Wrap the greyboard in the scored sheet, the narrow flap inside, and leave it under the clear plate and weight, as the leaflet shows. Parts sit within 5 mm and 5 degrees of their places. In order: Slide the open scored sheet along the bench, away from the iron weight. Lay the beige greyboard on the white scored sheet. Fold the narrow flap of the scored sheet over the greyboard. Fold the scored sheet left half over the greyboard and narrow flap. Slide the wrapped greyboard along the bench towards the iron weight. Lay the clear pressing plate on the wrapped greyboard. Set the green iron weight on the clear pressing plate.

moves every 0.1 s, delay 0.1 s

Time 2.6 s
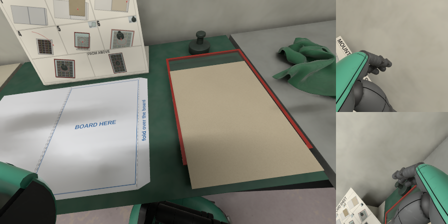C556 R581524307405498532532505595096t515488623i521606624m504606625r487607622l472604602e598588215 L457468334547509588588501453096t515512623i521394624m504394625r487393622l472396602e388512279 E515540

hold
R500497499 L500497499
R500490499e503488494 L500490497e503497505
R499482498501500500500e504477490 L499482496501500500500e505492507
R499475497e504469488 L499476496e505487506
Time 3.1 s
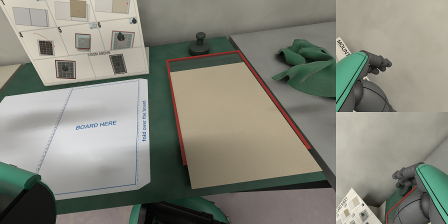C556 R581523307405498532532505595096t515488623i521606624m504606625r487607622l472604602e599589215 L457467335547509588588501453096t515512623i521394624m504394625r487393622l472396602e389514280 E515540

R499474497e505468490 L499473497e508485507
R500472499e506467492 L500472499e509483507
R500476501500500500500e503470493 L500476501e507484504
R501479501e501472493 L500479501e505484501
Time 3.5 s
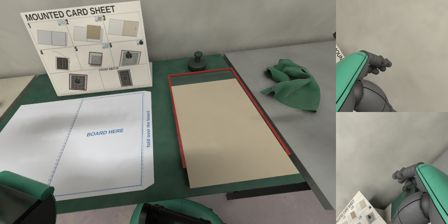C553 R582523311405498532532504595096t515488623i521606624m504606625r487607622l472604602e603586216 L459468339547508588588502453096t515512623i521394624m504394625r487393622l472396602e393518289 E515540

R500479500e500473493 L500479500e504485500
R500479500e500473493 L500479500e505485500
R500478500e501472494 L500478501e506485501
R500480500e501473494 L501480501e506486501
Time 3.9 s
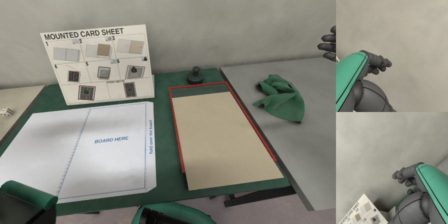C550 R584526317405498532532504595096t515488623i521606624m504606625r487607622l472604602e604588219 L460470345547508588588502452096t515512623i521394624m504394625r487393622l472396602e397525295 E515540

R500480501e502473494 L501480501e508487502
R500482501e501474494 L501481501e508489503
R500481501499500500500e502473494 L500481502e511491504
R501483501e501473493 L500483502e513494505
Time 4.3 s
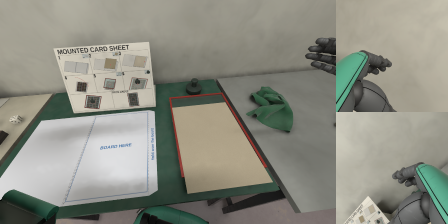C547 R585529322405498533533504594096t515488623i521606624m504606625r487607622l472604602e606587221 L462473350548508588588501452096t515512623i521394624m504394625r487393622l472396602e401530301 E515540

R500487501e500475492 L501487502e513498504
R500494501e501484492 L501494503499500501500e516506507
Le514509508
hold
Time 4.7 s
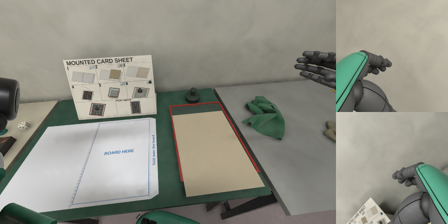C545 R586533325405498533532504594096t515488623i521606624m504606625r487607622l472604602e607586221 L463477354548509587588502452096t515512623i521394624m504394625r487393622l472396602e407537306 E515540

hold
hold
R500498499 L500499498
B497501502
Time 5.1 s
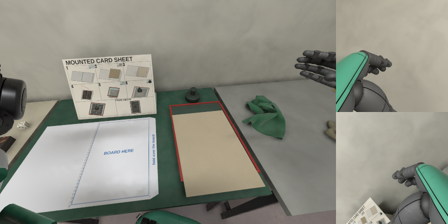C545 R586532325405498533533505594096t515488623i521606624m504606625r487607622l472604602e607585220 L462476354548510587588501452096t515512623i521394624m504394625r487393622l472396602e409538307 E515540

B490502506
B479504511
R498498496500500500500 B468505517
B458507523
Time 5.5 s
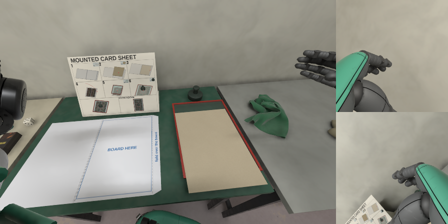C546 R586533325405498533532505594096t515488623i521606624m504606625r487607622l472604602e607585220 L463477354547510587588501452096t515512623i521394624m504394625r487393622l472396602e409538308 E515540

B450508528
B443510531
B437510534
B432511537
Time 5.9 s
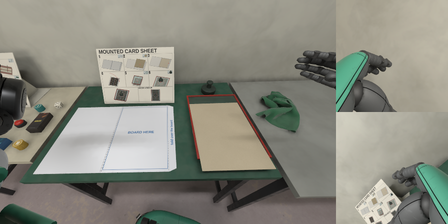C545 R586532325405498533533505594096t515488623i521606624m504606625r487607622l472604602e609585222 L463476354547510587588501452096t515512623i521394624m504394625r487393622l472396602e411538311 E515540

R499498498 B429511539
B429511539
B430511539
B432511537
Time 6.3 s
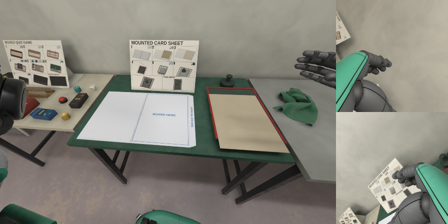C545 R586532325405498533532505594096t515488623i521606624m504606625r487607622l472604602e609585223 L463476354548509587588501452096t515512623i521394624m504394625r487393622l472396602e412538312 E515540

B436510535
B443509531
B450508528
B458507523
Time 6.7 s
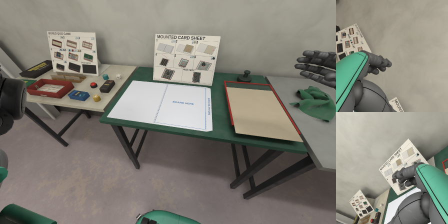C545 R586532325405498533533505594096t515488623i521606624m504606625r487607622l472604602e609585223 L463476354548509587588501452096t515512623i521394624m504394625r487393622l472396602e411538311 E515540

B468506518
B479504512
R502501503 B489502506
hold
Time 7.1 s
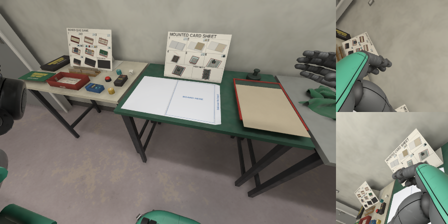C545 R586532325406498533533505594096t515488623i521606624m504606625r487607622l472604602e608585222 L463476354548509588588501452096t515512623i521394624m504394625r487393622l472396602e410538309 E515540

hold
hold
hold
hold
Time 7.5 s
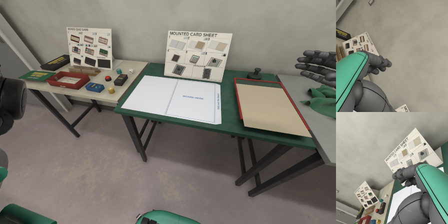C546 R586532325406498533533505594096t515488623i521606624m504606625r487607622l472604602e607585220 L463476354548510587588502452096t515512623i521394624m504394625r487393622l472396602e409538307 E515540

E496501
E479507
E455514
E439519
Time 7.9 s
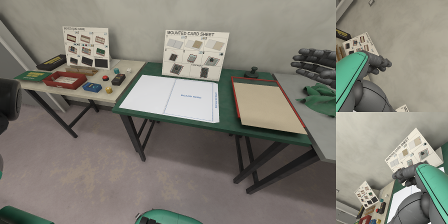C546 R585532327405498531531505595096t515488623i521606624m504606625r487607622l472604602e608585223 L460476353546509588589502454096t515512623i521394624m504394625r487393622l472396602e408538306 E514540

E445518
hold
hold
hold
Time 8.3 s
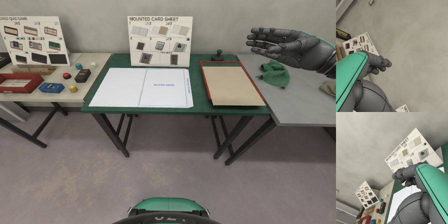C550 R563531343400498510510505599096t515488623i521606624m504606625r487607622l472604602e608584246 L436475342526509596597502474096t515512623i521394624m504394625r487393622l472396602e395537284 E501544

hold
L500500500
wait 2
Lt505497501i500497499m500499500
Lt534476501i501487494m500492499r500497499
Lt556446489i503478488m500478495r499488496l498496497
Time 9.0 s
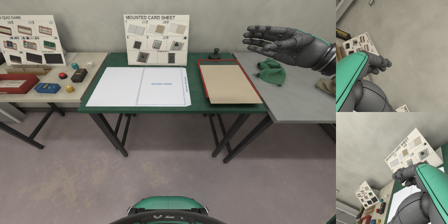C550 R561531344400498508508505600096t515488623i521606624m504606625r487607622l472604602e608584248 L434475341524509597597502476096t515512623i521394624m504394625r487393622l472396602e394537282 E500545

Lt551421468i505469477m500465486r497476488l494493495
Lt513414454i504476480m500469484r496473484l491487489
Lt484437462m501482487l491485486
Lt478466479m501490491r498490492l494489489
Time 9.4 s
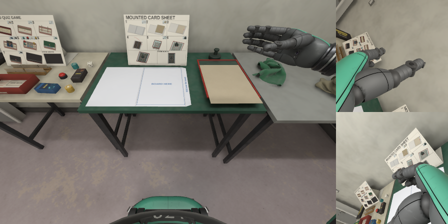C550 R561531344400498508508505600096t515488623i521606624m504606625r487607622l472604602e608584248 L434475341524509597597501476054t579430595i525364606m504358613r485369610l467390599e394537282 E500545

Lt489488493m500493493r499492492
Lt494496498i501496496l498496496
L501500501t496499501l498495494
L503504508498502503500t497499500i501497496l499496495
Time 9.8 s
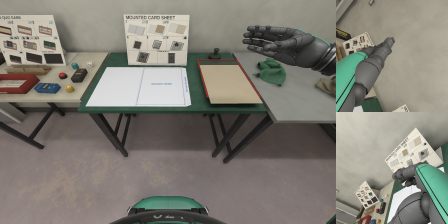C550 R561531344400498508508505600096t515488623i521606624m504606625r487607622l472604602e608584248 L434475341524509597597502476028t559397574i526360602m504347603r483356599l461381590e394537282 E500545

L508512522494504508500i500497496
L513524538489507514500
L518538551486511520500e500508499
L520554561483515524500e498511496
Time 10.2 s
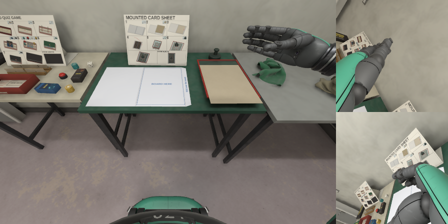C550 R561531344400498508508505600096t515488623i521606624m504606625r487607622l472604602e608584248 L437480349528520594595509470028t555396574i526359600m504347602r483355598l461380589e394538283 E500545

L521572567481518528500e499513496
L521591568480520530500e501515497
L517609564481522531500e501518496
L512624555482524530500e500519494
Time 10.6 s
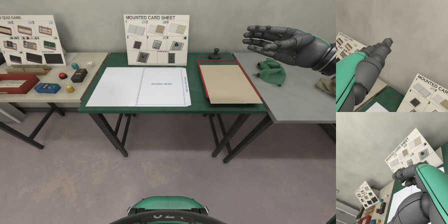C550 R561531344400498508508505600096t515488623i521606624m504606625r487607622l472604602e608584248 L445504371534550580580529448029t556396574i526359600m504347602r483355598l461380589e395543282 E500545

L504634543483526530500e500519493
L496637528485526528500e500518492
L488634513488524526500e499517492
L482626500490522523500e499516491
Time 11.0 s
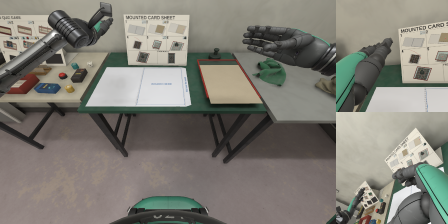C550 R561531344400498508508505600096t515488623i521606624m504606625r487607622l472604602e608584248 L449556391528582551541537417029t556396574i526359600m504347602r483355598l461380589e395551280 E500545

L478614490492521520500e499515491
L476595484495518517500e499512491
L477577482497515514500
L481556484498511511500
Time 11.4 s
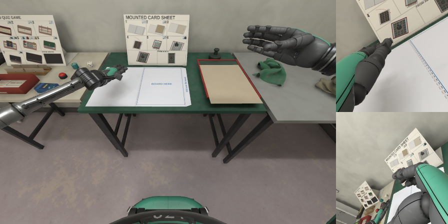C550 R561531344400498508508505600096t515488623i521606624m504606625r487607622l472604602e608584248 L440610389512594531498531405029t556396574i526359600m504347602r483355598l461380589e395556276 E500545

L487535489498507507500
L494516494
hold
L500500500500500500500
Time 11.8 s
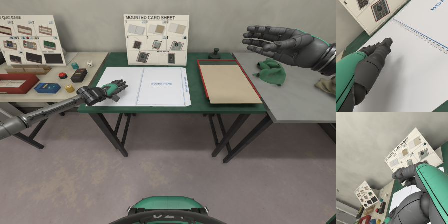C550 R561531344400498508508505600096t515488623i521606624m504606625r487607622l472604602e608584248 L434626385505596527484528405029t556396574i526359600m504347602r483355598l461380589e395559275 E500545

hold
L500499500
Rt500506501i500494501m500494500r500494500l500496502 L501502499
Rt500511501i500489501m500488500r500488500l500491504 L502507499
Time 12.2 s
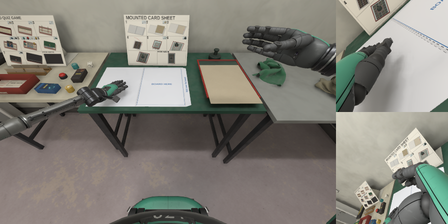C550 R561531344400498508508505600096t515488623i521606624m504606625r487607622l472604602e608584248 L434627385505596527484528405029t556396574i526359600m504347602r483355598l461380589e395559275 E500545

Rt500511501i500488501m500488500r500488500 L504513499
Rt500512500i500488500m500488500r500488500 L505519499
Rt500512500i500489500m500488500r500488500l501495503 L506522499
Rt500512500i500490500m500488500r500488500l501490503 L504520499500501501500
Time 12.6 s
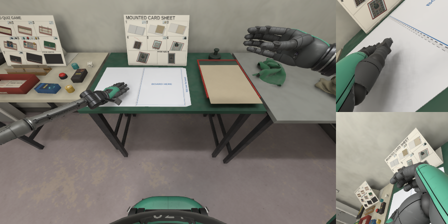C550 R561531344400498508508505600076t515501624i521591626m504592625r488592622l472596606e608584248 L435631384505596527484528405029t556396574i526359600m504347602r483355598l461380589e397562275 E500545

Rt500512500i500489500m500488500r500488500l500488502 L502514496i501498498
Rt500504500i500498500m500499500r500495500l500490501 L501512490i501499499
Rt501514498i500493499m500497499r500496500l500492500 L501510483r500501501
Rt500501500i500496500m500496500r500498500l500497500 L500509476i502501501m501503504r500502502l499498497
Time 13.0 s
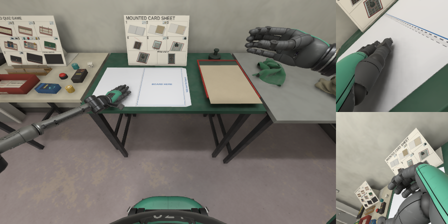C550 R561531344400498508508505600049t515515624i521579626m504579625r488578622l472583609e608584249 L436636384505595529484530406032t556396574i526354595m503343598r482353595l461379588e398565275 E500545

Rt500501500i500498500m500498500l500497500 L500508471i502501501m501505506r500503503l499498497
Rt500510498i500493499m500495499l500499500 L500507468i502502501m502506507l499498497
Rt499500500i500499500m500499500 L500507468i502503502m502507508r500504504l499498497e486495483
Ri500501500 L500507470i502503503l499498496
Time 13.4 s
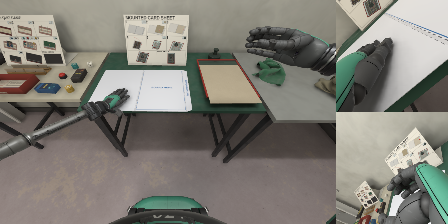C550 R561531344400498508508505600040t515521624i521574625m504576625r488576622l472578609e607584248 L437636374504595530484531406032t556396574i526354594m504343598r482353595l461378587e394567267 E500545

Rt500494501 L500507475i502503502m501507508l499500499
L499508481i501503502m501508508r500503504l500501500
L499508488i501501500m500508509
L499508492i501501499r499503504l500497496
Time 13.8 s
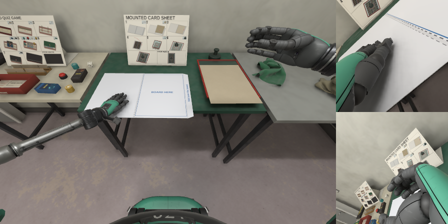C550 R561531344400498508508505600041t515519624i521575625m504576625r488576622l473578609e608584248 L437636366505595531484531406031t556396574i527355595m505344599r483354595l460379588e390565261 E500545

Li502500498m500507508r499504504
Li502500498m500509509r499504505l499497495
Li502499496m500509510
Ll500501500
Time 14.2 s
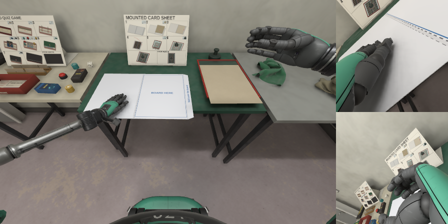C550 R561531344400498508508505600042t515519624i521575625m504576625r488576622l472578609e608584248 L437636364505595531484531406031t556396574i527355595m505345599r482354596l460378587e389565260 E500545

Li501498494
R499500502 Li499501501m500511512l500498497
Li498504506
Li498503506m501512512
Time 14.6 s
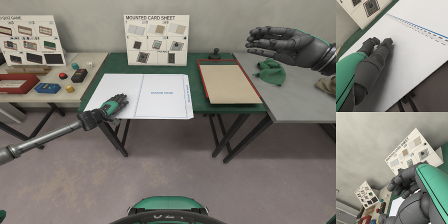C550 R561531344400498508508505600042t515519624i521575625m504576625r488576622l473578609e608584249 L437636364504595531483531406032t556396574i528354592m504344599r482354596l460379588e389565260 E500545

Li499499500m501512513l500498496
Li500499500m501513513l500501500
Li500501502
R499500501499500501500 Li500503503m501513513r500505505l499499499
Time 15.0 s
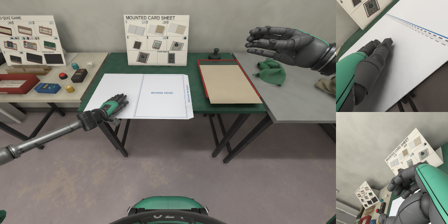C550 R561531344400498508508505600042t515519624i521575625m504576625r488576622l473578609e608584249 L437636364504595531483531406032t556396574i527354594m504345600r482354597l461380589e389565260 E500545

R499500502498500502500 Li500502502m501513513l499497496
R499499504496501504500 Lm501513513r501505505l499497495
R499499507495501506500 Li500501502m501514513
R498500509493502509500e502498500 L499509496m501514514l500498497
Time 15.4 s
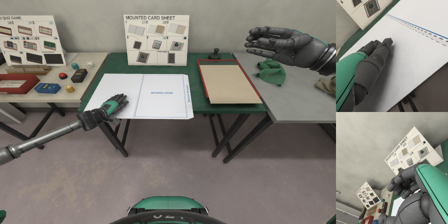C550 R561530345401495509508509599042t515519624i521575625m504576625r488576622l473578609e607584249 L437636365504595531483531406031t556396574i527355595m504345600r482355597l460379588e389565260 E500545

R498500510491502511500e503498499 Li499502502
R498501512488502513500e503497499 Li499502502
R499501514487503515500e503497501 Lm501514514
R499502516485503517500e503497500
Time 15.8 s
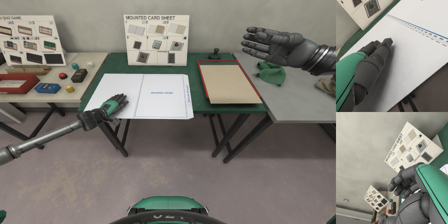C550 R560530350403480513508524597042t515519624i521575625m504576625r488576622l472578609e608583249 L437636365505595531483531407030t556396574i527356596m504346601r482355598l461379588e389565260 E500545

R499504517484503520500e503498500 Lm501515514
R500505519483503522500e503497500 Lm501514514
R501508520481504523500e504497500 Li500502502m500514513
R502509521480504525500e504496500 Lm500515514
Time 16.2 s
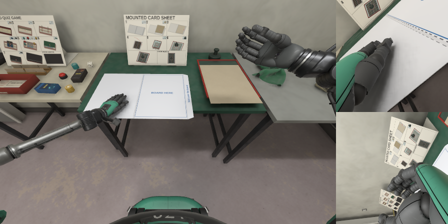C550 R560530356411460522503544590042t515519624i521575625m504576625r488576622l472578609e609582249 L437635365505595531483532407030t556396574i527356596m504346601r482356598l461379588e389565260 E500545

R503512521479504527500e504496500
R504515521478504529500e505495499
R506519521478504531500e505495499 Lr500504504
R507522520478504533500e505495499 Li499502502
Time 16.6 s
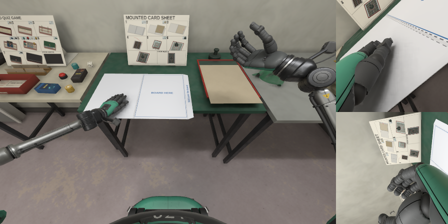C550 R563535366436438544483568571042t515519624i521575625m504576625r488576622l473578609e611580249 L437635365505595531483532407030t556396574i527357597m504346602r482356598l461379588e389565260 E500545

R508526519478505534500e506494499
R509529518478505535500e506494499 Li500502503m501515514
R510532515479505536500
R511534513479505538500
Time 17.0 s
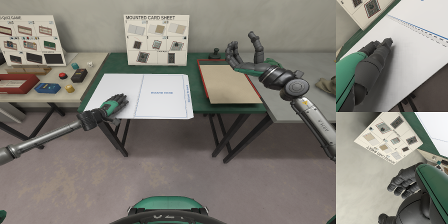C550 R568545375472432568452571551042t515519624i521575625m504576625r488576622l473578609e613578249 L437635365505595531483532407030t556396574i527357597m504346602r482356598l461379588e389565260 E500545

R512537511480505539500 Li500502502
R512538508482505539500 Li500501501
R513541505484505539500e502498498
R513542502485506540500e505494498 Li500502502m501516514
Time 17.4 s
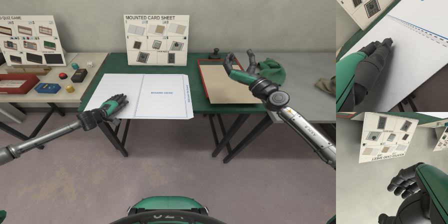C550 R575561379511448585421548539042t515519624i521575625m504576625r488576622l473578609e615576249 L437635365505595531483532407030t556396574i527356597m504346602r482356598l461379588e389565260 E500545

R513541498487506540500e507492499 Lr501503504
R513541496488506540500e506493498
R513540494491505539500e505494498
R513537492493505539500e505493498
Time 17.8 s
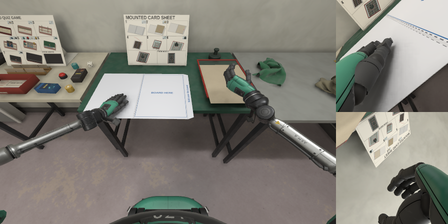C550 R581577379537475590409512540042t515519624i521575625m504576625r488576622l473578609e617573249 L437635365505595531483532407029t556396574i527357597m504347602r482356598l461379588e389565260 E500545

R512536489494505538500e505494498 Lr500502503
R513533487496505536500e505494498
R513532486498505535500e504495498 Lr500502502
R513528486499504534500e504495498
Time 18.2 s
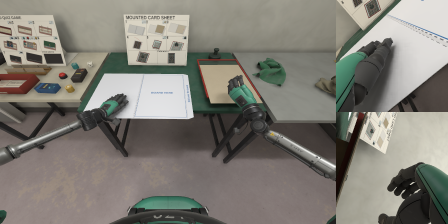C550 R587594374548508587420463548042t515519624i521575625m504576625r488576622l472578609e619571248 L437635365505595531484532407029t556396574i527357597m505347602r482355598l461379588e389565260 E500545

R512525485501503533500e503495498
R512522484502503531500e503495498 Lr500502501
R512519483503503529500e503495498 Li499501502r500502502
R512517483504502527500e503495498 Lm500516515
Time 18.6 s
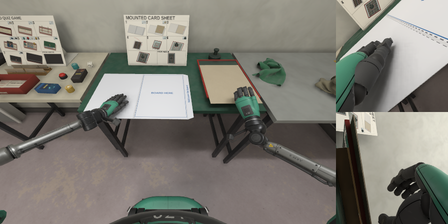C550 R593605367543528586447432550042t515519624i521575625m504576625r488576622l472578609e621569247 L437635365505595531484532407030t556396574i527357597m505347602r482356598l461379588e389565260 E500545

R512514484505502525500e503495498 Li499501501
R511511485505501523500e503496499 Li500501501
R510510485505501521500e503496498
R509507485505500519500e503496498 Li500501501m501516515
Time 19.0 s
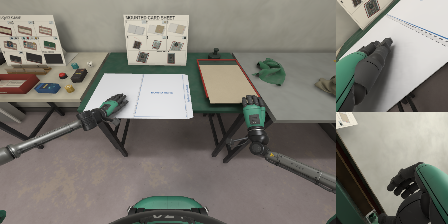C550 R597611360533536587474414545042t515519624i521575625m504576625r488576622l473578609e622566246 L437635365505595531483532407030t556396574i526356596m504346601r482355597l461379588e389565260 E500545

R509505486505500516500e502496498 Li500501501
R508505487505500514500e502497498
R507504489505500513500e501498499 Li500502502
R506503491504499511500e501498499
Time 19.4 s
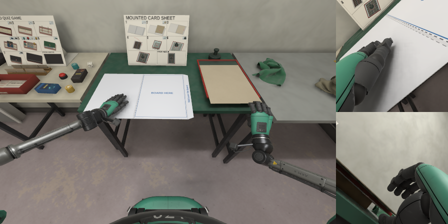C550 R601613354524536590495408538042t515519624i521575625m504576625r488576622l473578609e623565246 L437635365505595531483532407030t556396574i527356596m504346601r482355598l461379587e389565260 E500545

R505501493503499508500e501498499 Lm501517516
R504501495502499506500e501498499
R502502496501500504500e501499500
R501501498501500503500 Li500502502
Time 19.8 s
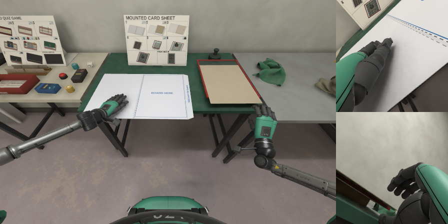C550 R602614352519535592504406534042t515519624i521575625m504576625r488576622l473578609e623564245 L437635365505595531484532407030t556396574i527356597m504346602r482355598l461379587e389565260 E500545

hold
Lr500502502
hold
Ll500501500
R499500502t500503500i500498500m500497500r500497500l500497500 Lm500517515
R500499506t500505500i500496500m500495500r500495500l500495500 Lr501501501
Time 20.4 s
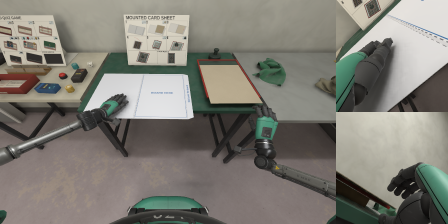C550 R603614351518534592507406533042t515519624i521575625m504576625r488576622l473578609e623564245 L437635365505595531484532407030t556396574i527357597m504346602r482356598l461379587e389565260 E500545

R502498512i500496500m500495500r500495500l500495500 Ll499496495
R504497520t500504500i500496500m500495500r500495500l500495500
R504497528500500499500t500503500i500496500m500495500r500495500l500495500 Lr500501501l499496494
R504497534t500503500i500496500m500495500r500495500l500495500 Ll499498497
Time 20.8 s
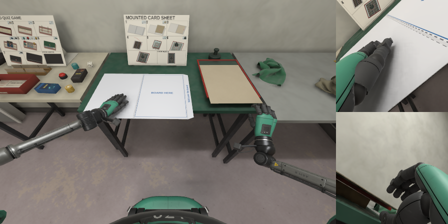C550 R604613355518534592507406534032t515524624i521571625m504570625r488570622l472572609e623565247 L437635365505595531483532407029t556396574i527357597m504347602r483355598l461379588e389565260 E500545

R502499535t500503500i500496500m500495500r500495500l500495500 Li500502502
R500499530t500504500i500496500m500495500r500495500l500495500
R499500523t500504500i500496500m500495500r500495500l500495500 Lr500501502l500498497
R499500513t500504500i500496500m500495500r500495500l500495500 Li500502503
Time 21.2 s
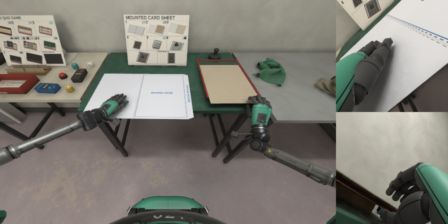C550 R605613368518534592506406533022t515527624i521565625m504563625r488564622l472566609e618570253 L437635365505595531484532407029t556396574i527357597m504347602r483355597l460380588e389565260 E500545

R500500506t500504500i500495500m500495500r500494500l500495500 Lr500501501
Rt499504500i500495500m500495500r500494500l500495500 Li500502502
Rt499504500i500495500m500495500r500494500l500495500
Rt500504500i500495500m500495500r500494500l500495500
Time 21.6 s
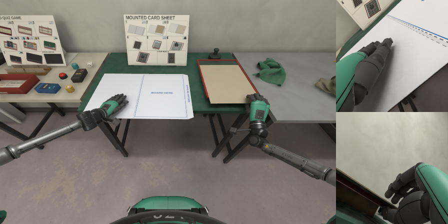C550 R605612372518534592506406534011t515532624i521560625m504557625r488557622l472559609e617571255 L437635365505595532484532407029t556396574i527357597m504347602r482355598l461379588e389565260 E500545

Rt500504500i500495500m500495500l500495500
Rt500505500i500495500 Li500502503
Rt500501500i500498500m500499500r500498500l501497500
Rt501512496i500495498m500497498r500497499l501497500 Li500502502m501517515
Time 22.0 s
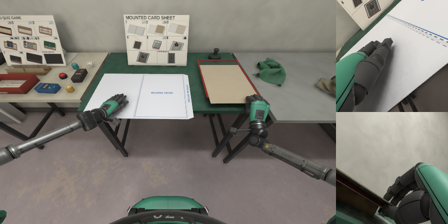C550 R605612372518534592506406533003t515536625i521554626m504552626r488551622l472553609e617571254 L437635365505595531483532407029t556396574i527357597m504347602r482355597l461379588e389565260 E500545

Rt503523490i499490495m500493496
Rt504530486i499486493m501491495r501495498
R499497501502500499500t504528487m501491495
R499493501505500498500m501490495r501495498l500499500
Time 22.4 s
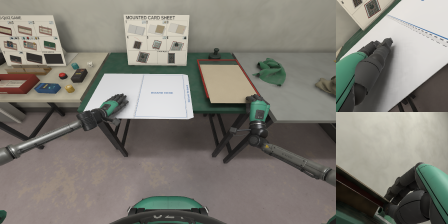C550 R605612372518534592506406533000t515539624i521552625m504552625r487550622l473550609e617571254 L437635365505595531484532407029t556396574i527357597m504347602r482355598l461379588e389565260 E500545

R500486501509500496500 Li500502503
R500480501513499495500t503528487
R500476501516499494500 Li500501502m501516515r500500501
R499476502517499493500
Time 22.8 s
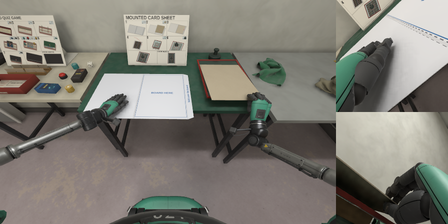C550 R605607372519521596501402521000t516539624i522551624m504551625r487550622l473549609e616572256 L437635365505595532484532407029t556396574i527357597m504347602r482355597l461379588e389565260 E500545

R499475502518499493500i497487494r501494497 Li500502503
R497475502518499493500l501498499 Li500505505
R490479500515499494500t502526488i498485493 Li500502502
R479484498512499496500
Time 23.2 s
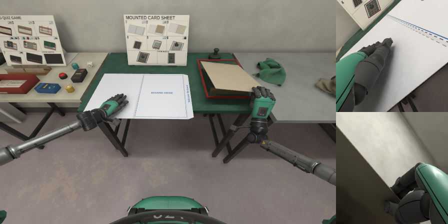C550 R604596372519495598491400497000t516541623i519553625m504551625r487549621l473550609e612575260 L437635365505595532484532407029t556396574i527357598m504347602r482355598l461379588e389565260 E500545

R465491494507500498500t502524488i502483492r501497499l500499500 Li501500500r500498498
R452495492504500499500 Li501500499r500499499
R446499491 Lm500516514r500498497
R444500490501500500500i494485493 Li500500499
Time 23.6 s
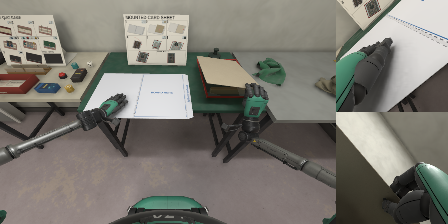C550 R592591370518484597486402486000t519540623i526552625m504550625r488548622l473549609e609577261 L437635365505595532484532407029t556396574i527357598m505347602r482355597l461379588e389565259 E500545

R443501490t498527487i492487493m500493496l501497499 Li500501499m500516514
R442501490e483513505 Li500501498r500499499
R443501490i495484492l502497499
R443500490501500500500 Li501501498
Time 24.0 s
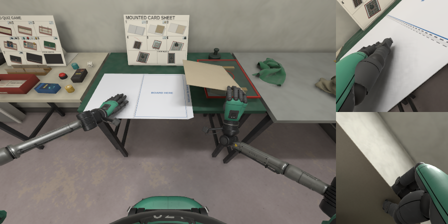C550 R568591365518483597486402486000t517541623i518553625m503550625r488548621l472549609e604583261 L437635365505595532484532407030t556396574i527356597m504347602r482355598l461379588e389565260 E500545

R443501490t499524489 Li501499497r500499499
R443501490500500500500 Li500500501r500499498
R445502491 Li500499500
R446503493501500500500 Lr500500499
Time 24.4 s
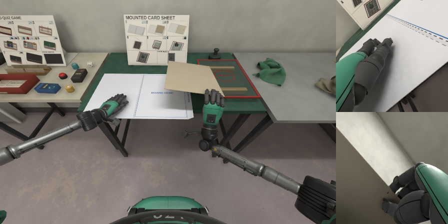C550 R548592361519483597486402486000t518540623i525552625m503549625r488548621l474549610e594589263 L437636365505595531484532407030t556396574i527357594m504346601r482354596l461379588e389565260 E500545

R449505496501500500500t496526488m502493496 Li499500502r500501500
R452507499 Lm500518516
R455508500 Lr500500499
R459508501 Li500501501
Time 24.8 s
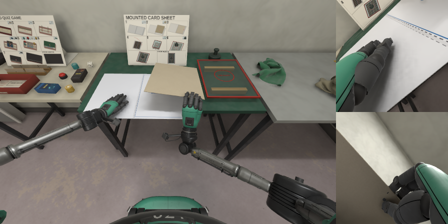C550 R524594358520483597486402486000t518540623i525552625m504549625r488548621l474549610e579594266 L437635365505595531483532407030t556396574i527356596m504346601r483355598l461379588e389565260 E500545

R469507501
R480505501
R490502501 Lr500500498
Rt495526488m500494496r500496498l502497498 Li500501501m501517516r500500498
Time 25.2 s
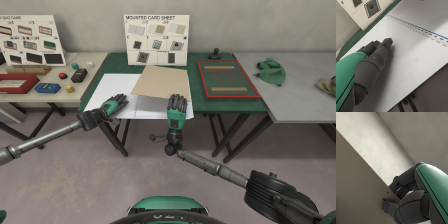C550 R511597358520483597486402486000t518540623i525552625m505549625r488548621l474549610e568596268 L437635365505595531483532407030t556396574i527356596m504347602r483355598l461379588e389565260 E500545

Lr499499497
Lr499498496
R500500500501500500500 Lr499497495
Ri495483492r501496498l501499499 Li500501501r499497494
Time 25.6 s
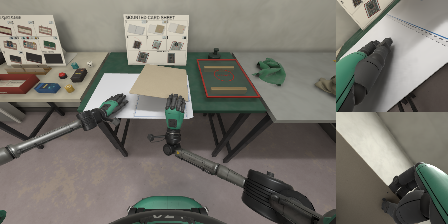C550 R510597358519483597486402486000t518540623i525552625m505549624r487547621l475549609e567596268 L437635365505595532483532407030t556396574i527356596m504346602r482355598l461379588e389565260 E500545

R500502500 Lr499496493
R500505501501499499500 Li500501502r500496493
R501511500501497497500t497524488i501484493m500492496r501495498l501499499 Lm500518516r500498497
R502516499501495495500 Lr500499499
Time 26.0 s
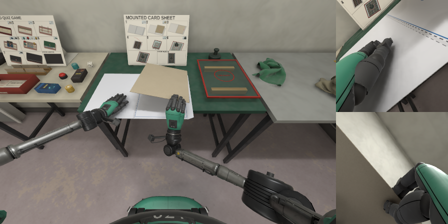C550 R510598358519483597486402485000t515541623i517553625m505550625r487547621l474549608e567596268 L437635365505595531484532407030t556396574i527356596m505346601r482353595l461379588e389565260 E500545

R503520499500495494500i503485493l500500499 Li500502502
R502520500500495495500 Li500503503r500499499
R501518500499497497500i503484493l499501500 Li500502502m501518516
R500515500497498498500 Li500501501l500501500
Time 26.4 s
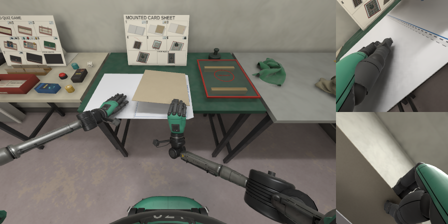C550 R511605358511481598479404484000t514541623i518553625m504550625r487547622l474550608e568595269 L437635365505595532484532407030t556396574i527356597m504347602r482352594l461379587e389565260 E500545

R500511499493499499500
R500507500489500500500
R500505499486501501500r502494497l500501501 Ll499496495
R500504500484500501500
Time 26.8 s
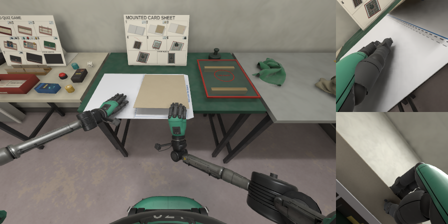C550 R511610358509488599478403490000t514540623i521553625m504550625r487548622l473551608e570596267 L437635365505595532484532407030t556396574i527356597m505347602r482353595l461381590e389565260 E500545

R499504499483500500500 Ll499496495
R499503500483500500500
R499503500483499500500 Ll500501500
R500503500484499500500
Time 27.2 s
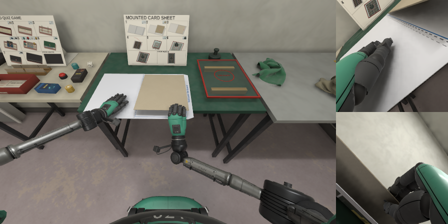C550 R511613357510513599479404515000t515540623i521552625m504549625r488546621l473552609e577597262 L437635365505595532484532407030t556396574i527356597m505347602r482353595l460379587e389565260 E500545

R500502500487500500500t499525488r501497499l500499500 Li500502501
R500502500490500500500 Ll499496495
R499501500494500500500r500499499 Ll499496494
Li500502502l499496494
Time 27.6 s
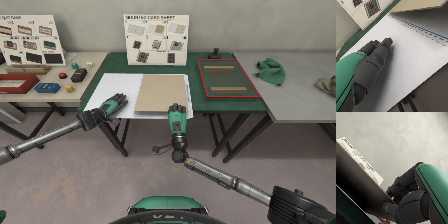C550 R511614357509532594478408533000t515539624i521552625m504549624r488545621l473551609e580597258 L437635365505595531484532407029t556396574i527357596m505347602r482353595l461381589e389565260 E500545

Ll499498496
Lm500518515l500498497
Ll500501500
hold
R500501501499500499500 Li500501502m500519516l499498497
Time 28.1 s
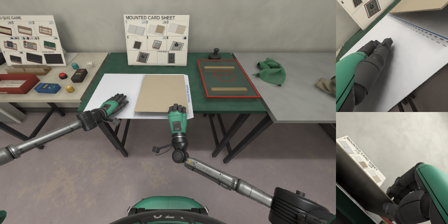C550 R511614357509533594479409534000t515539624i521552625m504549624r488545620l473551609e581597258 L437635365505595531484532407029t556396574i527357596m504347602r482353595l461380589e389565260 E500545

Lm500520516l499496495
Li500502503m500518516
R500501501 Li500501502
Ll500498497
Lm500520517l500501500
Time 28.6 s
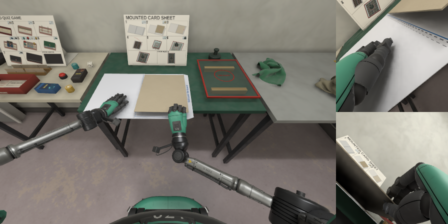C550 R511615357509534594478409535000t515539624i521552625m504549624r488545620l473551609e581597258 L437635365505595531483532407030t556396574i527357597m504347601r482353595l460379588e389565260 E500545

Rt498527487i498484492l500499500 Li501500500
R500500501502500500500 Ll500497496
R500499501505500500500i496483492m501494497r500500501 Lm501520518
R499499501509500499500 Ll499496495
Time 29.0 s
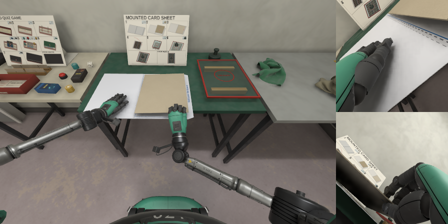C550 R511615357509533594478409535000t516538624i526551625m504548624r488545620l473550609e581597258 L437635365505595531483532407030t556396574i527356597m504347602r482353595l461381590e389565260 E500545

R499497501513500499500
R499497501516500499500 Ll499498497
R500496502518500500500i497485492m500495497r501498498l500499500 Li499500500l500501500
R500497502519500500500
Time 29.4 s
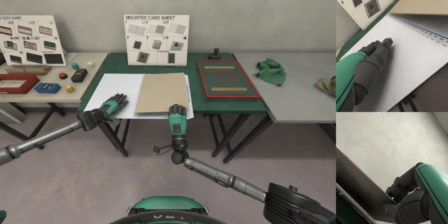C550 R511613357509515598478404517000t514538624i522551625m504548624r488546622l473550609e577597261 L437635365505595531484532407030t556396574i527356596m505346602r482353595l460379587e389565260 E500545

R499496502518500500500 Ll500497497
R498495502516500499500t501527487m501493496 Li500501501l499496495
R499493502513500499500
R499492502509500500500 Ll500500499
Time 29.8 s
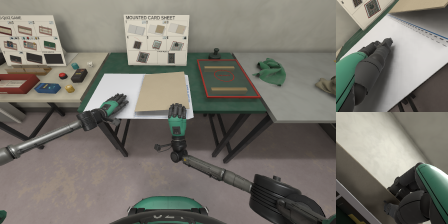C550 R511610358509490599478403492000t513539623i522551624m503549625r488548622l473549609e570596266 L437635365505595532484532407030t556396574i527356596m505347602r482353595l461379587e389565260 E500545

R499492502505500500500 Ll500501500
R498495501l500498499 Lm500520517l500501500
R497500501 Ll499497496
R497505500499500500500 Ll499496494
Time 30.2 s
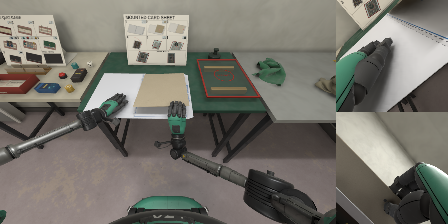C550 R511607358509481598478404484000t514539623i522552625m503549625r488548622l473550610e568595269 L437635365505595532484532407030t556396574i527356596m504347602r482353595l461381590e389565260 E500545

R498508500496499501500
R499509500492500501500t502526488l501498499
R500507500488500500500 Ll500498497
R500505500485500500500 Ll500501501
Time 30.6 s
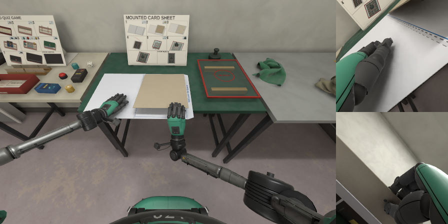C550 R510610358509487599479403489000t514539623i522552625m503549625r488548622l473549609e568596267 L437635365505595532483532407030t556396574i527356596m504347602r482353595l460379588e389565260 E500545

R500504499483500500500 Ll500498497
R500503499482500500500
R499503499482499500500 Li500501501
R500503500484500500500 Lm500519517
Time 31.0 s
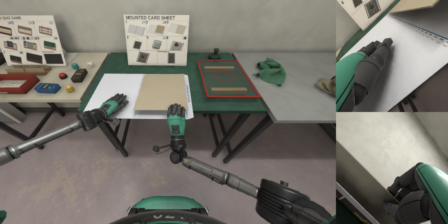C550 R510613357509510599478403512000t514539623i522552625m503549624r488547621l474548608e575597262 L437635365505595532483532407030t556396574i527356596m504347602r482353595l461380589e389565260 E500545

R499503500485500500500t502527487i497483491r500499499l499501500
R499503500488500499500
R499501500492499499500
hold
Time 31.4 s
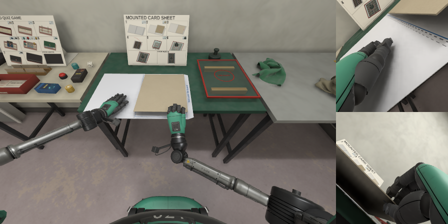C550 R510614357509530595478408532000t514539623i522552625m503548624r488546620l473549608e579597258 L437635365505595532483532407030t556396574i527356596m504346602r482353595l461379588e389565260 E500545

hold
R500501501499500500500
Li500502501m501520517
hold
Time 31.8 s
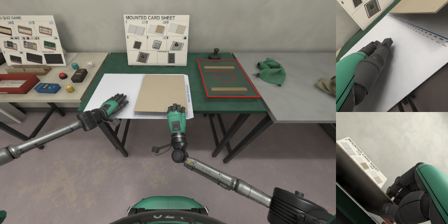C550 R510615357508533594478409534000t515539624i522552625m503548624r488545620l473549608e580597258 L437635365505595532483532407030t556396574i527356596m504346602r482353595l461379588e389565260 E500545

hold
R500500501502500499500 Li500502502
R500499501505501499500 Li500501502
R500497501510501500500
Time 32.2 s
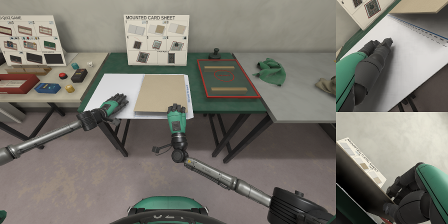C550 R510615357508533594478408534000t515539624i522552624m503548624r488545620l473549608e580597258 L437635365505595532484532407029t556396574i527357597m504347602r482353595l461379588e389565260 E500545

R499495501514500500500 Li500502502
R499494501516500500500 Li500501502
R499494502518500499500 Li500500501m500519516
R499494502519500499500 Li500501502
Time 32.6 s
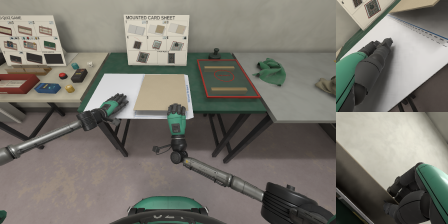C550 R510612357509512599478403514000t514539623i522552624m503549624r488546620l473549608e577597261 L437635365505595532484532407029t556396574i527357597m504347602r482353595l461379588e389565260 E500545

R500494502518500500500t503527487i498484492m502494497r500498499 Li500501501
R500492502516499500500 Li500500499
R499489502513499500500t503526488m501494497r501496498 Lm501518516
R500484502509499500500m500496498r501495498 Li500501501
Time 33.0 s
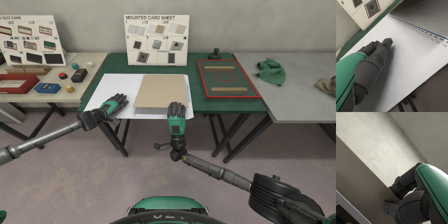C550 R510608358508488599478403490000t514540623i521552625m505549625r487548621l473549608e570596266 L437635365505595532483532407029t556396574i527356596m504347602r482353595l461379588e389565260 E500545

R500482501505499500500
R500484501502499500500 Li500502502
R500489500501499501500m500495497r502494497l502498500 Li500501502
R500495500
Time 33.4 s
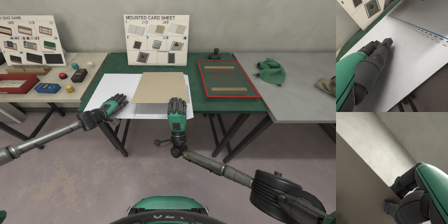C550 R510601358507482598478404483000t515540623i521552625m505550625r487548621l472550609e571595268 L437635365505595532484532407030t556396574i527357597m505347602r482353595l461379588e389565260 E500545

hold
R499500501501500500500 Li500502502l500501500
Li500503503
Ll499498497
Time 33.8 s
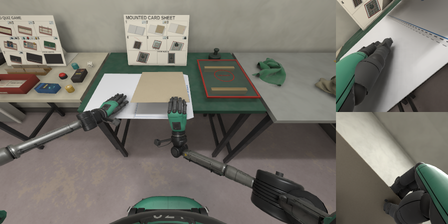C550 R510600358506481598479404483000t515540623i521552625m504550625r488548621l473550610e572595268 L437635365505595532484532407030t556396574i527356597m505347602r482353595l461380589e389565260 E500545

Li500501501l499496495
R500503501501500500500 Ll499496494
R500507501r501493496l502497499 Ll499497496
R499512501502501500500
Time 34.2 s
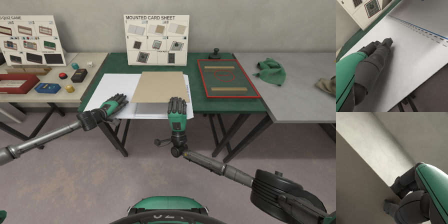C550 R510601358506481598478404482000t515540623i521552625m504550625r488548621l473550610e572595268 L437635365505595532484532407030t556396574i527356597m505347602r482353595l461379588e389565260 E500545

R499515501503501501500
R499516501502501501500 Lm500519516
R499515501500501500500
R499512500496501500500
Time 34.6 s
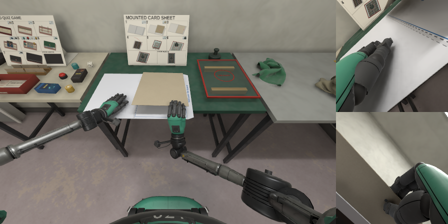C550 R510607358508478597479404480000t515539623i521552625m504550625r488547621l473549609e566595269 L437635365505595532484532407030t556396574i527356597m504347602r482353595l460379588e389565260 E500545

R499509500492500500500
R500506500487500500500t503525489i498484493m500496498r501493496 Lm500518517
R500504499485500500500
R500503499484500501500i497483492l500499499 Li499502501
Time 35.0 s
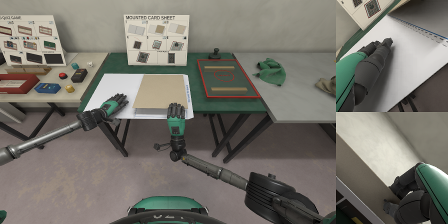C550 R510611358508492599478403494000t515540623i523552625m504550625r488547621l474548609e568596267 L437635365505595532483532407030t556396574i527356597m504346602r482353595l460379588e389565260 E500545

R500503499484500501500i495481490m501495498l499500500 Lm500518516
R500503500483500500500 Lm500517516
R500503500484500500500t503526488i497483491 Li500501501l500498497
R499503500485500500500i498484492m500497498 Li500500501
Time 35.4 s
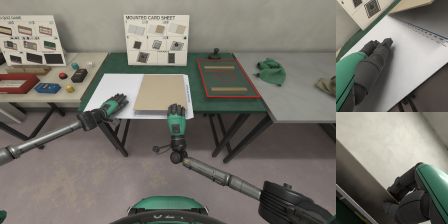C550 R510613358508515599479404516000t516539624i522552625m505549625r488545620l473548609e575597262 L437635365505595532483532407030t556396574i526357596m504346602r482353595l460379588e389565260 E500545

R499502500486500500500 Li501500500m501517515
R499502500489500500500i500486494m500497499 Li500501502
R500501500493500500500i502489496 Li500502503
Rt502526488i500487494 Li500503503m500519516
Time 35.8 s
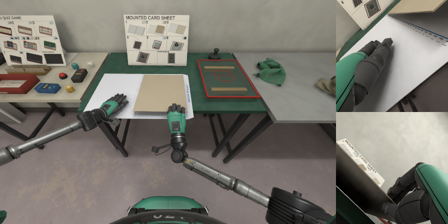C550 R510614357508532594479408533000t517539624i522552625m505549625r489544619l473548609e579597258 L437635365505595531484532407030t556396574i527356596m504346601r482353595l461379588e389565260 E500545

R500500501499500500500t499526488i497482491m500497498 Li500502502
R500501501499500500500i498484492
Ri499486493 Li500502502
R499500501
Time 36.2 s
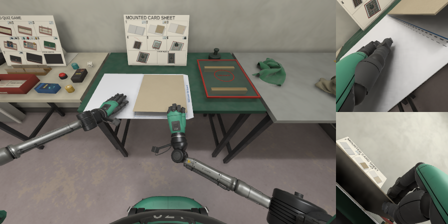C550 R510615357508534594479409535000t517539624i520552625m505549625r489544619l473548609e580597257 L437635365505595532483532407029t556396574i527357597m504347602r482353595l461379588e389565260 E500545

Ri501488494m500496498r500497498
Rt500526488i503490496 Li500501502
L499506496m500518516
Rt499526488i500487494 L499499496
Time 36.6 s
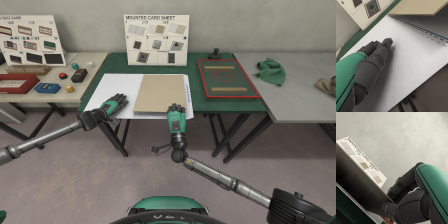C550 R510615357508534594479409535000t517539624i519552624m505549625r488544619l473548609e580597257 L437635365505595532483532407029t556396574i527357597m504347602r482353595l461379588e389565260 E500545

L501488497
L503475499i501500500
Rt499525488i502488495 L511470503496502500500i500499498m501515511
L523471510497504500500m501501501
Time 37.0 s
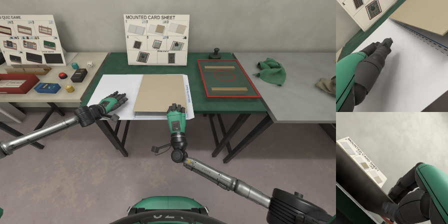C550 R510615357508534594479409535000t516540624i518552624m504550625r488544619l473548609e580597257 L438628364504596528484529406021t556396574i527358599m504363616r482353595l461379588e387561260 E500545

L535479515497507501500m500485488
Rt498526488i500486494 L545487520497508501500i500499499m500482485
L550493523497509501500m500488488e526505536
Rt497526488i498485493 L552495523497510501500
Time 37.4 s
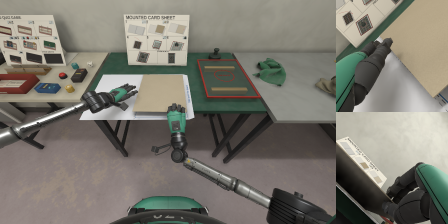C550 R510614357508534594479409535000t517539624i522552625m505550625r488544619l473548609e580597257 L453621370506597524474525407028t556396574i527357597m505349605r482353595l461379588e391560268 E500545

L551495523497510501500
L551495523497509501500
Ri503489496m500495498 L550496523498508501500
L548500521498508501500
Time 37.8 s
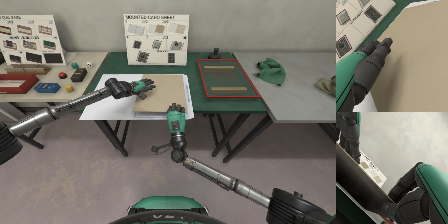C550 R510615357508534594479409535000t515539624i517552624m504550625r488544619l473548609e580597257 L474619380507598518461519410029t556396574i527356596m505347602r482353595l461379588e404562283 E500545

Rt498526488i502488495 L541508517499507500500
Rt497525488i501486494m501494497 L533516513499504500500
L523523509500502500500e528506510
L515524506e521506506
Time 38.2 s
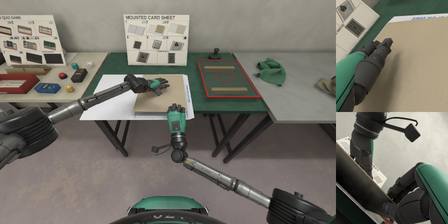C550 R510615357508534594479409535000t516539624i521552625m505550625r488544619l473548609e580597257 L490623387508599515453517413029t556396574i527356596m505347602r482353595l461379588e420563293 E500545

Ri498485493m500496498 L506519503
L502513500
L500508499m500501502
Lm500501502
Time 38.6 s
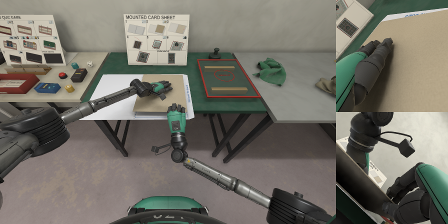C550 R510615357508534594479409535000t516539624i521552625m505549625r488544619l473548609e580597257 L493629388509598517453519414031t556396574i527355595m505344599r482353595l461379588e426565295 E500545

Li500502503m500503504
hold
Li501504504m500505506
L499501499i501503503m500504505
L499498499i501504504m500505505
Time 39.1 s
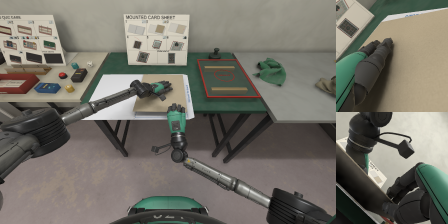C550 R510615357508534594479409535000t516539624i521552625m505549625r488544619l473548609e580597257 L493629388509598518453520414032t556396574i526355595m504344599r482353595l461379588e426565295 E500545

L499494498m500504505
R501500500499499500500t496526487 L499491498i500503504m500505505
R502500499 L499491499
R504500497 Li500499499m500502502
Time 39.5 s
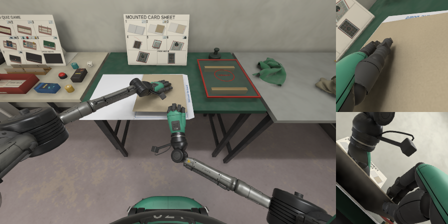C550 R510614357508534594479409535000t516539624i521552625m505549625r488544619l473548609e580597257 L493627388508598516453518414028t556396574i527358598m504348603r482353595l461379588e425564295 E500545

R504500496500499500500 Li500498498m500498498l500501500
R503500497500498500500 Lm500497497
R502500498 Ll499498497
Ll499496495
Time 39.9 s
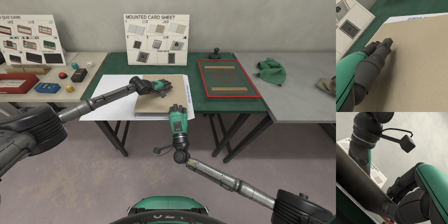C550 R511614356506534594478409534000t516539624i521552625m505550625r488544619l473548609e582597256 L493626388508598516453518414029t556396574i527357597m504348604r482353595l461381590e425564295 E500545

Lm500499499
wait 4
R500499499
Rt495526487m500495497r501497499
hold
hold
R500500499
R500500498
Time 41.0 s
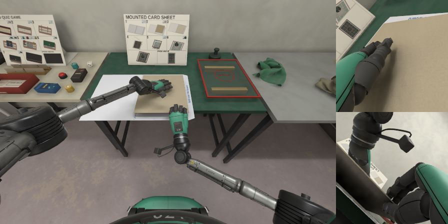C550 R512614355506534594478409534000t516539624i521552625m504549625r488544619l473548609e583597256 L493626388508598516453518414030t556396574i527357597m504346602r482353595l461380589e425564295 E500545

R499500497
hold
R499499498 L500501500
L500503499
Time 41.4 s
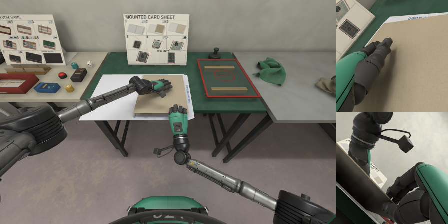C550 R512614355506534594478409534000t516539624i521552625m504549625r488544619l473548609e583597255 L493626388508598516453518414030t556396574i527357597m504346602r482353595l461380589e425564295 E500545

L500507498
L500510498
L500510498
R500500500 L500508498i500500499
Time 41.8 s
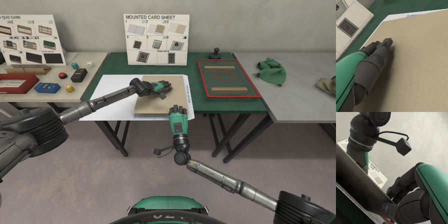C550 R511614354506534594478409534000t516539624i521552625m504549625r488544619l473548609e583597255 L493628387508598516453518413030t556396574i527357597m504346601r482353595l461380589e426565295 E500545

hold
L500505499i500502502m501503504
Li500501502m501504505
hold
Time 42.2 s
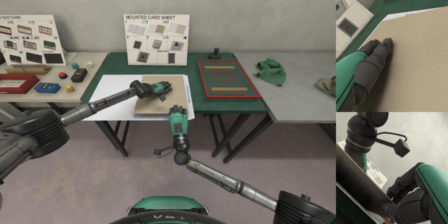C550 R511614355506534594478409534000t516539624i521552625m504549625r488544619l473548609e583597255 L493630387509598517453519414032t556396574i527355594m504344598r482353595l461380589e426566294 E500545

Rt497520491i499489495m500497498 Li500503504
R500498500t498507498i500496499m500499500r500499500 Lm501505506
R500497500t500499500i500501500m500501500r500501500
R500499499499500500500i500502500m500502500r500502500l500502500 Li500503504m501506506
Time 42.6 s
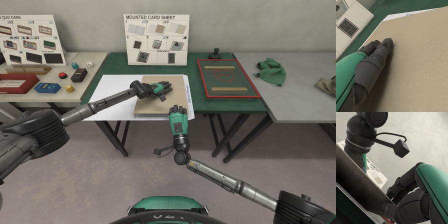C550 R511614355506534594478409534000t516537624i521552625m504549625r488544619l473548609e583597255 L493630388509598518453520414032t556396574i527355595m504344599r482353595l461380589e426566294 E500545

R500501498498500500500t500500499i500503500m500503500r500503500l500503500 Li500504504m501506507
R501502494495500500500t500500499i500503500m500503500r500503500l500503500 L499505499i500503503m501507507
R501501490492500500500t500497499i500506500m500507500r499508501l500507500 L499506498i500503503
R500501488491500500500t499492499i500511500m500514500r499515502l499515501 L499506498i500503504m501506507
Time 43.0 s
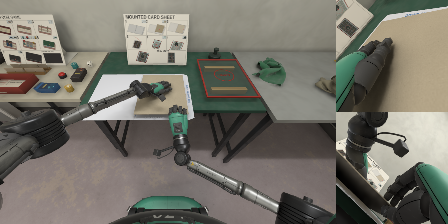C550 R512615353506538592478410539007t516532625i521555625m504553625r488547619l473551609e584597254 L493630388509598518453520414030t556396574i527356596m504346601r482353595l461380588e426566294 E500545

R500501487492500500500t499486499i500515501r499519502l499522501 L499507498m501507507
R500501486493500500500t499485499i500514501m500516501r500520501l500515501 L499507499
R500501485493500500500t499489499i500509500r501514501l501509500 L499507498m501506507
R500502483494500499500t499491499l500506499 L499506499i499501500
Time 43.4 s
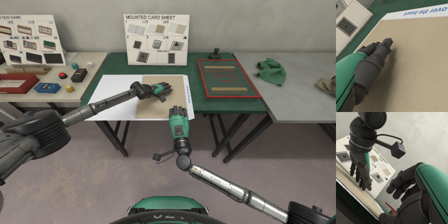C550 R512616347506548587478415548039t515518624i521572626m504571625r487570621l472572610e586597250 L493631388509598517453520414028t556396574i527358599m505348602r482353595l461380588e426566294 E500545

R503501482496500500500t500501501 L499506499
R514501481498500500500t500506501r500501500 Li500500499
R527501483 Li500501500
R533501485t500504500 L500505499i500501501m500506506
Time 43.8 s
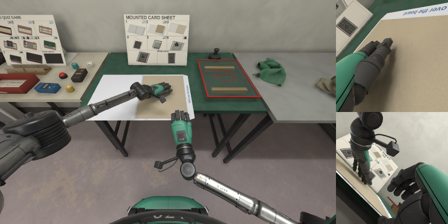C550 R515616340506553585477418553043t515517624i521574625m504575626r488575622l472577609e590596245 L493632388509598518453520414029t556396574i527358598m505346602r482353595l461379588e427567294 E500545

R531501489
R520500494 Lm499506507
Li500501502
hold
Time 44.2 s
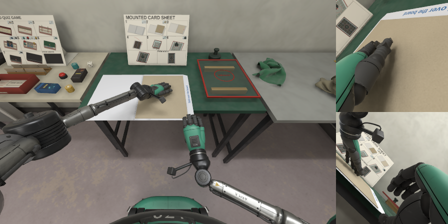C550 R525616336506553585477418552041t515519624i521574625m504575626r488575622l472577609e600591240 L493632388509598518453520414029t556396574i526358598m505346602r482353595l461379588e426567294 E500545

Li500500501m500505505
Li500499499m500505505
hold
R500501501 Li501499499m500507507
R500501502
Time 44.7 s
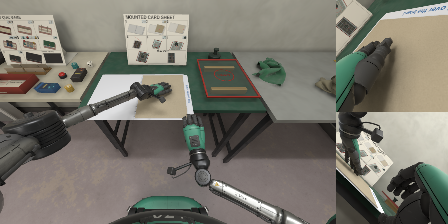C550 R526616336506552585477418552041t515519624i521574625m504575626r488575622l472577609e600591240 L493632388509598518453520414030t556396574i526357597m504346601r482353595l461379588e426567294 E500545

hold
hold
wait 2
Rt516508501i501511500m500504501r500501500
Rt540526493i502532497m500517503r499512501l499504500 Lm500507508
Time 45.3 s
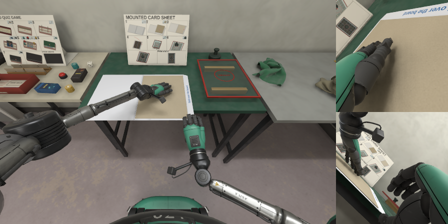C550 R526617336506552585477418552041t515519624i521574625m504575626r488575622l472577609e600591240 L493632388509598518453520414030t556396574i527356597m504346601r482353595l460379588e426567294 E500545

Rt550546478i504554483m500552496r498529500l495516497
Rt535560462i504550477m500567480r496556485l492529490
Rt501561455i504534477m500553475r496551480l491536480 Lm500508508
Rt490539470r498529484l494527482
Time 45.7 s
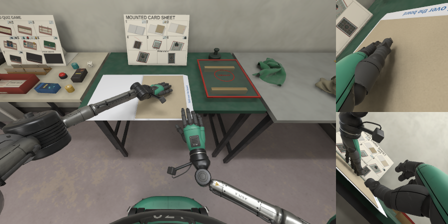C550 R526617336506552585477418552049t570564604i525628611m504626622r485609621l467594606e600591240 L493632388509598518453520414030t556396574i527356597m504346602r482353595l460379588e426567294 E500545

Rt486519486m500509491r499514487l497514488
Rt492505498i500502497l498506494
R501501500499500500500r500505494
R502503497497501501500r500502498
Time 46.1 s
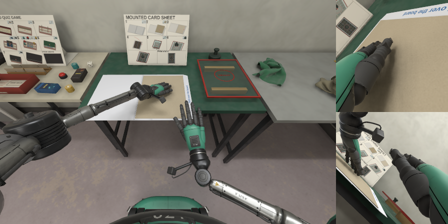C550 R526617336506552585477418552030t558603574i527643598m504653603r483643600l461621587e600591240 L493632388509598518453520414030t556396574i527356597m504347602r482353595l460379588e426567294 E500545

R504507493494501502500
R507512487489502504500e507495494
R509517483485503505500
R511520481482504506500
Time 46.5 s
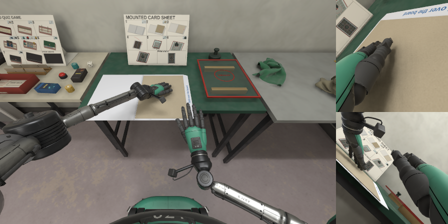C550 R527620333505560580481422559030t556604575i527643597m504653602r483645597l460623585e602590238 L493632388509598518453520414030t556396574i527356597m504347602r482353595l460379588e426567294 E500545

R512521480482504506500
R512520480482504506500
R511521480482504506500
R511522483483503505500
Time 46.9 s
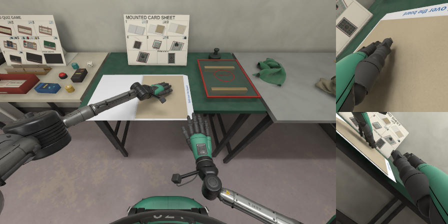C550 R531627325504576565489436576030t556604575i527643597m504653602r483645598l460623585e606587234 L493632388509598518453520414030t556396574i527356597m504347602r482353595l460379588e426567294 E500545

R510523489484503505500 Lm501507508
R507525503489502504500
R504525517493501502500
R501519527e491508517
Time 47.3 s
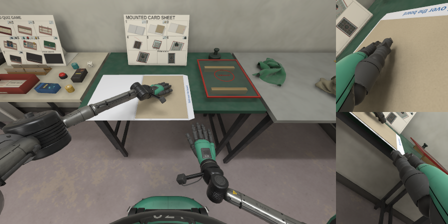C550 R536639319500590545498455589030t556604575i527643597m504653602r483645598l460623585e608585233 L493632388509598518453520414030t556396574i527356597m504346602r482353595l460379588e426567294 E500545

R500509530e491507519 Lm500507507
R500500527e494504515
R501494520e497501511 Lm500507507
R501487512
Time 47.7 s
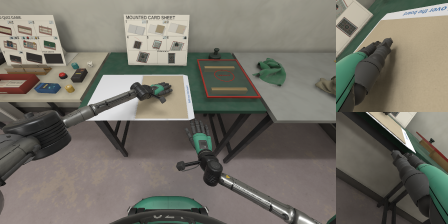C550 R536644330500591542498458591030t556604575i527643597m504653602r483645598l460623585e604588239 L493632388509598518453520414030t556396574i527356597m505346602r482353595l460379588e426567294 E500545

R502483506
R500482504
R497484504 Lm500508508
R492487506i501502498
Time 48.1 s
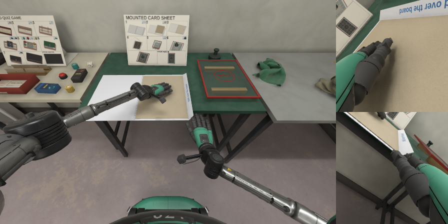C550 R536638333500591542498458591029t556604575i526642598m504653602r483645598l460623585e605587241 L493632388509598518453520414030t556396574i527356597m504346601r482353595l460379588e427567294 E500545

R489491508 Lm501508508
R486495509
R486499509
R486504509i502500499
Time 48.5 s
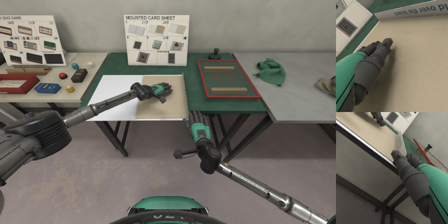C550 R532634336499591542498458591030t556604575i526644596m504653602r483645598l460623585e602589244 L493632388509598518453520414030t556396574i527356597m504347601r482353595l460379588e427567294 E500545

R487507508 Lm501508509l500501500
R488509508i502500500
R489510508i502501500 Ll500497496
R492509507i502500501 Ll499496495
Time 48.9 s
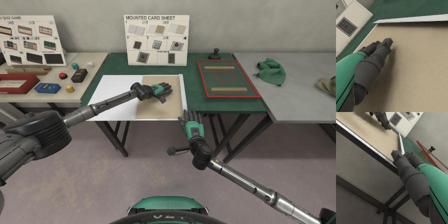C550 R527636339500591542499458591031t556604575i527645595m504653602r483645598l460623585e597592246 L493632388509598518453520414030t556396574i527356597m504346602r482353595l461381590e427567294 E500545

R495507505i501498502 Lm501508508
Ri500499501
Rm502497503
Ri499498503m502497504
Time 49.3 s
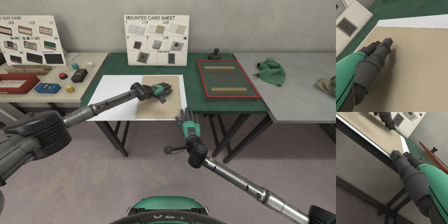C550 R525638341499590543498457590032t555604575i528645595m503656599r483645598l460623585e594594248 L493632388509598518453520414030t556396574i527356597m504347602r482353595l461380589e427567294 E500545

Rm502496505
Ri499497503 L499504499
Ri499496504m502496505 L496499499
Ri499497503m503495505 L493493498
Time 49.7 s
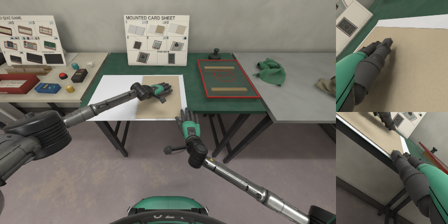C550 R524638341499590543498457590032t555604575i528645596m503655600r483645598l460623585e594594248 L493632388509598518453520414030t556396574i527356597m504347602r482353595l461380589e427567294 E500545

L485486492498499501500
Rm503495505 L478483485499497500500
Ri498497503m503495506 L470487474501495500500m499498498
L466495465503493499500m499494494
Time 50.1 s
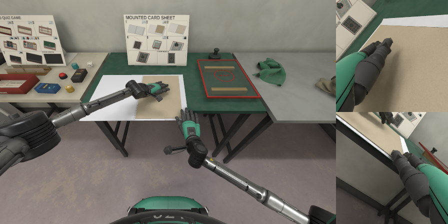C550 R524638341499590544498456590031t556604575i528644596m504655600r483645598l460623585e594594247 L489628385508598517454519413026t556396574i527356597m505353609r482353595l461380589e419565291 E500545

R500503499 L463502458504492499500m499494493
Ri498497504m503494506 L462504456504492499500m500496496e458503458
Rm503494507 L461505455504492499500m500498498e461499457
L461506455504492499500e464496455
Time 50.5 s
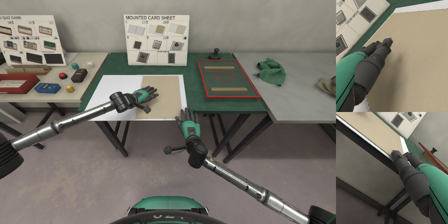C550 R524638341499590544498456590031t555604575i527644596m504654601r483645598l460623585e594594247 L473626369507597524464525410029t556396574i527356597m504347603r482353595l460380589e402568276 E500545

L461507455504492499500
L461506455504492499500
L461506455504492499500
L461506455504492499500
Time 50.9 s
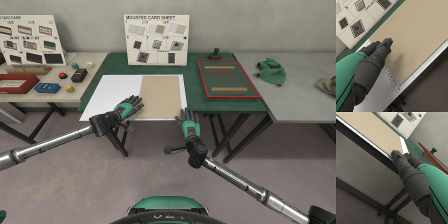C550 R524638341499590544498456590030t555604575i527644597m504654601r483645598l460623585e594594247 L457628351506595531476531408030t556396574i527356597m504347602r482353595l460380589e388565257 E500545

L461506455504491499500
Rm504494506 L462507455504491499500
Ri498497503 L463509456504492499500
Rm504493507 L466512459503493499500
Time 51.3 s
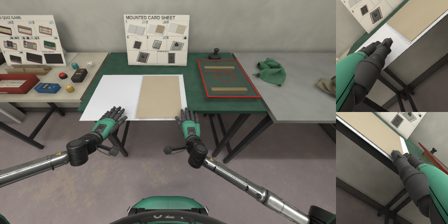C550 R524638341499590544498456590030t555604575i527644597m504654601r483645598l460623585e594594247 L441630332503593538488538408030t556396574i527356597m505347602r482353595l460380589e380554242 E500545

L473521467502495499500
L482530479502496499500
Ri498497503 L490533497e506521500
L496529514e508526505
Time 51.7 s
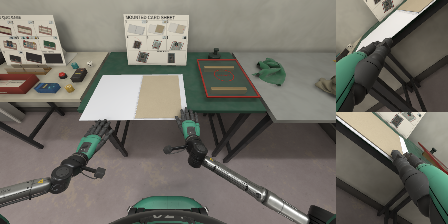C550 R524638342499590544498456590030t555604575i527643597m505654601r483645598l460623585e594594247 L430637319502591542496542410030t556396574i527356597m504347602r482353595l460380589e378549237 E500545

Re502498504 L499516526
L500504527
Ri498497504 L500489523
Ri498497504 L501481515
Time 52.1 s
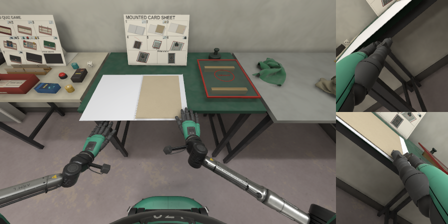C550 R524638341499590544499456590030t555604575i527643597m505653602r483645598l460623585e594594248 L429645327502590543497543410030t556396574i527356597m505347602r482353595l460380589e381557239 E500545

Ri498497503m503493507 L501472508499501501500
L502467504498502501500
L504461502496504500500
L508458501494506500500i499501501
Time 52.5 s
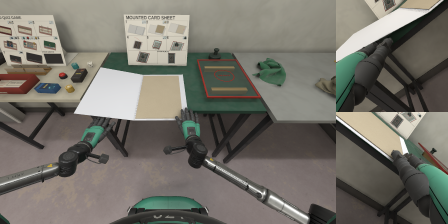C550 R524638342499590544499456590030t555604575i526643597m505653602r483645598l460623585e594594248 L430635331501591541495541409030t556396574i527356597m504347602r482353595l460380589e379551240 E500545

Ri499497504m503493508 L513456501493509501500
L519457501492510501500
Ri499497503 L525460502491510501500i500499498
L531464503490510501500
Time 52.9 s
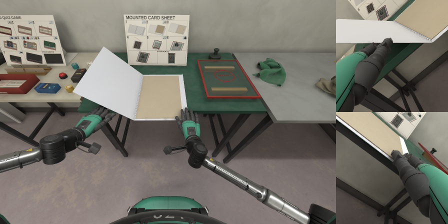C550 R524638342499590544498456590030t555604575i527643597m505654602r483645598l460623585e594594248 L434620331504594533486534407029t556396574i526357598m505347602r482353595l460380589e376538240 E500545

Rm502494507 L537472503489511502500
L541480504489512503500
Rm502495506 L543490509491511503500
Rm502494506 L542498515492509502500
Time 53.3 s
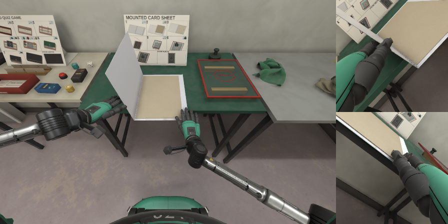C550 R524638342499590544498456590030t555604575i527643597m505654602r483645598l460623585e594594248 L449606332505598517469518406030t556396574i526357596m505347602r482353595l460380588e377543245 E500545

R501503500 L538507523494506502500e524540538
R502500500i498497504 L532512530497504501500i500500501
R505493499m502494505 L527516535
R511486499i498498503m502494505 L523519535
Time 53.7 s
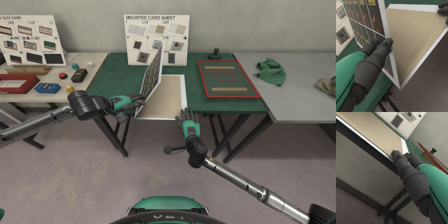C550 R524637342499590544498456590029t555604575i527642598m505653603r483645598l460623585e594593248 L464607340503600508460509409030t556397574i526356596m505347602r482353595l460380588e386560260 E500545

R525483500i500501500 L519520530
R539483500i501502497m499501499 L515520523i500500499
R548487499i502503497m498504497 L512519514
R550490500i501500500m498504496e538468492 L510518506i501500500
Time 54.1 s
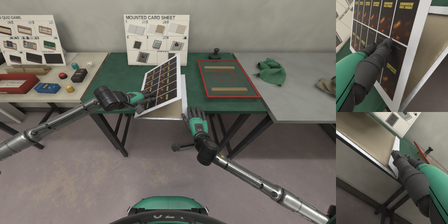C550 R534631341500591542498458591026t555604575i525641600m506648607r483645598l460623585e603588246 L473615352504600507459508409030t556396574i526357597m505347602r482353595l460380588e397569269 E500545

R542494500i501500500m499504496 L508518501
R530496501i500500499 L506518500
R515498500i500500499 L505519500
Ri500500499 L504519499
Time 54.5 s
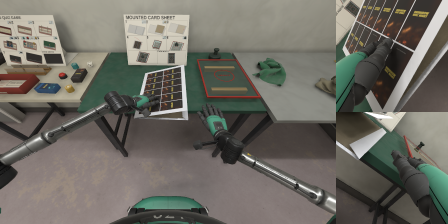C550 R550628341499591542498458591028t555604575i526640601m505653602r483645598l460623585e615577244 L476622354504600508459509409030t556396574i527356597m504347602r482353595l460380588e401572271 E500545

Ri500504495 L503516499
L502513500
L501510500
L500508499
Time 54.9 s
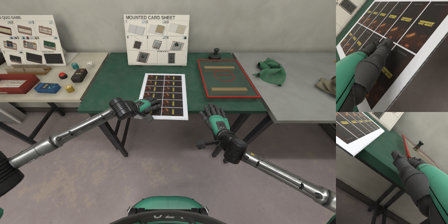C550 R552628342499591542498458591028t555604575i526640602m505654602r483645598l460623585e616576243 L478629354504600509460510409031t556396574i527357597m504345600r482353595l460380588e403575270 E500545

Ri501503496 Lm501503504
L499505500i500501501m501504505
hold
Li499501501m501506507
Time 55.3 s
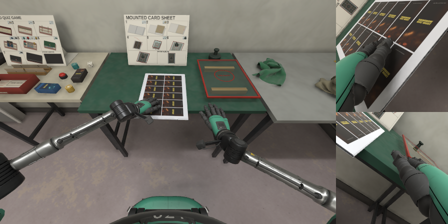C550 R552628342499591542498458591029t555604575i526640601m505654602r483645598l460623585e616576244 L478630354505599511460512409032t556396574i527355596m504343598r482353595l460380588e403576269 E500545

L500504500
R501499501498502502500 L500504504i499501501m501506507
R502498501496504506500 L499504509i500502501m501507508
R503496502493508511500 L499504517m501508508
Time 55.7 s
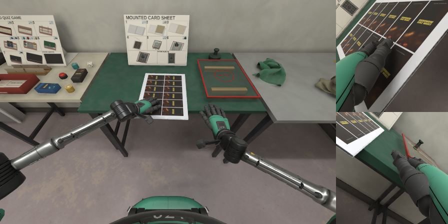C550 R552627342498591541501459591029t555604575i527640601m505654602r483645598l460623585e616576244 L478630356505599511460512409031t556396574i527356596m504344599r482353595l460380588e404576270 E500545

R505495502491511514500 L499504524i500501501m500508509
R505493503489513517500 L499505528496500502500
R506493503488513518500 L498505530i500501502m498507508e516494522
R506493503488513519500 L498504528i500500501m498508509
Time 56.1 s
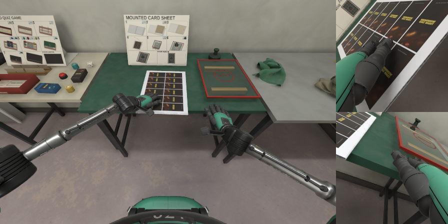C550 R553625342484594530522474594029t555604575i527640601m505654602r483645598l460623585e616576245 L478630365505599511459512410030t556396574i527357597m507345600r482353595l460379588e407576275 E500545

R506493503488514519500 L498502525i500501501m497508509
R506493503488514519500e504494504 L499495517i499500500m497509509
R506494502488514518500 L499486510496498500500m496508509
R506494502489513518500 L500478505495495498500i500499499
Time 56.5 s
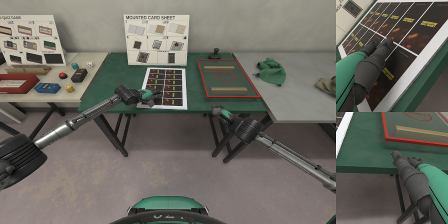C550 R555622342463591519544499590029t555604575i527640601m505654602r483645598l460623585e617574245 L478628373504599510459511410028t556396574i526357597m506349604r482353595l460379588e412574281 E500545

R505493501489513519500 L502473501493490494500m497504504
R506493501488514519500 L505477497491484489500m500496495
R506494500488514519500 L506484495488478486500m502494493
R506496500487514519500 L507491494486475483500m502494493
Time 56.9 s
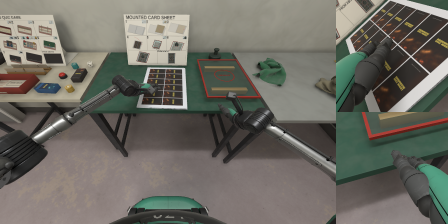C550 R556618343443581515557526578029t555604575i527640601m510654600r483645598l460623585e619572246 L480619373515599501476505403027t556396574i527357597m503351607r482353595l460379588e412572282 E500545

R507499500487514519500i500503496m495498503 L507493495486474482500m501497497
R507500500486514520500m492497504 L507495495486474482500e504506497
R506496501487513520500m496499501 L507494495486474482500
R505493500488513519500m498500500 L507494493486474482500
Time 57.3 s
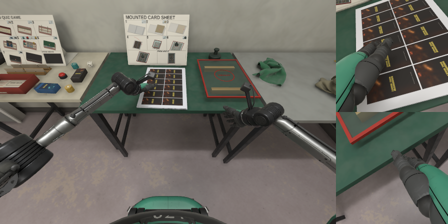C550 R558617343428568514560550562028t556604575i526640601m506653602r483645598l460623585e619572245 L483616370537593493507490401030t556396574i527357597m504347602r482353595l460379588e414575281 E500545

R505492499489513518500 L507495492486474482500
R507487500491511515500 L507495492486473482500l500501500
R511481501493508511500e506491499 L507495493486473482500
R515473502496504506500 L508495493486474482500r500501501l500497496
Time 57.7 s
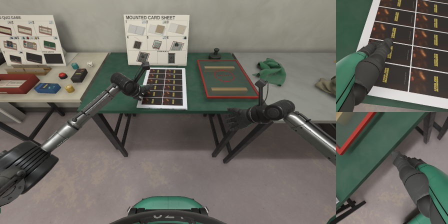C550 R560612343415549520553575541028t556604575i526640601m504653602r483645598l460623585e619572243 L487612368565576497540462417029t556396574i527357597m504347602r484352594l461381590e417579278 E500545

R517467502 L509497491485474482500r497502502
R518463502499500501500 L509500489484474481500r496504505l499496495
R518463503 L510501487483474480500r491505507
R516466504 L515501483484478482500m492503504r487506508e510513490
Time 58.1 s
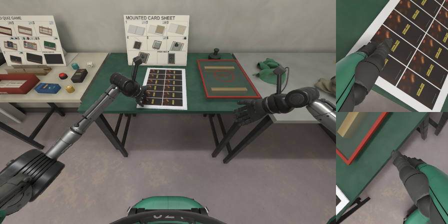C550 R567598344414546520551578537028t555604575i526640601m504653602r483645598l460623585e623566244 L490607366580559513554440441031t556396574i527357597m512344599r494349588l461379588e420584276 E500545

R514471504 L523498480485482484500m489503505r484508511e512512492
R510480503 L533492475488489488500m487504505r482508511e515510496
R506488502 L540485472491494491500m487505506r482510511
L543477471m491504504r491507507
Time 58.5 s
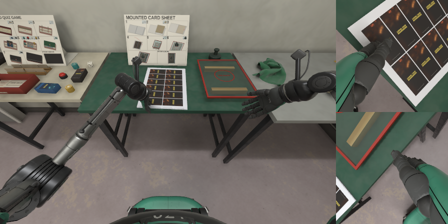C550 R572587345414547520551578537028t556604575i526640601m504653602r483645598l460623585e626560245 L500602358583550523555426461030t556396574i527357597m508346601r481355597l460379588e424587273 E500545

R501498500 L542471472m496501501r502499500
L540470473m502498498r505497498
L537473475m503498498r504497497
L528480482m503499499
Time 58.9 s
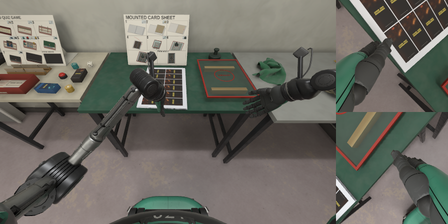C550 R573586345414546520551578537028t556604575i526640601m504653602r483645598l460623585e626560245 L516591347585548523553423464029t556396574i527357597m502347603r481356599l460379588e433589275 E500545

L518487488r501499499
L509494494
hold
hold
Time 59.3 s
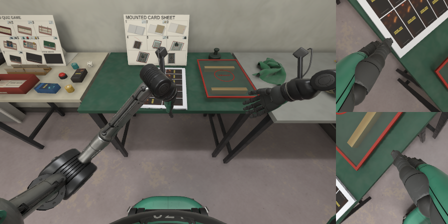C550 R573586345414546520551578537028t556604575i526640601m504653602r483645598l460623585e626560244 L523586343585547523553423464030t556396574i527357597m504347602r482355597l460379588e439589277 E500545

hold
hold
hold
R500499499
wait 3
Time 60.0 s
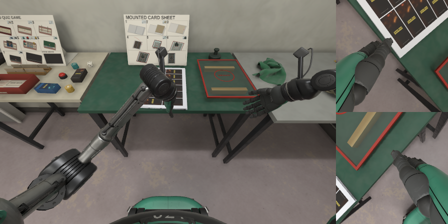C550 R573586345414546520551578537028t556604575i526640601m504653602r483645598l460623585e626560244 L523586343585547523552423464030t556396574i527357597m504347602r482355597l460379588e439589277 E500545

B502499500
B505497500
R500500500 L500499500 B510495500
Le497498501 B516492500
B521489500
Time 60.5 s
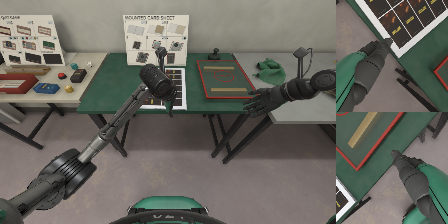C550 R573586345414546520551578537028t556604575i526640601m504653602r483645598l460623585e626560245 L523586343585547523552423464030t556396574i527357597m504347602r482355597l460379588e439589278 E500545

B526485500
B530483500
B535481500
B538480500
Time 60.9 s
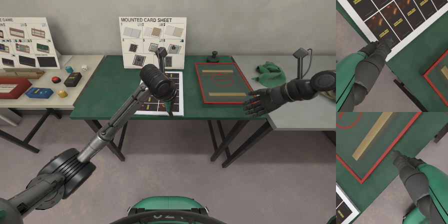C550 R573586345414546520551578537028t556604575i526640601m504653602r483645598l460623585e626560245 L523586343585547523552423464030t556396574i527357597m504347602r482355597l460379588e439588278 E500545

B541478500
B543477500
B545476500
B546475499
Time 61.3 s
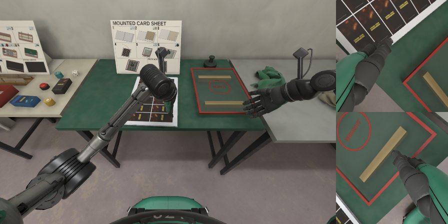C550 R573586345414546520551578537028t556604575i526640601m504653602r483645598l460623585e626560244 L523586343585547523552423464030t556396574i527357597m504347602r482355597l460379588e439588278 E500545

B546475499
B546475500
B544476500
B543477500
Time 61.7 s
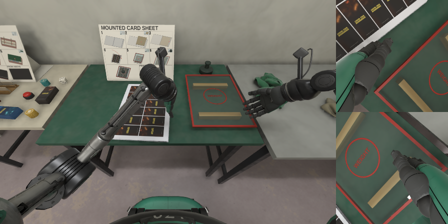C550 R573587344414546520551578537028t556604575i526640601m504653602r483645598l460623585e626560244 L523586343585547523552423464030t556396574i527357597m504347602r482355597l460379588e438588278 E500545

B540478500
B537480500
B533482500
B530484500
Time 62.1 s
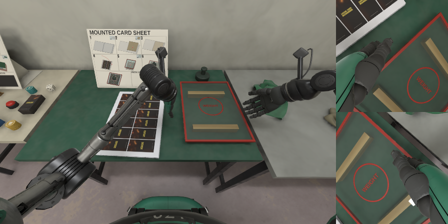C550 R573587344414546520551578537028t556604575i526640601m504653602r483645598l460623585e626560244 L523586343585547523552423464030t556396574i527357597m504347602r482355597l460379588e438588277 E500545

B525486500
B520489500
B514492500
L499499498 B509495500
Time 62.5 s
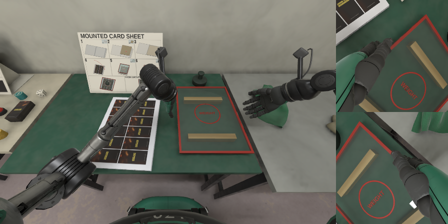C550 R573587344414546520550578537028t556604575i526640601m504653602r483645598l460623585e625560244 L523587343585547523552423464030t556396574i527357597m504347602r482355597l460379588e438588277 E500545

hold
hold
hold
hold
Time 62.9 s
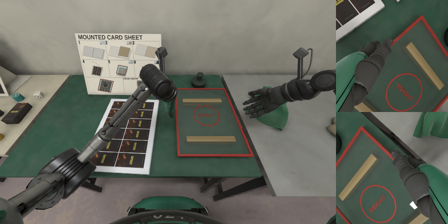C550 R573587344414546520550578537028t556604575i526640601m504653602r483645598l460623585e626560244 L523586343585547523552423464030t556396574i527357597m504347602r482355597l460379588e438588278 E500545

hold
R500501501
R499505500 L501505500
R498510500 L502511500
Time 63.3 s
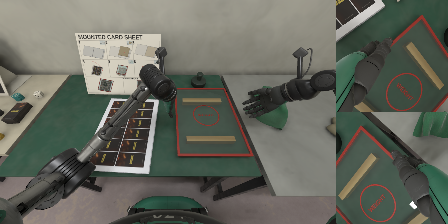C550 R573587345414546520551578537028t556604575i526640601m504653602r483645598l460623585e626560244 L523586343585547523552423464030t556396574i527357597m504347602r482355597l460379588e438588278 E500545

R495517501 L504519500
R492522502500501500500 L506523500
R488520501 L510521500
R486515500 L514515500500500499500
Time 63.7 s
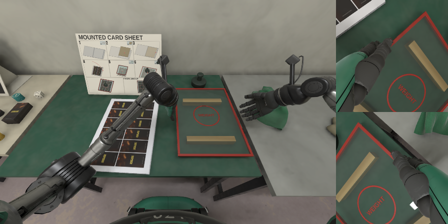C550 R571592345414546520551578537028t556604575i526640601m504653602r483645598l460623585e624563244 L524592343585547523552423464030t556396574i527357597m504347602r482355598l460379588e439590275 E500545

R485507500 L515508500
R486503500 L514503499
R488500500l501500500 L513502499l499499498
R489500500l500498502 L512502500m501502502r500502502
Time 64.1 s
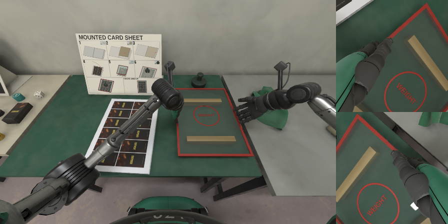C550 R566597345415547521552577536029t556604575i526640601m504655600r482647595l460625583e623565246 L529597344585548523553423464031t556396574i527357597m504345600r483353595l461378586e442591275 E500545

Rm501496505l500497504 Lm501504504l498499498
R493500500r500496505l500497504
Rl500496505 Lm500504505r499505506l497500499
Rm501494507r500495506l500494506 Ll497500498
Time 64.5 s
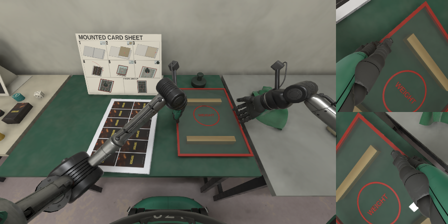C550 R565597345416549521554576536030t556604575i526640601m504657597r482649593l460626581e623566247 L531598344584550523555424465032t556396574i527357597m504343596r483351592l461377585e444590276 E500545

Rm501494508r500494507l500494507 L506500499m501505506r499506507l497501498
R494498500m501493508r500494508 L506498499m501505507r500506508
R493495499m501491510r501493508l499496505 L505495498m501506508r500507509
R492491495r501492509l499496504 L504491494m501507509r500508510l497501500
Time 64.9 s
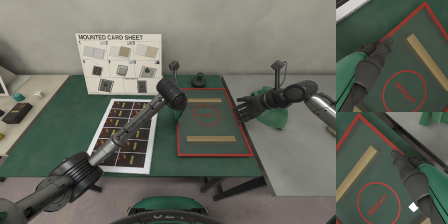C550 R565597345416550521554576536030t556604575i526641601m504657598r482649593l461623585e623565247 L531597344584550523555424465032t556396574i527357597m504342596r482350591l460376582e444590276 E500545

R490487489m502491510r501491510 L502487488m501509511r500510512e495501497
R486486481m503491510 L499484480m502510512r501511513l499502502
R482487475m503490510r502491510l500498502 L495485475m502511513r502512514l500502503
R474491475m503490511 L488489474m503512514r502513514
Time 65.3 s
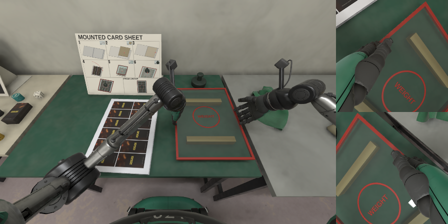C550 R563593340416549521554576536030t556604575i526641601m503656599r481647594l460622586e624563244 L529594339584550523555424465032t556396574i527357597m503342597r481351592l458376582e441590275 E500545

R466493478501500504500r502490511 L480492477m503513515r502514515l501501503
R455495484i500499500m503490511r502489512 L470495484500502496500m503513514l502501502
R446496489500500504500i500503496m503488512 L461496490500503496500m502514514r502514514l502501502e464501481
R439497494m503488513r503488513l500498502 L455496495r502515515l501500500e458498479
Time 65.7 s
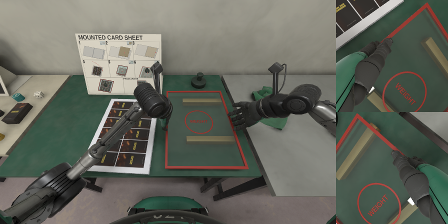C550 R551592333416550522554576535029t556604575i526639603m504656599r481647594l460622586e624563242 L516593331583550523555424465031t556396574i527357597m504344599r482353594l459378585e433593269 E500545

R436497496501500504500m503487513r503487513 L452496497m502513513r502515515e458495476
R435497497 L451496498501503495500m502513513l501500500e459493473
R435497496501500505500m503487513r502487513 L452496497r502515515l501499500e460490471
R434497496501500505500r502487513 L452497497501503496500m502513513r501516515l500500501
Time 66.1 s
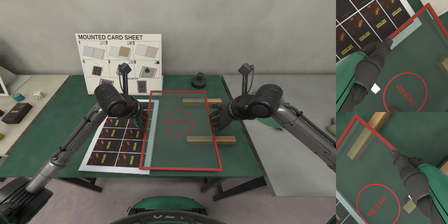C550 R530592331417550524556576534029t556604575i526641601m504654601r482646596l460621587e615574253 L494592330584550522554424464030t556396574i527357597m505345600r482354595l460378585e416590260 E500545

R434497497i500499500l500499501 L452497498500503496500m501514513r501516515
R434497497501500505500i501503496m502487513r502487513 L452497498l499500500
R435497497r502486514 L452497498501503495500m501514513r501516515
R437498497l500500501e454514523 L455499498501503495500
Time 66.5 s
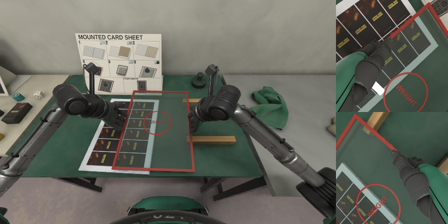C550 R507593330418551525557576533029t556604575i526640602m505654601r482646596l460621586e598584266 L471593330584550521554424464030t556396574i527357597m504346601r482354596l460378586e401584248 E500545

R440501498501499505500m502486513e457510519 L458501499r502516515
R444503499m502486514r502485514l500501499e459508514 L462504499m502514513
R447505499i500499500e462507510 L465506500r502517515l500499499
R454506499i500503496e468505507 L471506499m502514514
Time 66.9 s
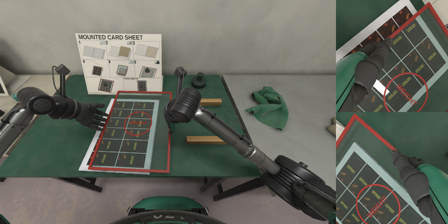C550 R489594330418551526557575533029t556604575i527641600m505654601r483646596l461622587e581588275 L453594330584550520554424463030t556396574i527357597m504347601r482355597l460377586e392577237 E500545

R460505499r502485514e474504504 L478506499l500499499
R470503499l499501499e481503502 L488504499l500499498
R477500499r502484515l499501498e487502500 L496502499l500499498
R484499498i500499500 L503500499m502513512
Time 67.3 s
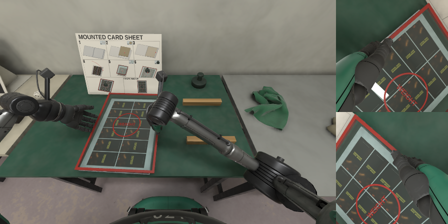C550 R475598331418551526557575533029t556604575i526641600m505654601r483646596l461622586e570589277 L440598330584550520554424463029t556396574i527357597m504347603r482355598l460376584e391575231 E500545

Ri500503496m501486514 Ll500501501
R491496498r501484515 Lr502516514
Rm501486513 Ll500501502
R491496499i501503496m502485514r502483515l499501499 L510498498500502495500
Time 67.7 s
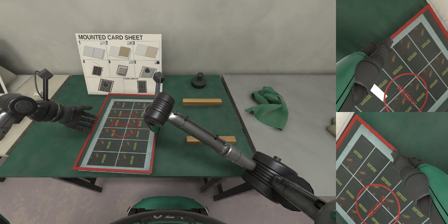C550 R474599331418551526557575532029t556604575i526641601m504654601r482646596l460622585e568589278 L438598331584550520554424463029t556396574i527357597m504347603r482356598l460376584e391575230 E500545

R491499499500499506500i500499500 L510500499m502512511r502515514
R491502500i501503496r502483515 L510503500499502495500l500501501
R491505501499499506500 L510507501498502495500
R491507501499498505500 L510509501498502495500
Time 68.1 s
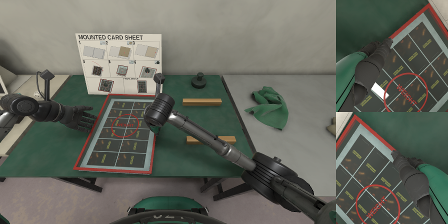C550 R474600331418551526557576532028t556604575i526640602m504653602r482645597l460623585e569590277 L438600331584551519554424464029t556396574i527357597m505347602r482355597l460377585e391575231 E500545

R491506500499498506500i500503496r502484515 L510508500m501512512
R491504498r502484515 L510506499
R494501498i500499500 L507502498
R498500498i500503496m501486512 L504501498m501512511
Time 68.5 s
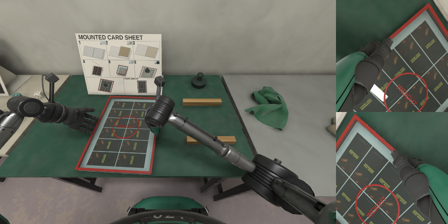C550 R474603332418551525557576531028t556604575i526641601m506653602r483645598l460623584e569590276 L438603332584551518554424464030t556396574i527357597m505347602r482355597l460377585e391576232 E500545

R500499499l500500501 L501501499
R501499499500499505500m499489510r501485512 L500501499m500510509
R500499499m499489509r500486511 L501500499
R500499499m499491507l500501499 L501500500m499507507r501512510
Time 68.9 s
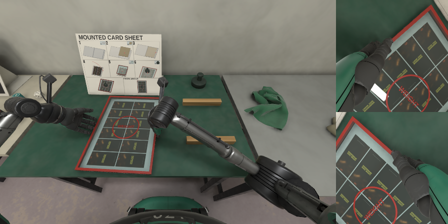C550 R476604331417550525556577531026t556604575i526641601m506647608r484639603l459624585e571591275 L436603332584550518553423464027t556396574i527357597m506351607r484359602l460377585e391575231 E500545

R500498499i500499500r501491508 L500499500
R501496499i501503496m499495504r501493506 L499497500m498505505r500509508
R504488499m499497503r500495504 L497489499m498500500r500507506
R506479500m499498502r501497503e506495505 L496480499m498498498r500505504
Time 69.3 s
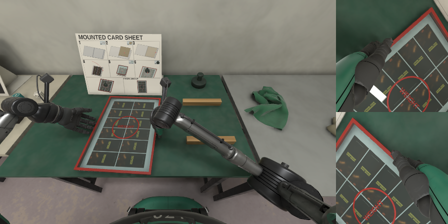C550 R478603331416549524555578531023t555604575i526640602m504644611r483636607l459624584e572591274 L434603332586549517552422464026t556396574i527357597m505355610r483363606l460377585e391575231 E500545

R506476500i500503496m500499501r501498501 L496476499m499497497r501504503
R505481499i500499500m500506494r500505496 L496481500m500494494r500495496
R503489500i500503496m500509492r499508492 L497489501m501494494r500491492
Rr499508492 Lm501496495r500492492
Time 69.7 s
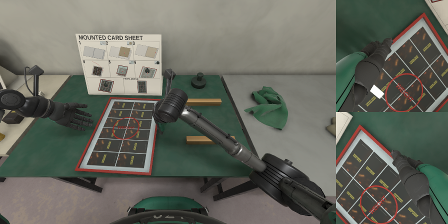C550 R479595331415547524553579531024t556604575i526639602m504646609r483637606l459624584e574589277 L433595332586547517550421464028t556396574i527357597m504350605r483364607l460377585e389574232 E500545

Rm500505495r500506493 L500499500r500494494
Rr500504495 Lr499496495
Ri500499500
Ri500503496
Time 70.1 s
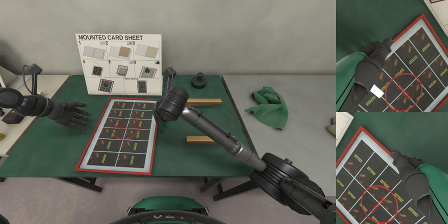C550 R480594331415547524553579531028t556604575i526641600m504653602r483644598l459624584e574589277 L433595332587547517550421464029t556396574i527357597m504347602r483356599l460377585e389573232 E500545

Lr500499499
R500500499
hold
Ri500499500
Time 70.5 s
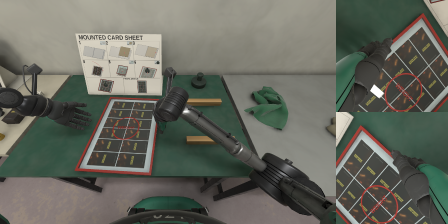C550 R480594331415547524553579531029t556604575i526641600m504653602r483644597l459624584e574589277 L433595332587547517550421464029t556396574i527357597m504347602r482355597l460377585e389573232 E500545

Ri501502497
Ri501503496
Rt503498500i501503496l500501499
Rt519481511i499494505m501494506r500492508l500499500
Rt521453530i498483515m502482515r502450524l503479517
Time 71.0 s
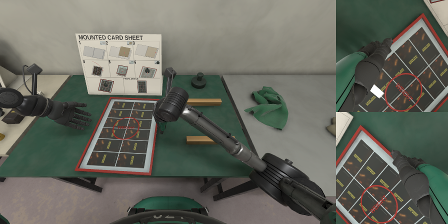C550 R480595331415547524553579531028t556603575i527640601m504653602r483644597l459624583e574589277 L433595332587547517550421464029t556396574i527357597m504347602r482355597l460377585e389573232 E500545

Rt499425544i498474518m502467520r506409503l511437517
Rt455412539i498476514m501466516r507412463l518421485
Rt445431520m501476508r504451451l513443461
Rm500486502l511480465
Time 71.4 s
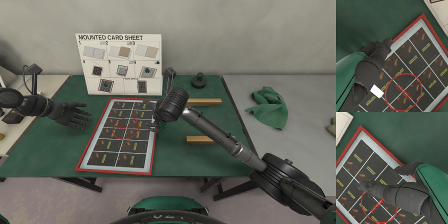C550 R480595331415547524553579531073t561529621i524613621m506620623r488552601l468558598e574589277 L433595332587547517550421464029t556396574i527357597m504347602r482355597l460377585e389573232 E500545

Rt483482497i500498501l504498483
Rt490493498m500497500r500500494l502500493
R503498501t493506500i500491501m500494500 L499498499
R509496503t496512501i500488501m500489500 L496496499
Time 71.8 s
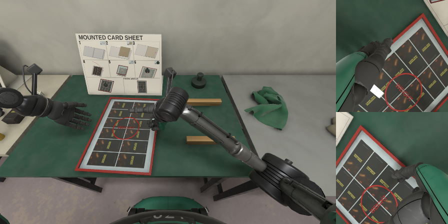C550 R480594331415547524553579531096t519489623i524606624m506607625r490540570l479539561e574589277 L433595332587547517550421464029t556396574i527357597m504347602r482355597l460377585e389573232 E500545

R518494508502497498500t499511500i500488500m500488500 L492492497
R527493513504492494500t500511500i500489500m500488500 L488487496
R532494518506486490500t500505500i500494500m500489500 L485483495
R532496520509480486500t500506500i500494500m500495500 L483481494
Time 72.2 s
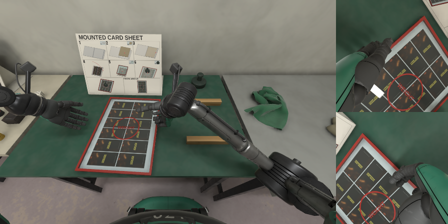C550 R486593334416550522554576536074t515503624i523591625m506593625r490540567l479539559e579587277 L430592331587547517550421464029t556396574i527357597m504347602r482355597l460377585e389572231 E500545

R531499522511476483500t500501500i500499500m501500500e527476513 L482481494
R530500522512474482500t500507500i500496500m500498500r500500499e525475513 L481481494
R529500522512474481500t500502500i500499500e522476511 L483483494
R528500521512474481500t500505500i500497500m500497500e519478508 L486486495
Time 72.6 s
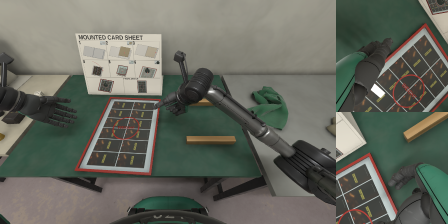C550 R499592342425566504553557563064t515508624i523586625m506588625r490540567l479539559e589578282 L422584328587547517550421464029t556396574i527357597m504347602r482355597l460377585e388571230 E500545

R528499521512474481500t500499500i501500500 L490490497
R528500520512474482500i500501500 L495494498
R528500521512474482500i500501500 L498497499
R528501520512473481500
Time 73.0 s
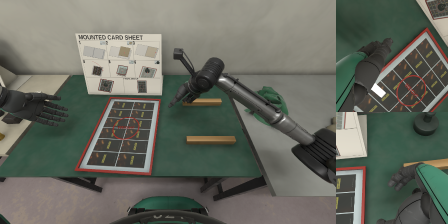C550 R511592350445583493537531588060t515510624i524584625m506585625r490540566l479539559e596570285 L418580326587547517550421464029t556396574i527357597m504347602r482355597l460377585e387570230 E500545

R527500520512473481500
R527501519512474481500
R527501519512474482500
R527501518512474482500
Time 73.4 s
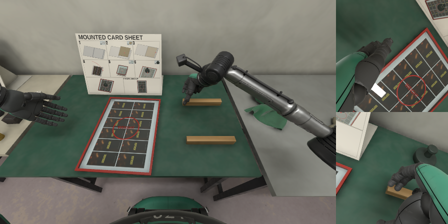C550 R524593359472596493506509599061t515509624i524585625m506585625r490540566l479539559e601563286 L418580326587547517550421464029t556396574i527357597m504347602r482355597l460377585e387570230 E500545

R528501518513474482500
R528502518513474482500
R528502518512474481500e512486496
R527502518512473481500
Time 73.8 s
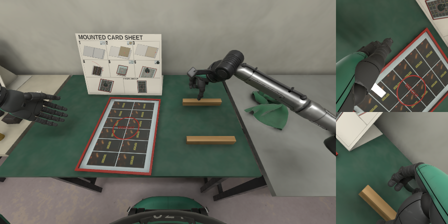C550 R536594367499600505470495595061t515509624i524585625m506585625r490540566l479539559e606559284 L417580326587547517550421464029t556396574i527357597m504347602r482355597l460377585e387570230 E500545

R526502520512475483500
R524504523510478485500
R519504531508483488500
R512504540505489492500
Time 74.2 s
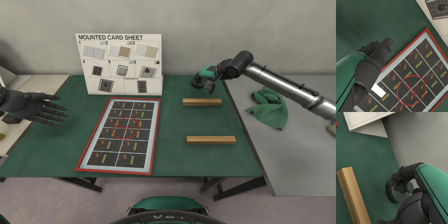C550 R547595376518595524438492578061t515509624i524585625m506585625r490540566l479539559e610554283 L417580326587547517550421464029t556396574i527357597m504347602r482355597l460377585e387570230 E500545

R505504548503494496500
R501505553
R500505554
R499504552
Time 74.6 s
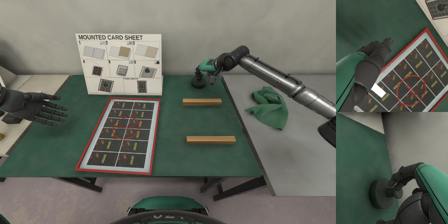C550 R551597395522593530429494571061t515509624i524585625m506585625r490540566l479539559e600554292 L418580326587547517550421464029t556396574i527357597m504347602r482355597l460377585e387570230 E500545

R499503543
R499502531
R500501518
hold
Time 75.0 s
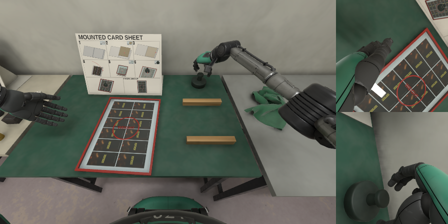C550 R550599412522593530429494571061t515509624i524585625m506585625r490540566l479539559e582551302 L418580326587547517550421464029t556396574i527357597m504347602r482355597l460377585e387570229 E500545

hold
hold
hold
R499504501t500506500i500494500m500494500
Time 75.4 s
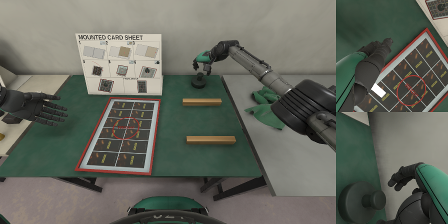C550 R550599414522593530430494571061t515509624i524585625m506585625r490540566l479539559e579551303 L418580326587547517550421464029t556396574i527357597m504347602r482355597l460377585e387570230 E500545

R498509502501500500500t500511500i500489500m500489500
R498516503t500512500i500488500m500488500
R498521503t500511500i500488500m500488500
R499521502t500510500i500488500m500488500
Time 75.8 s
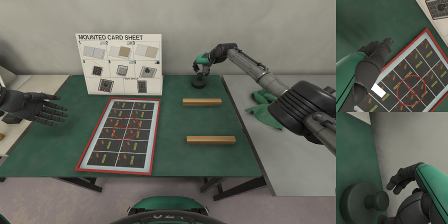C550 R550602415522592531430493571042t515518625i524575625m506575625r490540566l479539559e577552303 L418580326587547517550421464029t556396574i527357597m504347602r482355597l460377585e387570230 E500545

R500516501t500510500i500501500m500490500
R501509500t501505498i499498499m500498498
Rt501513495i499494497m499495496r500500498l500501498
Rt501515494i499490497m499495496r500500497l500500497
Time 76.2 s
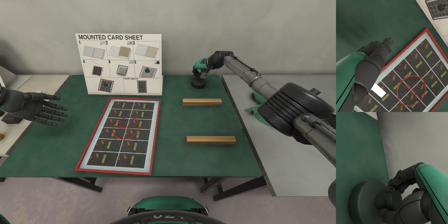C550 R550609416522592531430493571024t515528624i524569625m506564625r490540566l479539559e572553304 L418580326587547517550421464029t556396574i527357597m504347602r482355597l460377585e387570229 E500545

Rt500505498i500497499m500498499r500500497l501500497
R498498500t500507498i499495499r500500497l501501498
Rt501510497i499494499m500499500r500500497l501501498
Rt501508498i500496499m500499500r500500497l500500498
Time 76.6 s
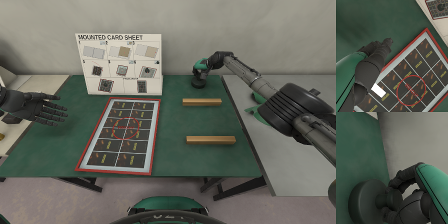C550 R550609416522592531430493571020t516530623i523566624m506563623r490540562l479540556e572553304 L417580326587547517550421464029t556396574i527357597m504347602r482355597l460377585e387570230 E500545

Rt501511497i500495499m500497499r500500497l500500498
Rt501514495i499494498m500496498r500501497l500500498 L500500500
Rt501518494i499492498m500496498r500501497l500501498
Rt502520493i499491497m500495498l500501498
Rt502521493i499490497r500501498
Rt502524491i498486496m500491497l500501499
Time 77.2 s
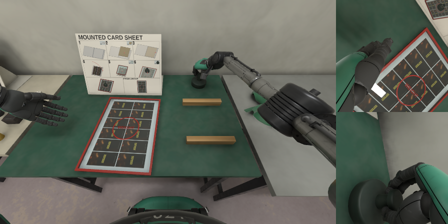C550 R550610416522592531430493571017t516531623i523565624m506561623r490541557l478541551e572554304 L418580326587547517550421464029t556396574i527357597m504347602r482355597l460377585e387570230 E500545

R498498500t502525491i498485496m499490496r500502499
Rt502519494i499489497m499493497r500501500
R498499500t501507498i500497499m500498499
R498500500t501500500i500501500m501501500r500499500l500499500
R497500499t500499500i500502500m500502500r500499500
R495499497i500502500m500502500
R496499497t500501499m500501499
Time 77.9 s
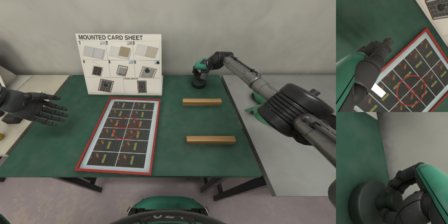C550 R549609416522592531430493571022t515527623i524566625m506562624r490541556l478541551e572554304 L418580326587547517550421464029t556396574i527357597m504347602r482355597l460377585e387570230 E500545

Ri500499500
Rt501502499
hold
Rt500497502i500500501m500503502r500499510l501498509
Rt500496502i500498501
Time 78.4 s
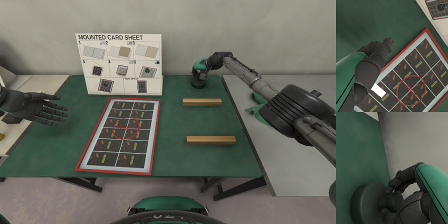C550 R549610415522592531430493571023t515527623i524566625m506565624r490541557l478541551e573554303 L418580326587547517550421464029t556396574i527357597m504347602r482355597l460377585e387570230 E500545

Ri500497500
Rt500501500i500499500m500499500
Rt501514497i499495499m500493498r500500499l500500499
Rt500503500i500498500m500497500r499500500l501500500
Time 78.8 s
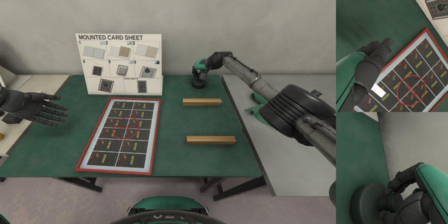C550 R549609415522592531430493571026t515525624i524564625m506567625r490540566l479539560e573554303 L418580326587547517550421464029t556396574i527357597m504347602r482355597l460377585e387570230 E500545

Rt499498500i500498500m500498500
Rt500509498i500496499m500495498r500500499l500500499
Rt502522493i499490497m499490496r500500497l500500497
Rt503530489i498486495m499487494
Rt503527490r500500497l501501497
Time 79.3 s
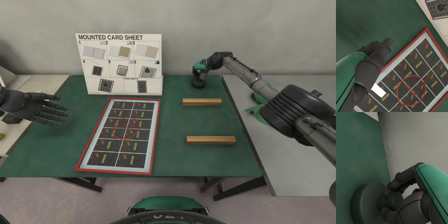C550 R549609415522592531430493571018t515529624i524561625m506563625r490540565l479539558e574554303 L418580326587547517550421464029t556396574i527357597m504347602r482355597l460377585e387570230 E500545

Rt502527490i497486495m500486494r500500497
Rt502525491i497487495l501501498
Rt502523492i498488496m499487495r500500497l500500498
Rt502522492i498489496m499488495l500500498
Rt501516495i499492497m499492496
R500500500t500506499i499497499m500497499r500500501l500500501
R500501500t500499500i500501500m501500500
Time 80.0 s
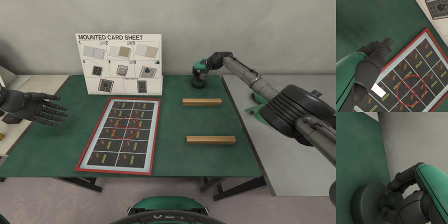C550 R549609415522592531430493571018t515530624i524561625m506564625r490540559l479540553e574554303 L418580326587547517550421464029t556396574i527357597m504347602r482355597l460377585e387570230 E500545

R501500501t500499500i500501500m501501500
R502500501t500499500i500502500m501502500
R502499501t500498500i500502500m500503500
Ri499502500
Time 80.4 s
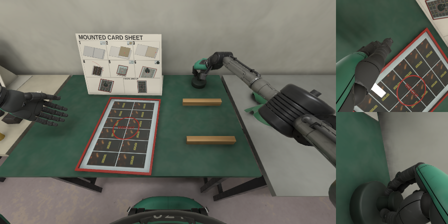C550 R549609415522592531430493571022t516527624i524563625m507565625r490540560l478540555e573554304 L418580326587547517550421464029t556396574i527357597m504347602r482355597l460377585e387570230 E500545

Ri499502500
Rt500500499
Rt500502500i501498500m499496499r500500506l501499505
Rt500504500i501496500m500494499
Rt500503501i501496500m500495500r500501504
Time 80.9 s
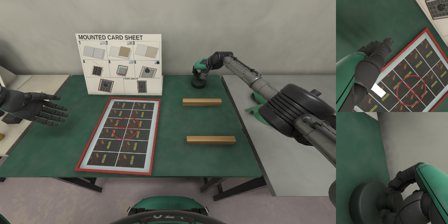C550 R549609415522592531430493571025t515527624i523565625m507567625r490539562l479539556e573554304 L418580326587547517550421464029t556396574i527357597m504347602r482355597l460377585e387570230 E500545

Rt500499500i499500500m500499500l500500501
Rt501511497i499495498m499496498r500501499l500500499
Rt502522492i498490496m499491495r500500497l500500497
Rt503528490i498486495m499487494l501500497
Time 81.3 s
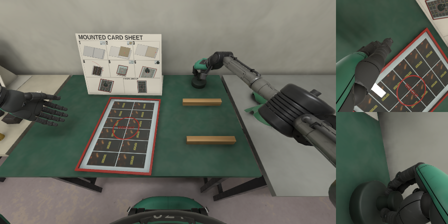C550 R549609415522592531430493571020t516529624i523563625m506564625r490541565l479539559e573554304 L418580326587547517550421464029t556396574i527357597m504347602r482355597l460377585e387570230 E500545

Rt503527490r500500497
Rt503527489i498485495m500486494r500500497l501501497
Rr500500497
Rt502526490m500487494r500500497l500500498
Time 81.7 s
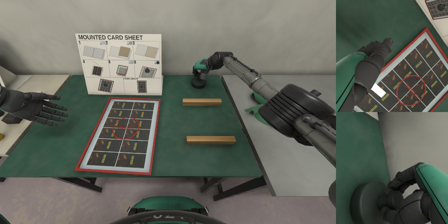C550 R549610415522592531430493571018t516531623i523563625m506563625r490540562l479539556e573554303 L418580326587547517550421464029t556396574i527357597m504347602r482355597l460377585e387570230 E500545

Rt502524491i498486495r500500497l500500498
R499499500t502523492i498487496m499488495
R499497499t501522492i498488496m499489495r500501498l500501498
R499493498t501521493m499489496
R499486497t501520493r499501499l500501499
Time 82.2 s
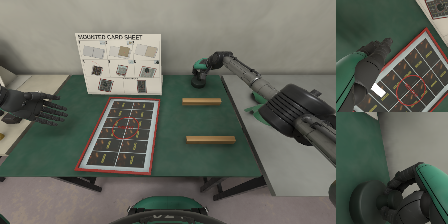C550 R549609415522592531430493571018t516530623i524563625m507563625r491541558l479540552e573554303 L418580326587547517550421464029t556396574i527357597m504347602r482355597l460377585e387570229 E500545

R499477494i498489496m499489495r499501499l500501499e518493497
R498469488t500519493m499490495e527492494
R496466478t500518494i498490497r500501499e535494490
R492468466r500502499l500501500
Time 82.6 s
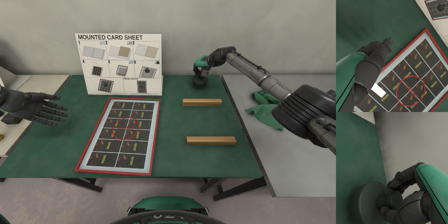C550 R549603412522592531430493571018t517530624i524562625m506563626r490542557l478541551e580553301 L418580326587547517550421464029t556396574i527357597m504347602r482355597l460377585e387570229 E500545

R490475456t499518494
R488482449i498491497m499491495
R488489443t499517495
R485490443
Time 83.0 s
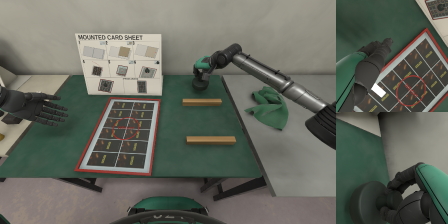C550 R546596394522592531430493571018t517530624i524562625m506563625r490543556l478542551e597554293 L418580326587547517550421464029t556396574i527357597m504347602r482355597l460377585e387570229 E500545

R482490445
R475490451
R467491458500501500500e503502496
R458493465t499518494e492505506
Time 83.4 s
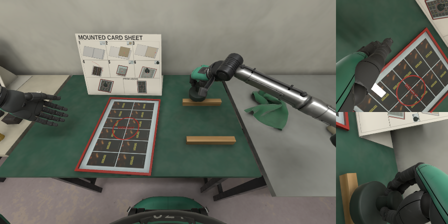C550 R539595375522592531430493571018t517530624i524562625m506563625r490543556l478542551e607555285 L418580326587547517550421464029t556396574i527357597m504347602r482355597l460377585e387570229 E500545

R451493471500501500500e481508513
R447494474500502500500e473510518
R445494475e468510519
R445496475500502500500e465510519
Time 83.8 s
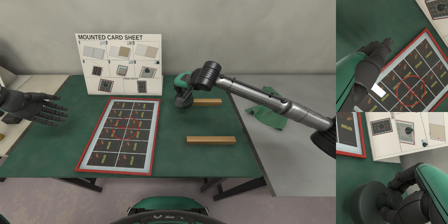C550 R518595362523592530432493573018t516530624i524562625m506563625r490543556l478542551e601559288 L418580326587547517550421464029t556396574i527357597m504347602r482355597l460377585e387569229 E500545

R446495476t498519493m500490495e461509518
R446495476501502499500e459508517
R446495475e456507515
R446495475501502500500e454505513
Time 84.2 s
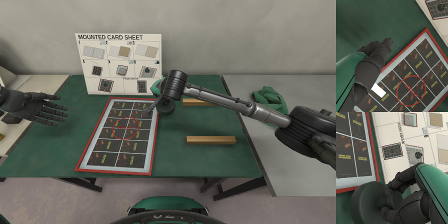C550 R497595352524592530433494574018t516530624i524562625m506564625r490543556l478542551e585563295 L418580326587547517550421464029t556396574i527357597m504347602r482355597l460377585e387569229 E500545

R446495475e453504510
R448496476500502500500e452503507
R451498477e454502503
R457499480501501500500e459501500
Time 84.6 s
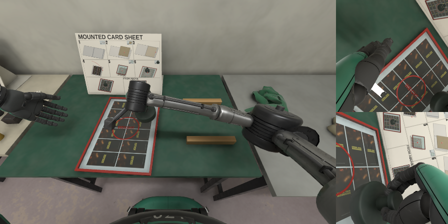C550 R475596342525592529435494576018t516530624i524562625m506564625r490543556l478542551e565565299 L418580326587547517550421464029t556396574i527357597m504347602r482355597l460377585e387569229 E500545

R462503482e465501498
R469504484e471498499
R476505487e479492502
R484503491e486489504
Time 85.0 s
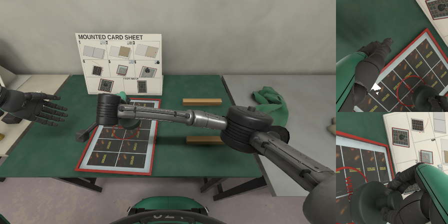C550 R462599337525592529436494576018t516530624i524562625m506564625r490543556l478542551e550566299 L418580326587547517550421464029t556396574i527357597m504347602r482355597l460377585e387569229 E500545

R489501494e491490504
R494498496e495492502
Re498495501
hold
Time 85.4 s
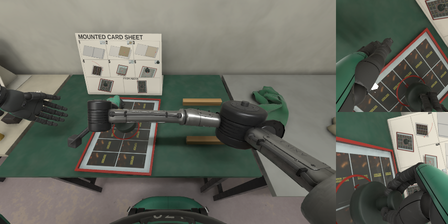C550 R456601334525592529436493576018t516530624i524562625m506564625r490543556l478542551e546562300 L418580326587547517550421464029t556396574i527357597m504347602r482355597l460377585e387570229 E500545

hold
hold
R500495499
hold
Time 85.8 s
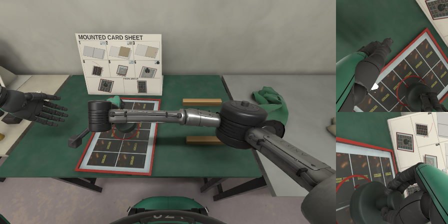C550 R456601334525592529436493576018t516530624i524562625m506564625r490543556l478542551e546562300 L418580326587547517550421464029t556396574i527357597m504347602r482355597l460377585e387570229 E500545

R500494498
hold
hold
hold
R499497497
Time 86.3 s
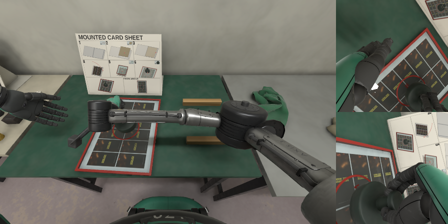C550 R457601334525592529436493576018t516530624i524562625m506564625r490543556l478542551e546562300 L418580326587547517550421464029t556396574i527357597m504347602r482355597l460377585e387570229 E500545

R498499496
R497503496
R498505497
R499506497
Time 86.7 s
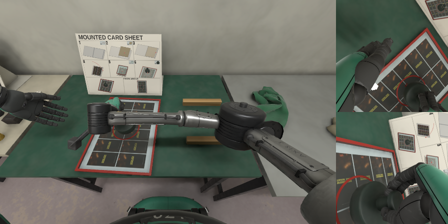C550 R456603333525592529436493576018t516530624i524562625m506564625r490543556l478542551e545563299 L418580326587547517550421464029t556396574i527357597m504347602r482355597l460377585e387570229 E500545

R499505497
R499503498
R500501498
hold
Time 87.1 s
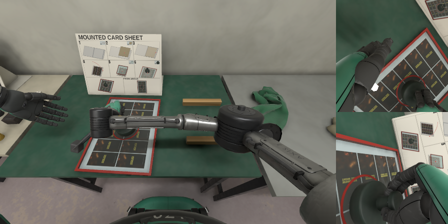C550 R455607333525592530436493576018t515530624i524562625m506564625r490543556l478542551e545564299 L418580326587547517550421464029t556396574i527357597m504347602r482355597l460377585e387570229 E500545

Rt500520493i498490497m500488494
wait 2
R501505500t500510497i499495498m500494497
R501506500t499500500i501500500m499500500
R501504499t500499500i500501500m500501500
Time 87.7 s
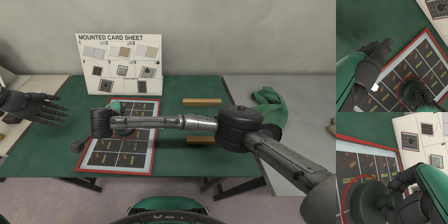C550 R455607333525592530436492576018t515530623i523562625m507563625r490543556l478542551e545565299 L418580326587547517550421464029t556396574i527357597m504347602r482355597l460377585e387570230 E500545

R501503500t501499500i500502500m500502500
R501501500t501498500i500502500m500502500
R501498500t500498500i500502500m500502500
R501496500t500491500i500509500m500508500r500498503l501498502
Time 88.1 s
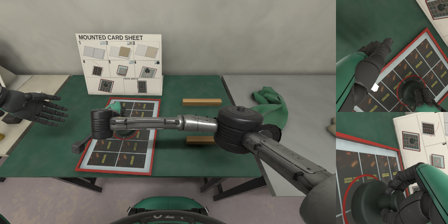C550 R455608333525592530436493576023t515528624i524565625m506566625r490543556l478542551e545565298 L418580326587547517550421464029t556396574i527357597m504347602r482355597l460377585e387570230 E500545

R500496500t500486500i500514500m500513500r500499503l500499503
R500494500t500483501i500517500m500516500r500498506l501498505
R500489500r500499504l500499504e500493504
R500479500m500506500e500486508
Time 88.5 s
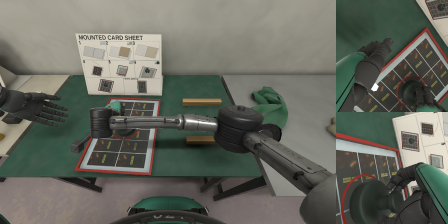C550 R455606333525592530436493576050t515514624i524579625m506579625r490542560l478540554e545565299 L418580326587547517550421464029t556396574i527357597m504347602r482355597l460377585e387570230 E500545

R503471500r500500502l500500502e503477511
R517473499r500500502e516480511
R534479499r500500502l500500502e532489509
R548486498499501500500r500500502e545497505
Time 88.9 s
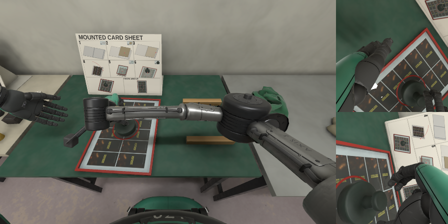C550 R458597333525592530435493576062t515508625i524585625m506585625r490541563l478540557e548557303 L418580327587547517550421464029t556396574i527357597m504347602r482355597l460377585e387570230 E500545

R554488497l501500501e551498501
R556488497e553502495
R556489497r500499501
R556490497l500499501
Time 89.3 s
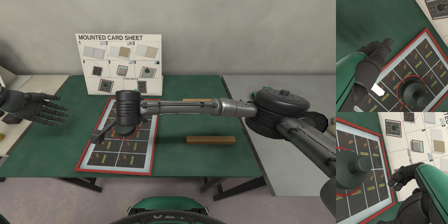C550 R475592332525592530436493576062t515508625i524585625m506585625r490541565l478540559e567557303 L418580326587547517550421464029t556396574i527357597m504347602r482355597l460377585e387570230 E500545

R555490497
R550490498
R542492498
R525495498
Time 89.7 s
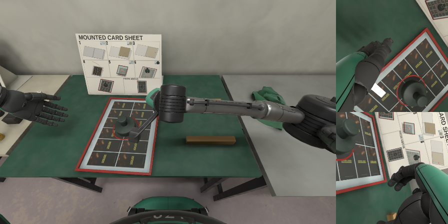C550 R500587332525592530436493576062t515508625i524585625m506585625r490540566l478539560e589556298 L418580326587547517550421464029t556396574i527357597m504347602r482355597l460377585e387570230 E500545

R510498499
R501500500
hold
hold
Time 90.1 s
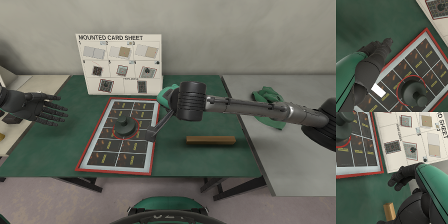C550 R507586331525592529436493577062t515508625i524585625m506585625r490540566l478539560e595555295 L418580326587547517550421464029t556396574i527357597m504347602r482355597l460377585e387570230 E500545

hold
R500500500
R500501501
hold
hold
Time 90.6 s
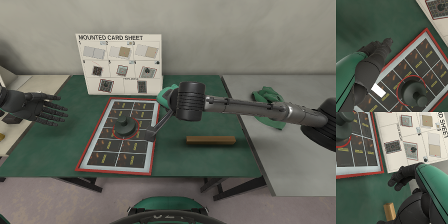C550 R507586331525592529436493577062t515508625i524585625m506585625r490540566l478539560e595555295 L418580326587547517550421464029t556396574i527357597m504347602r482355597l460377585e387570230 E500545

hold
hold
hold
hold
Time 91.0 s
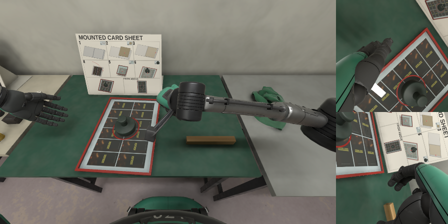C550 R507586331525592529436493577062t515508625i524585625m506585625r490540566l478539560e595555295 L418580326587547517550421464029t556396574i527357597m504347602r482355597l460377585e387570230 E500545

hold
hold
hold
hold
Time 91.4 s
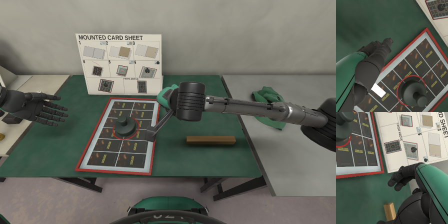C550 R507586331525592529436493577062t515508625i524585625m506585625r490540566l478539560e595555295 L418580326587547517550421464029t556396574i527357597m504347602r482355597l460377585e387570230 E500545

done
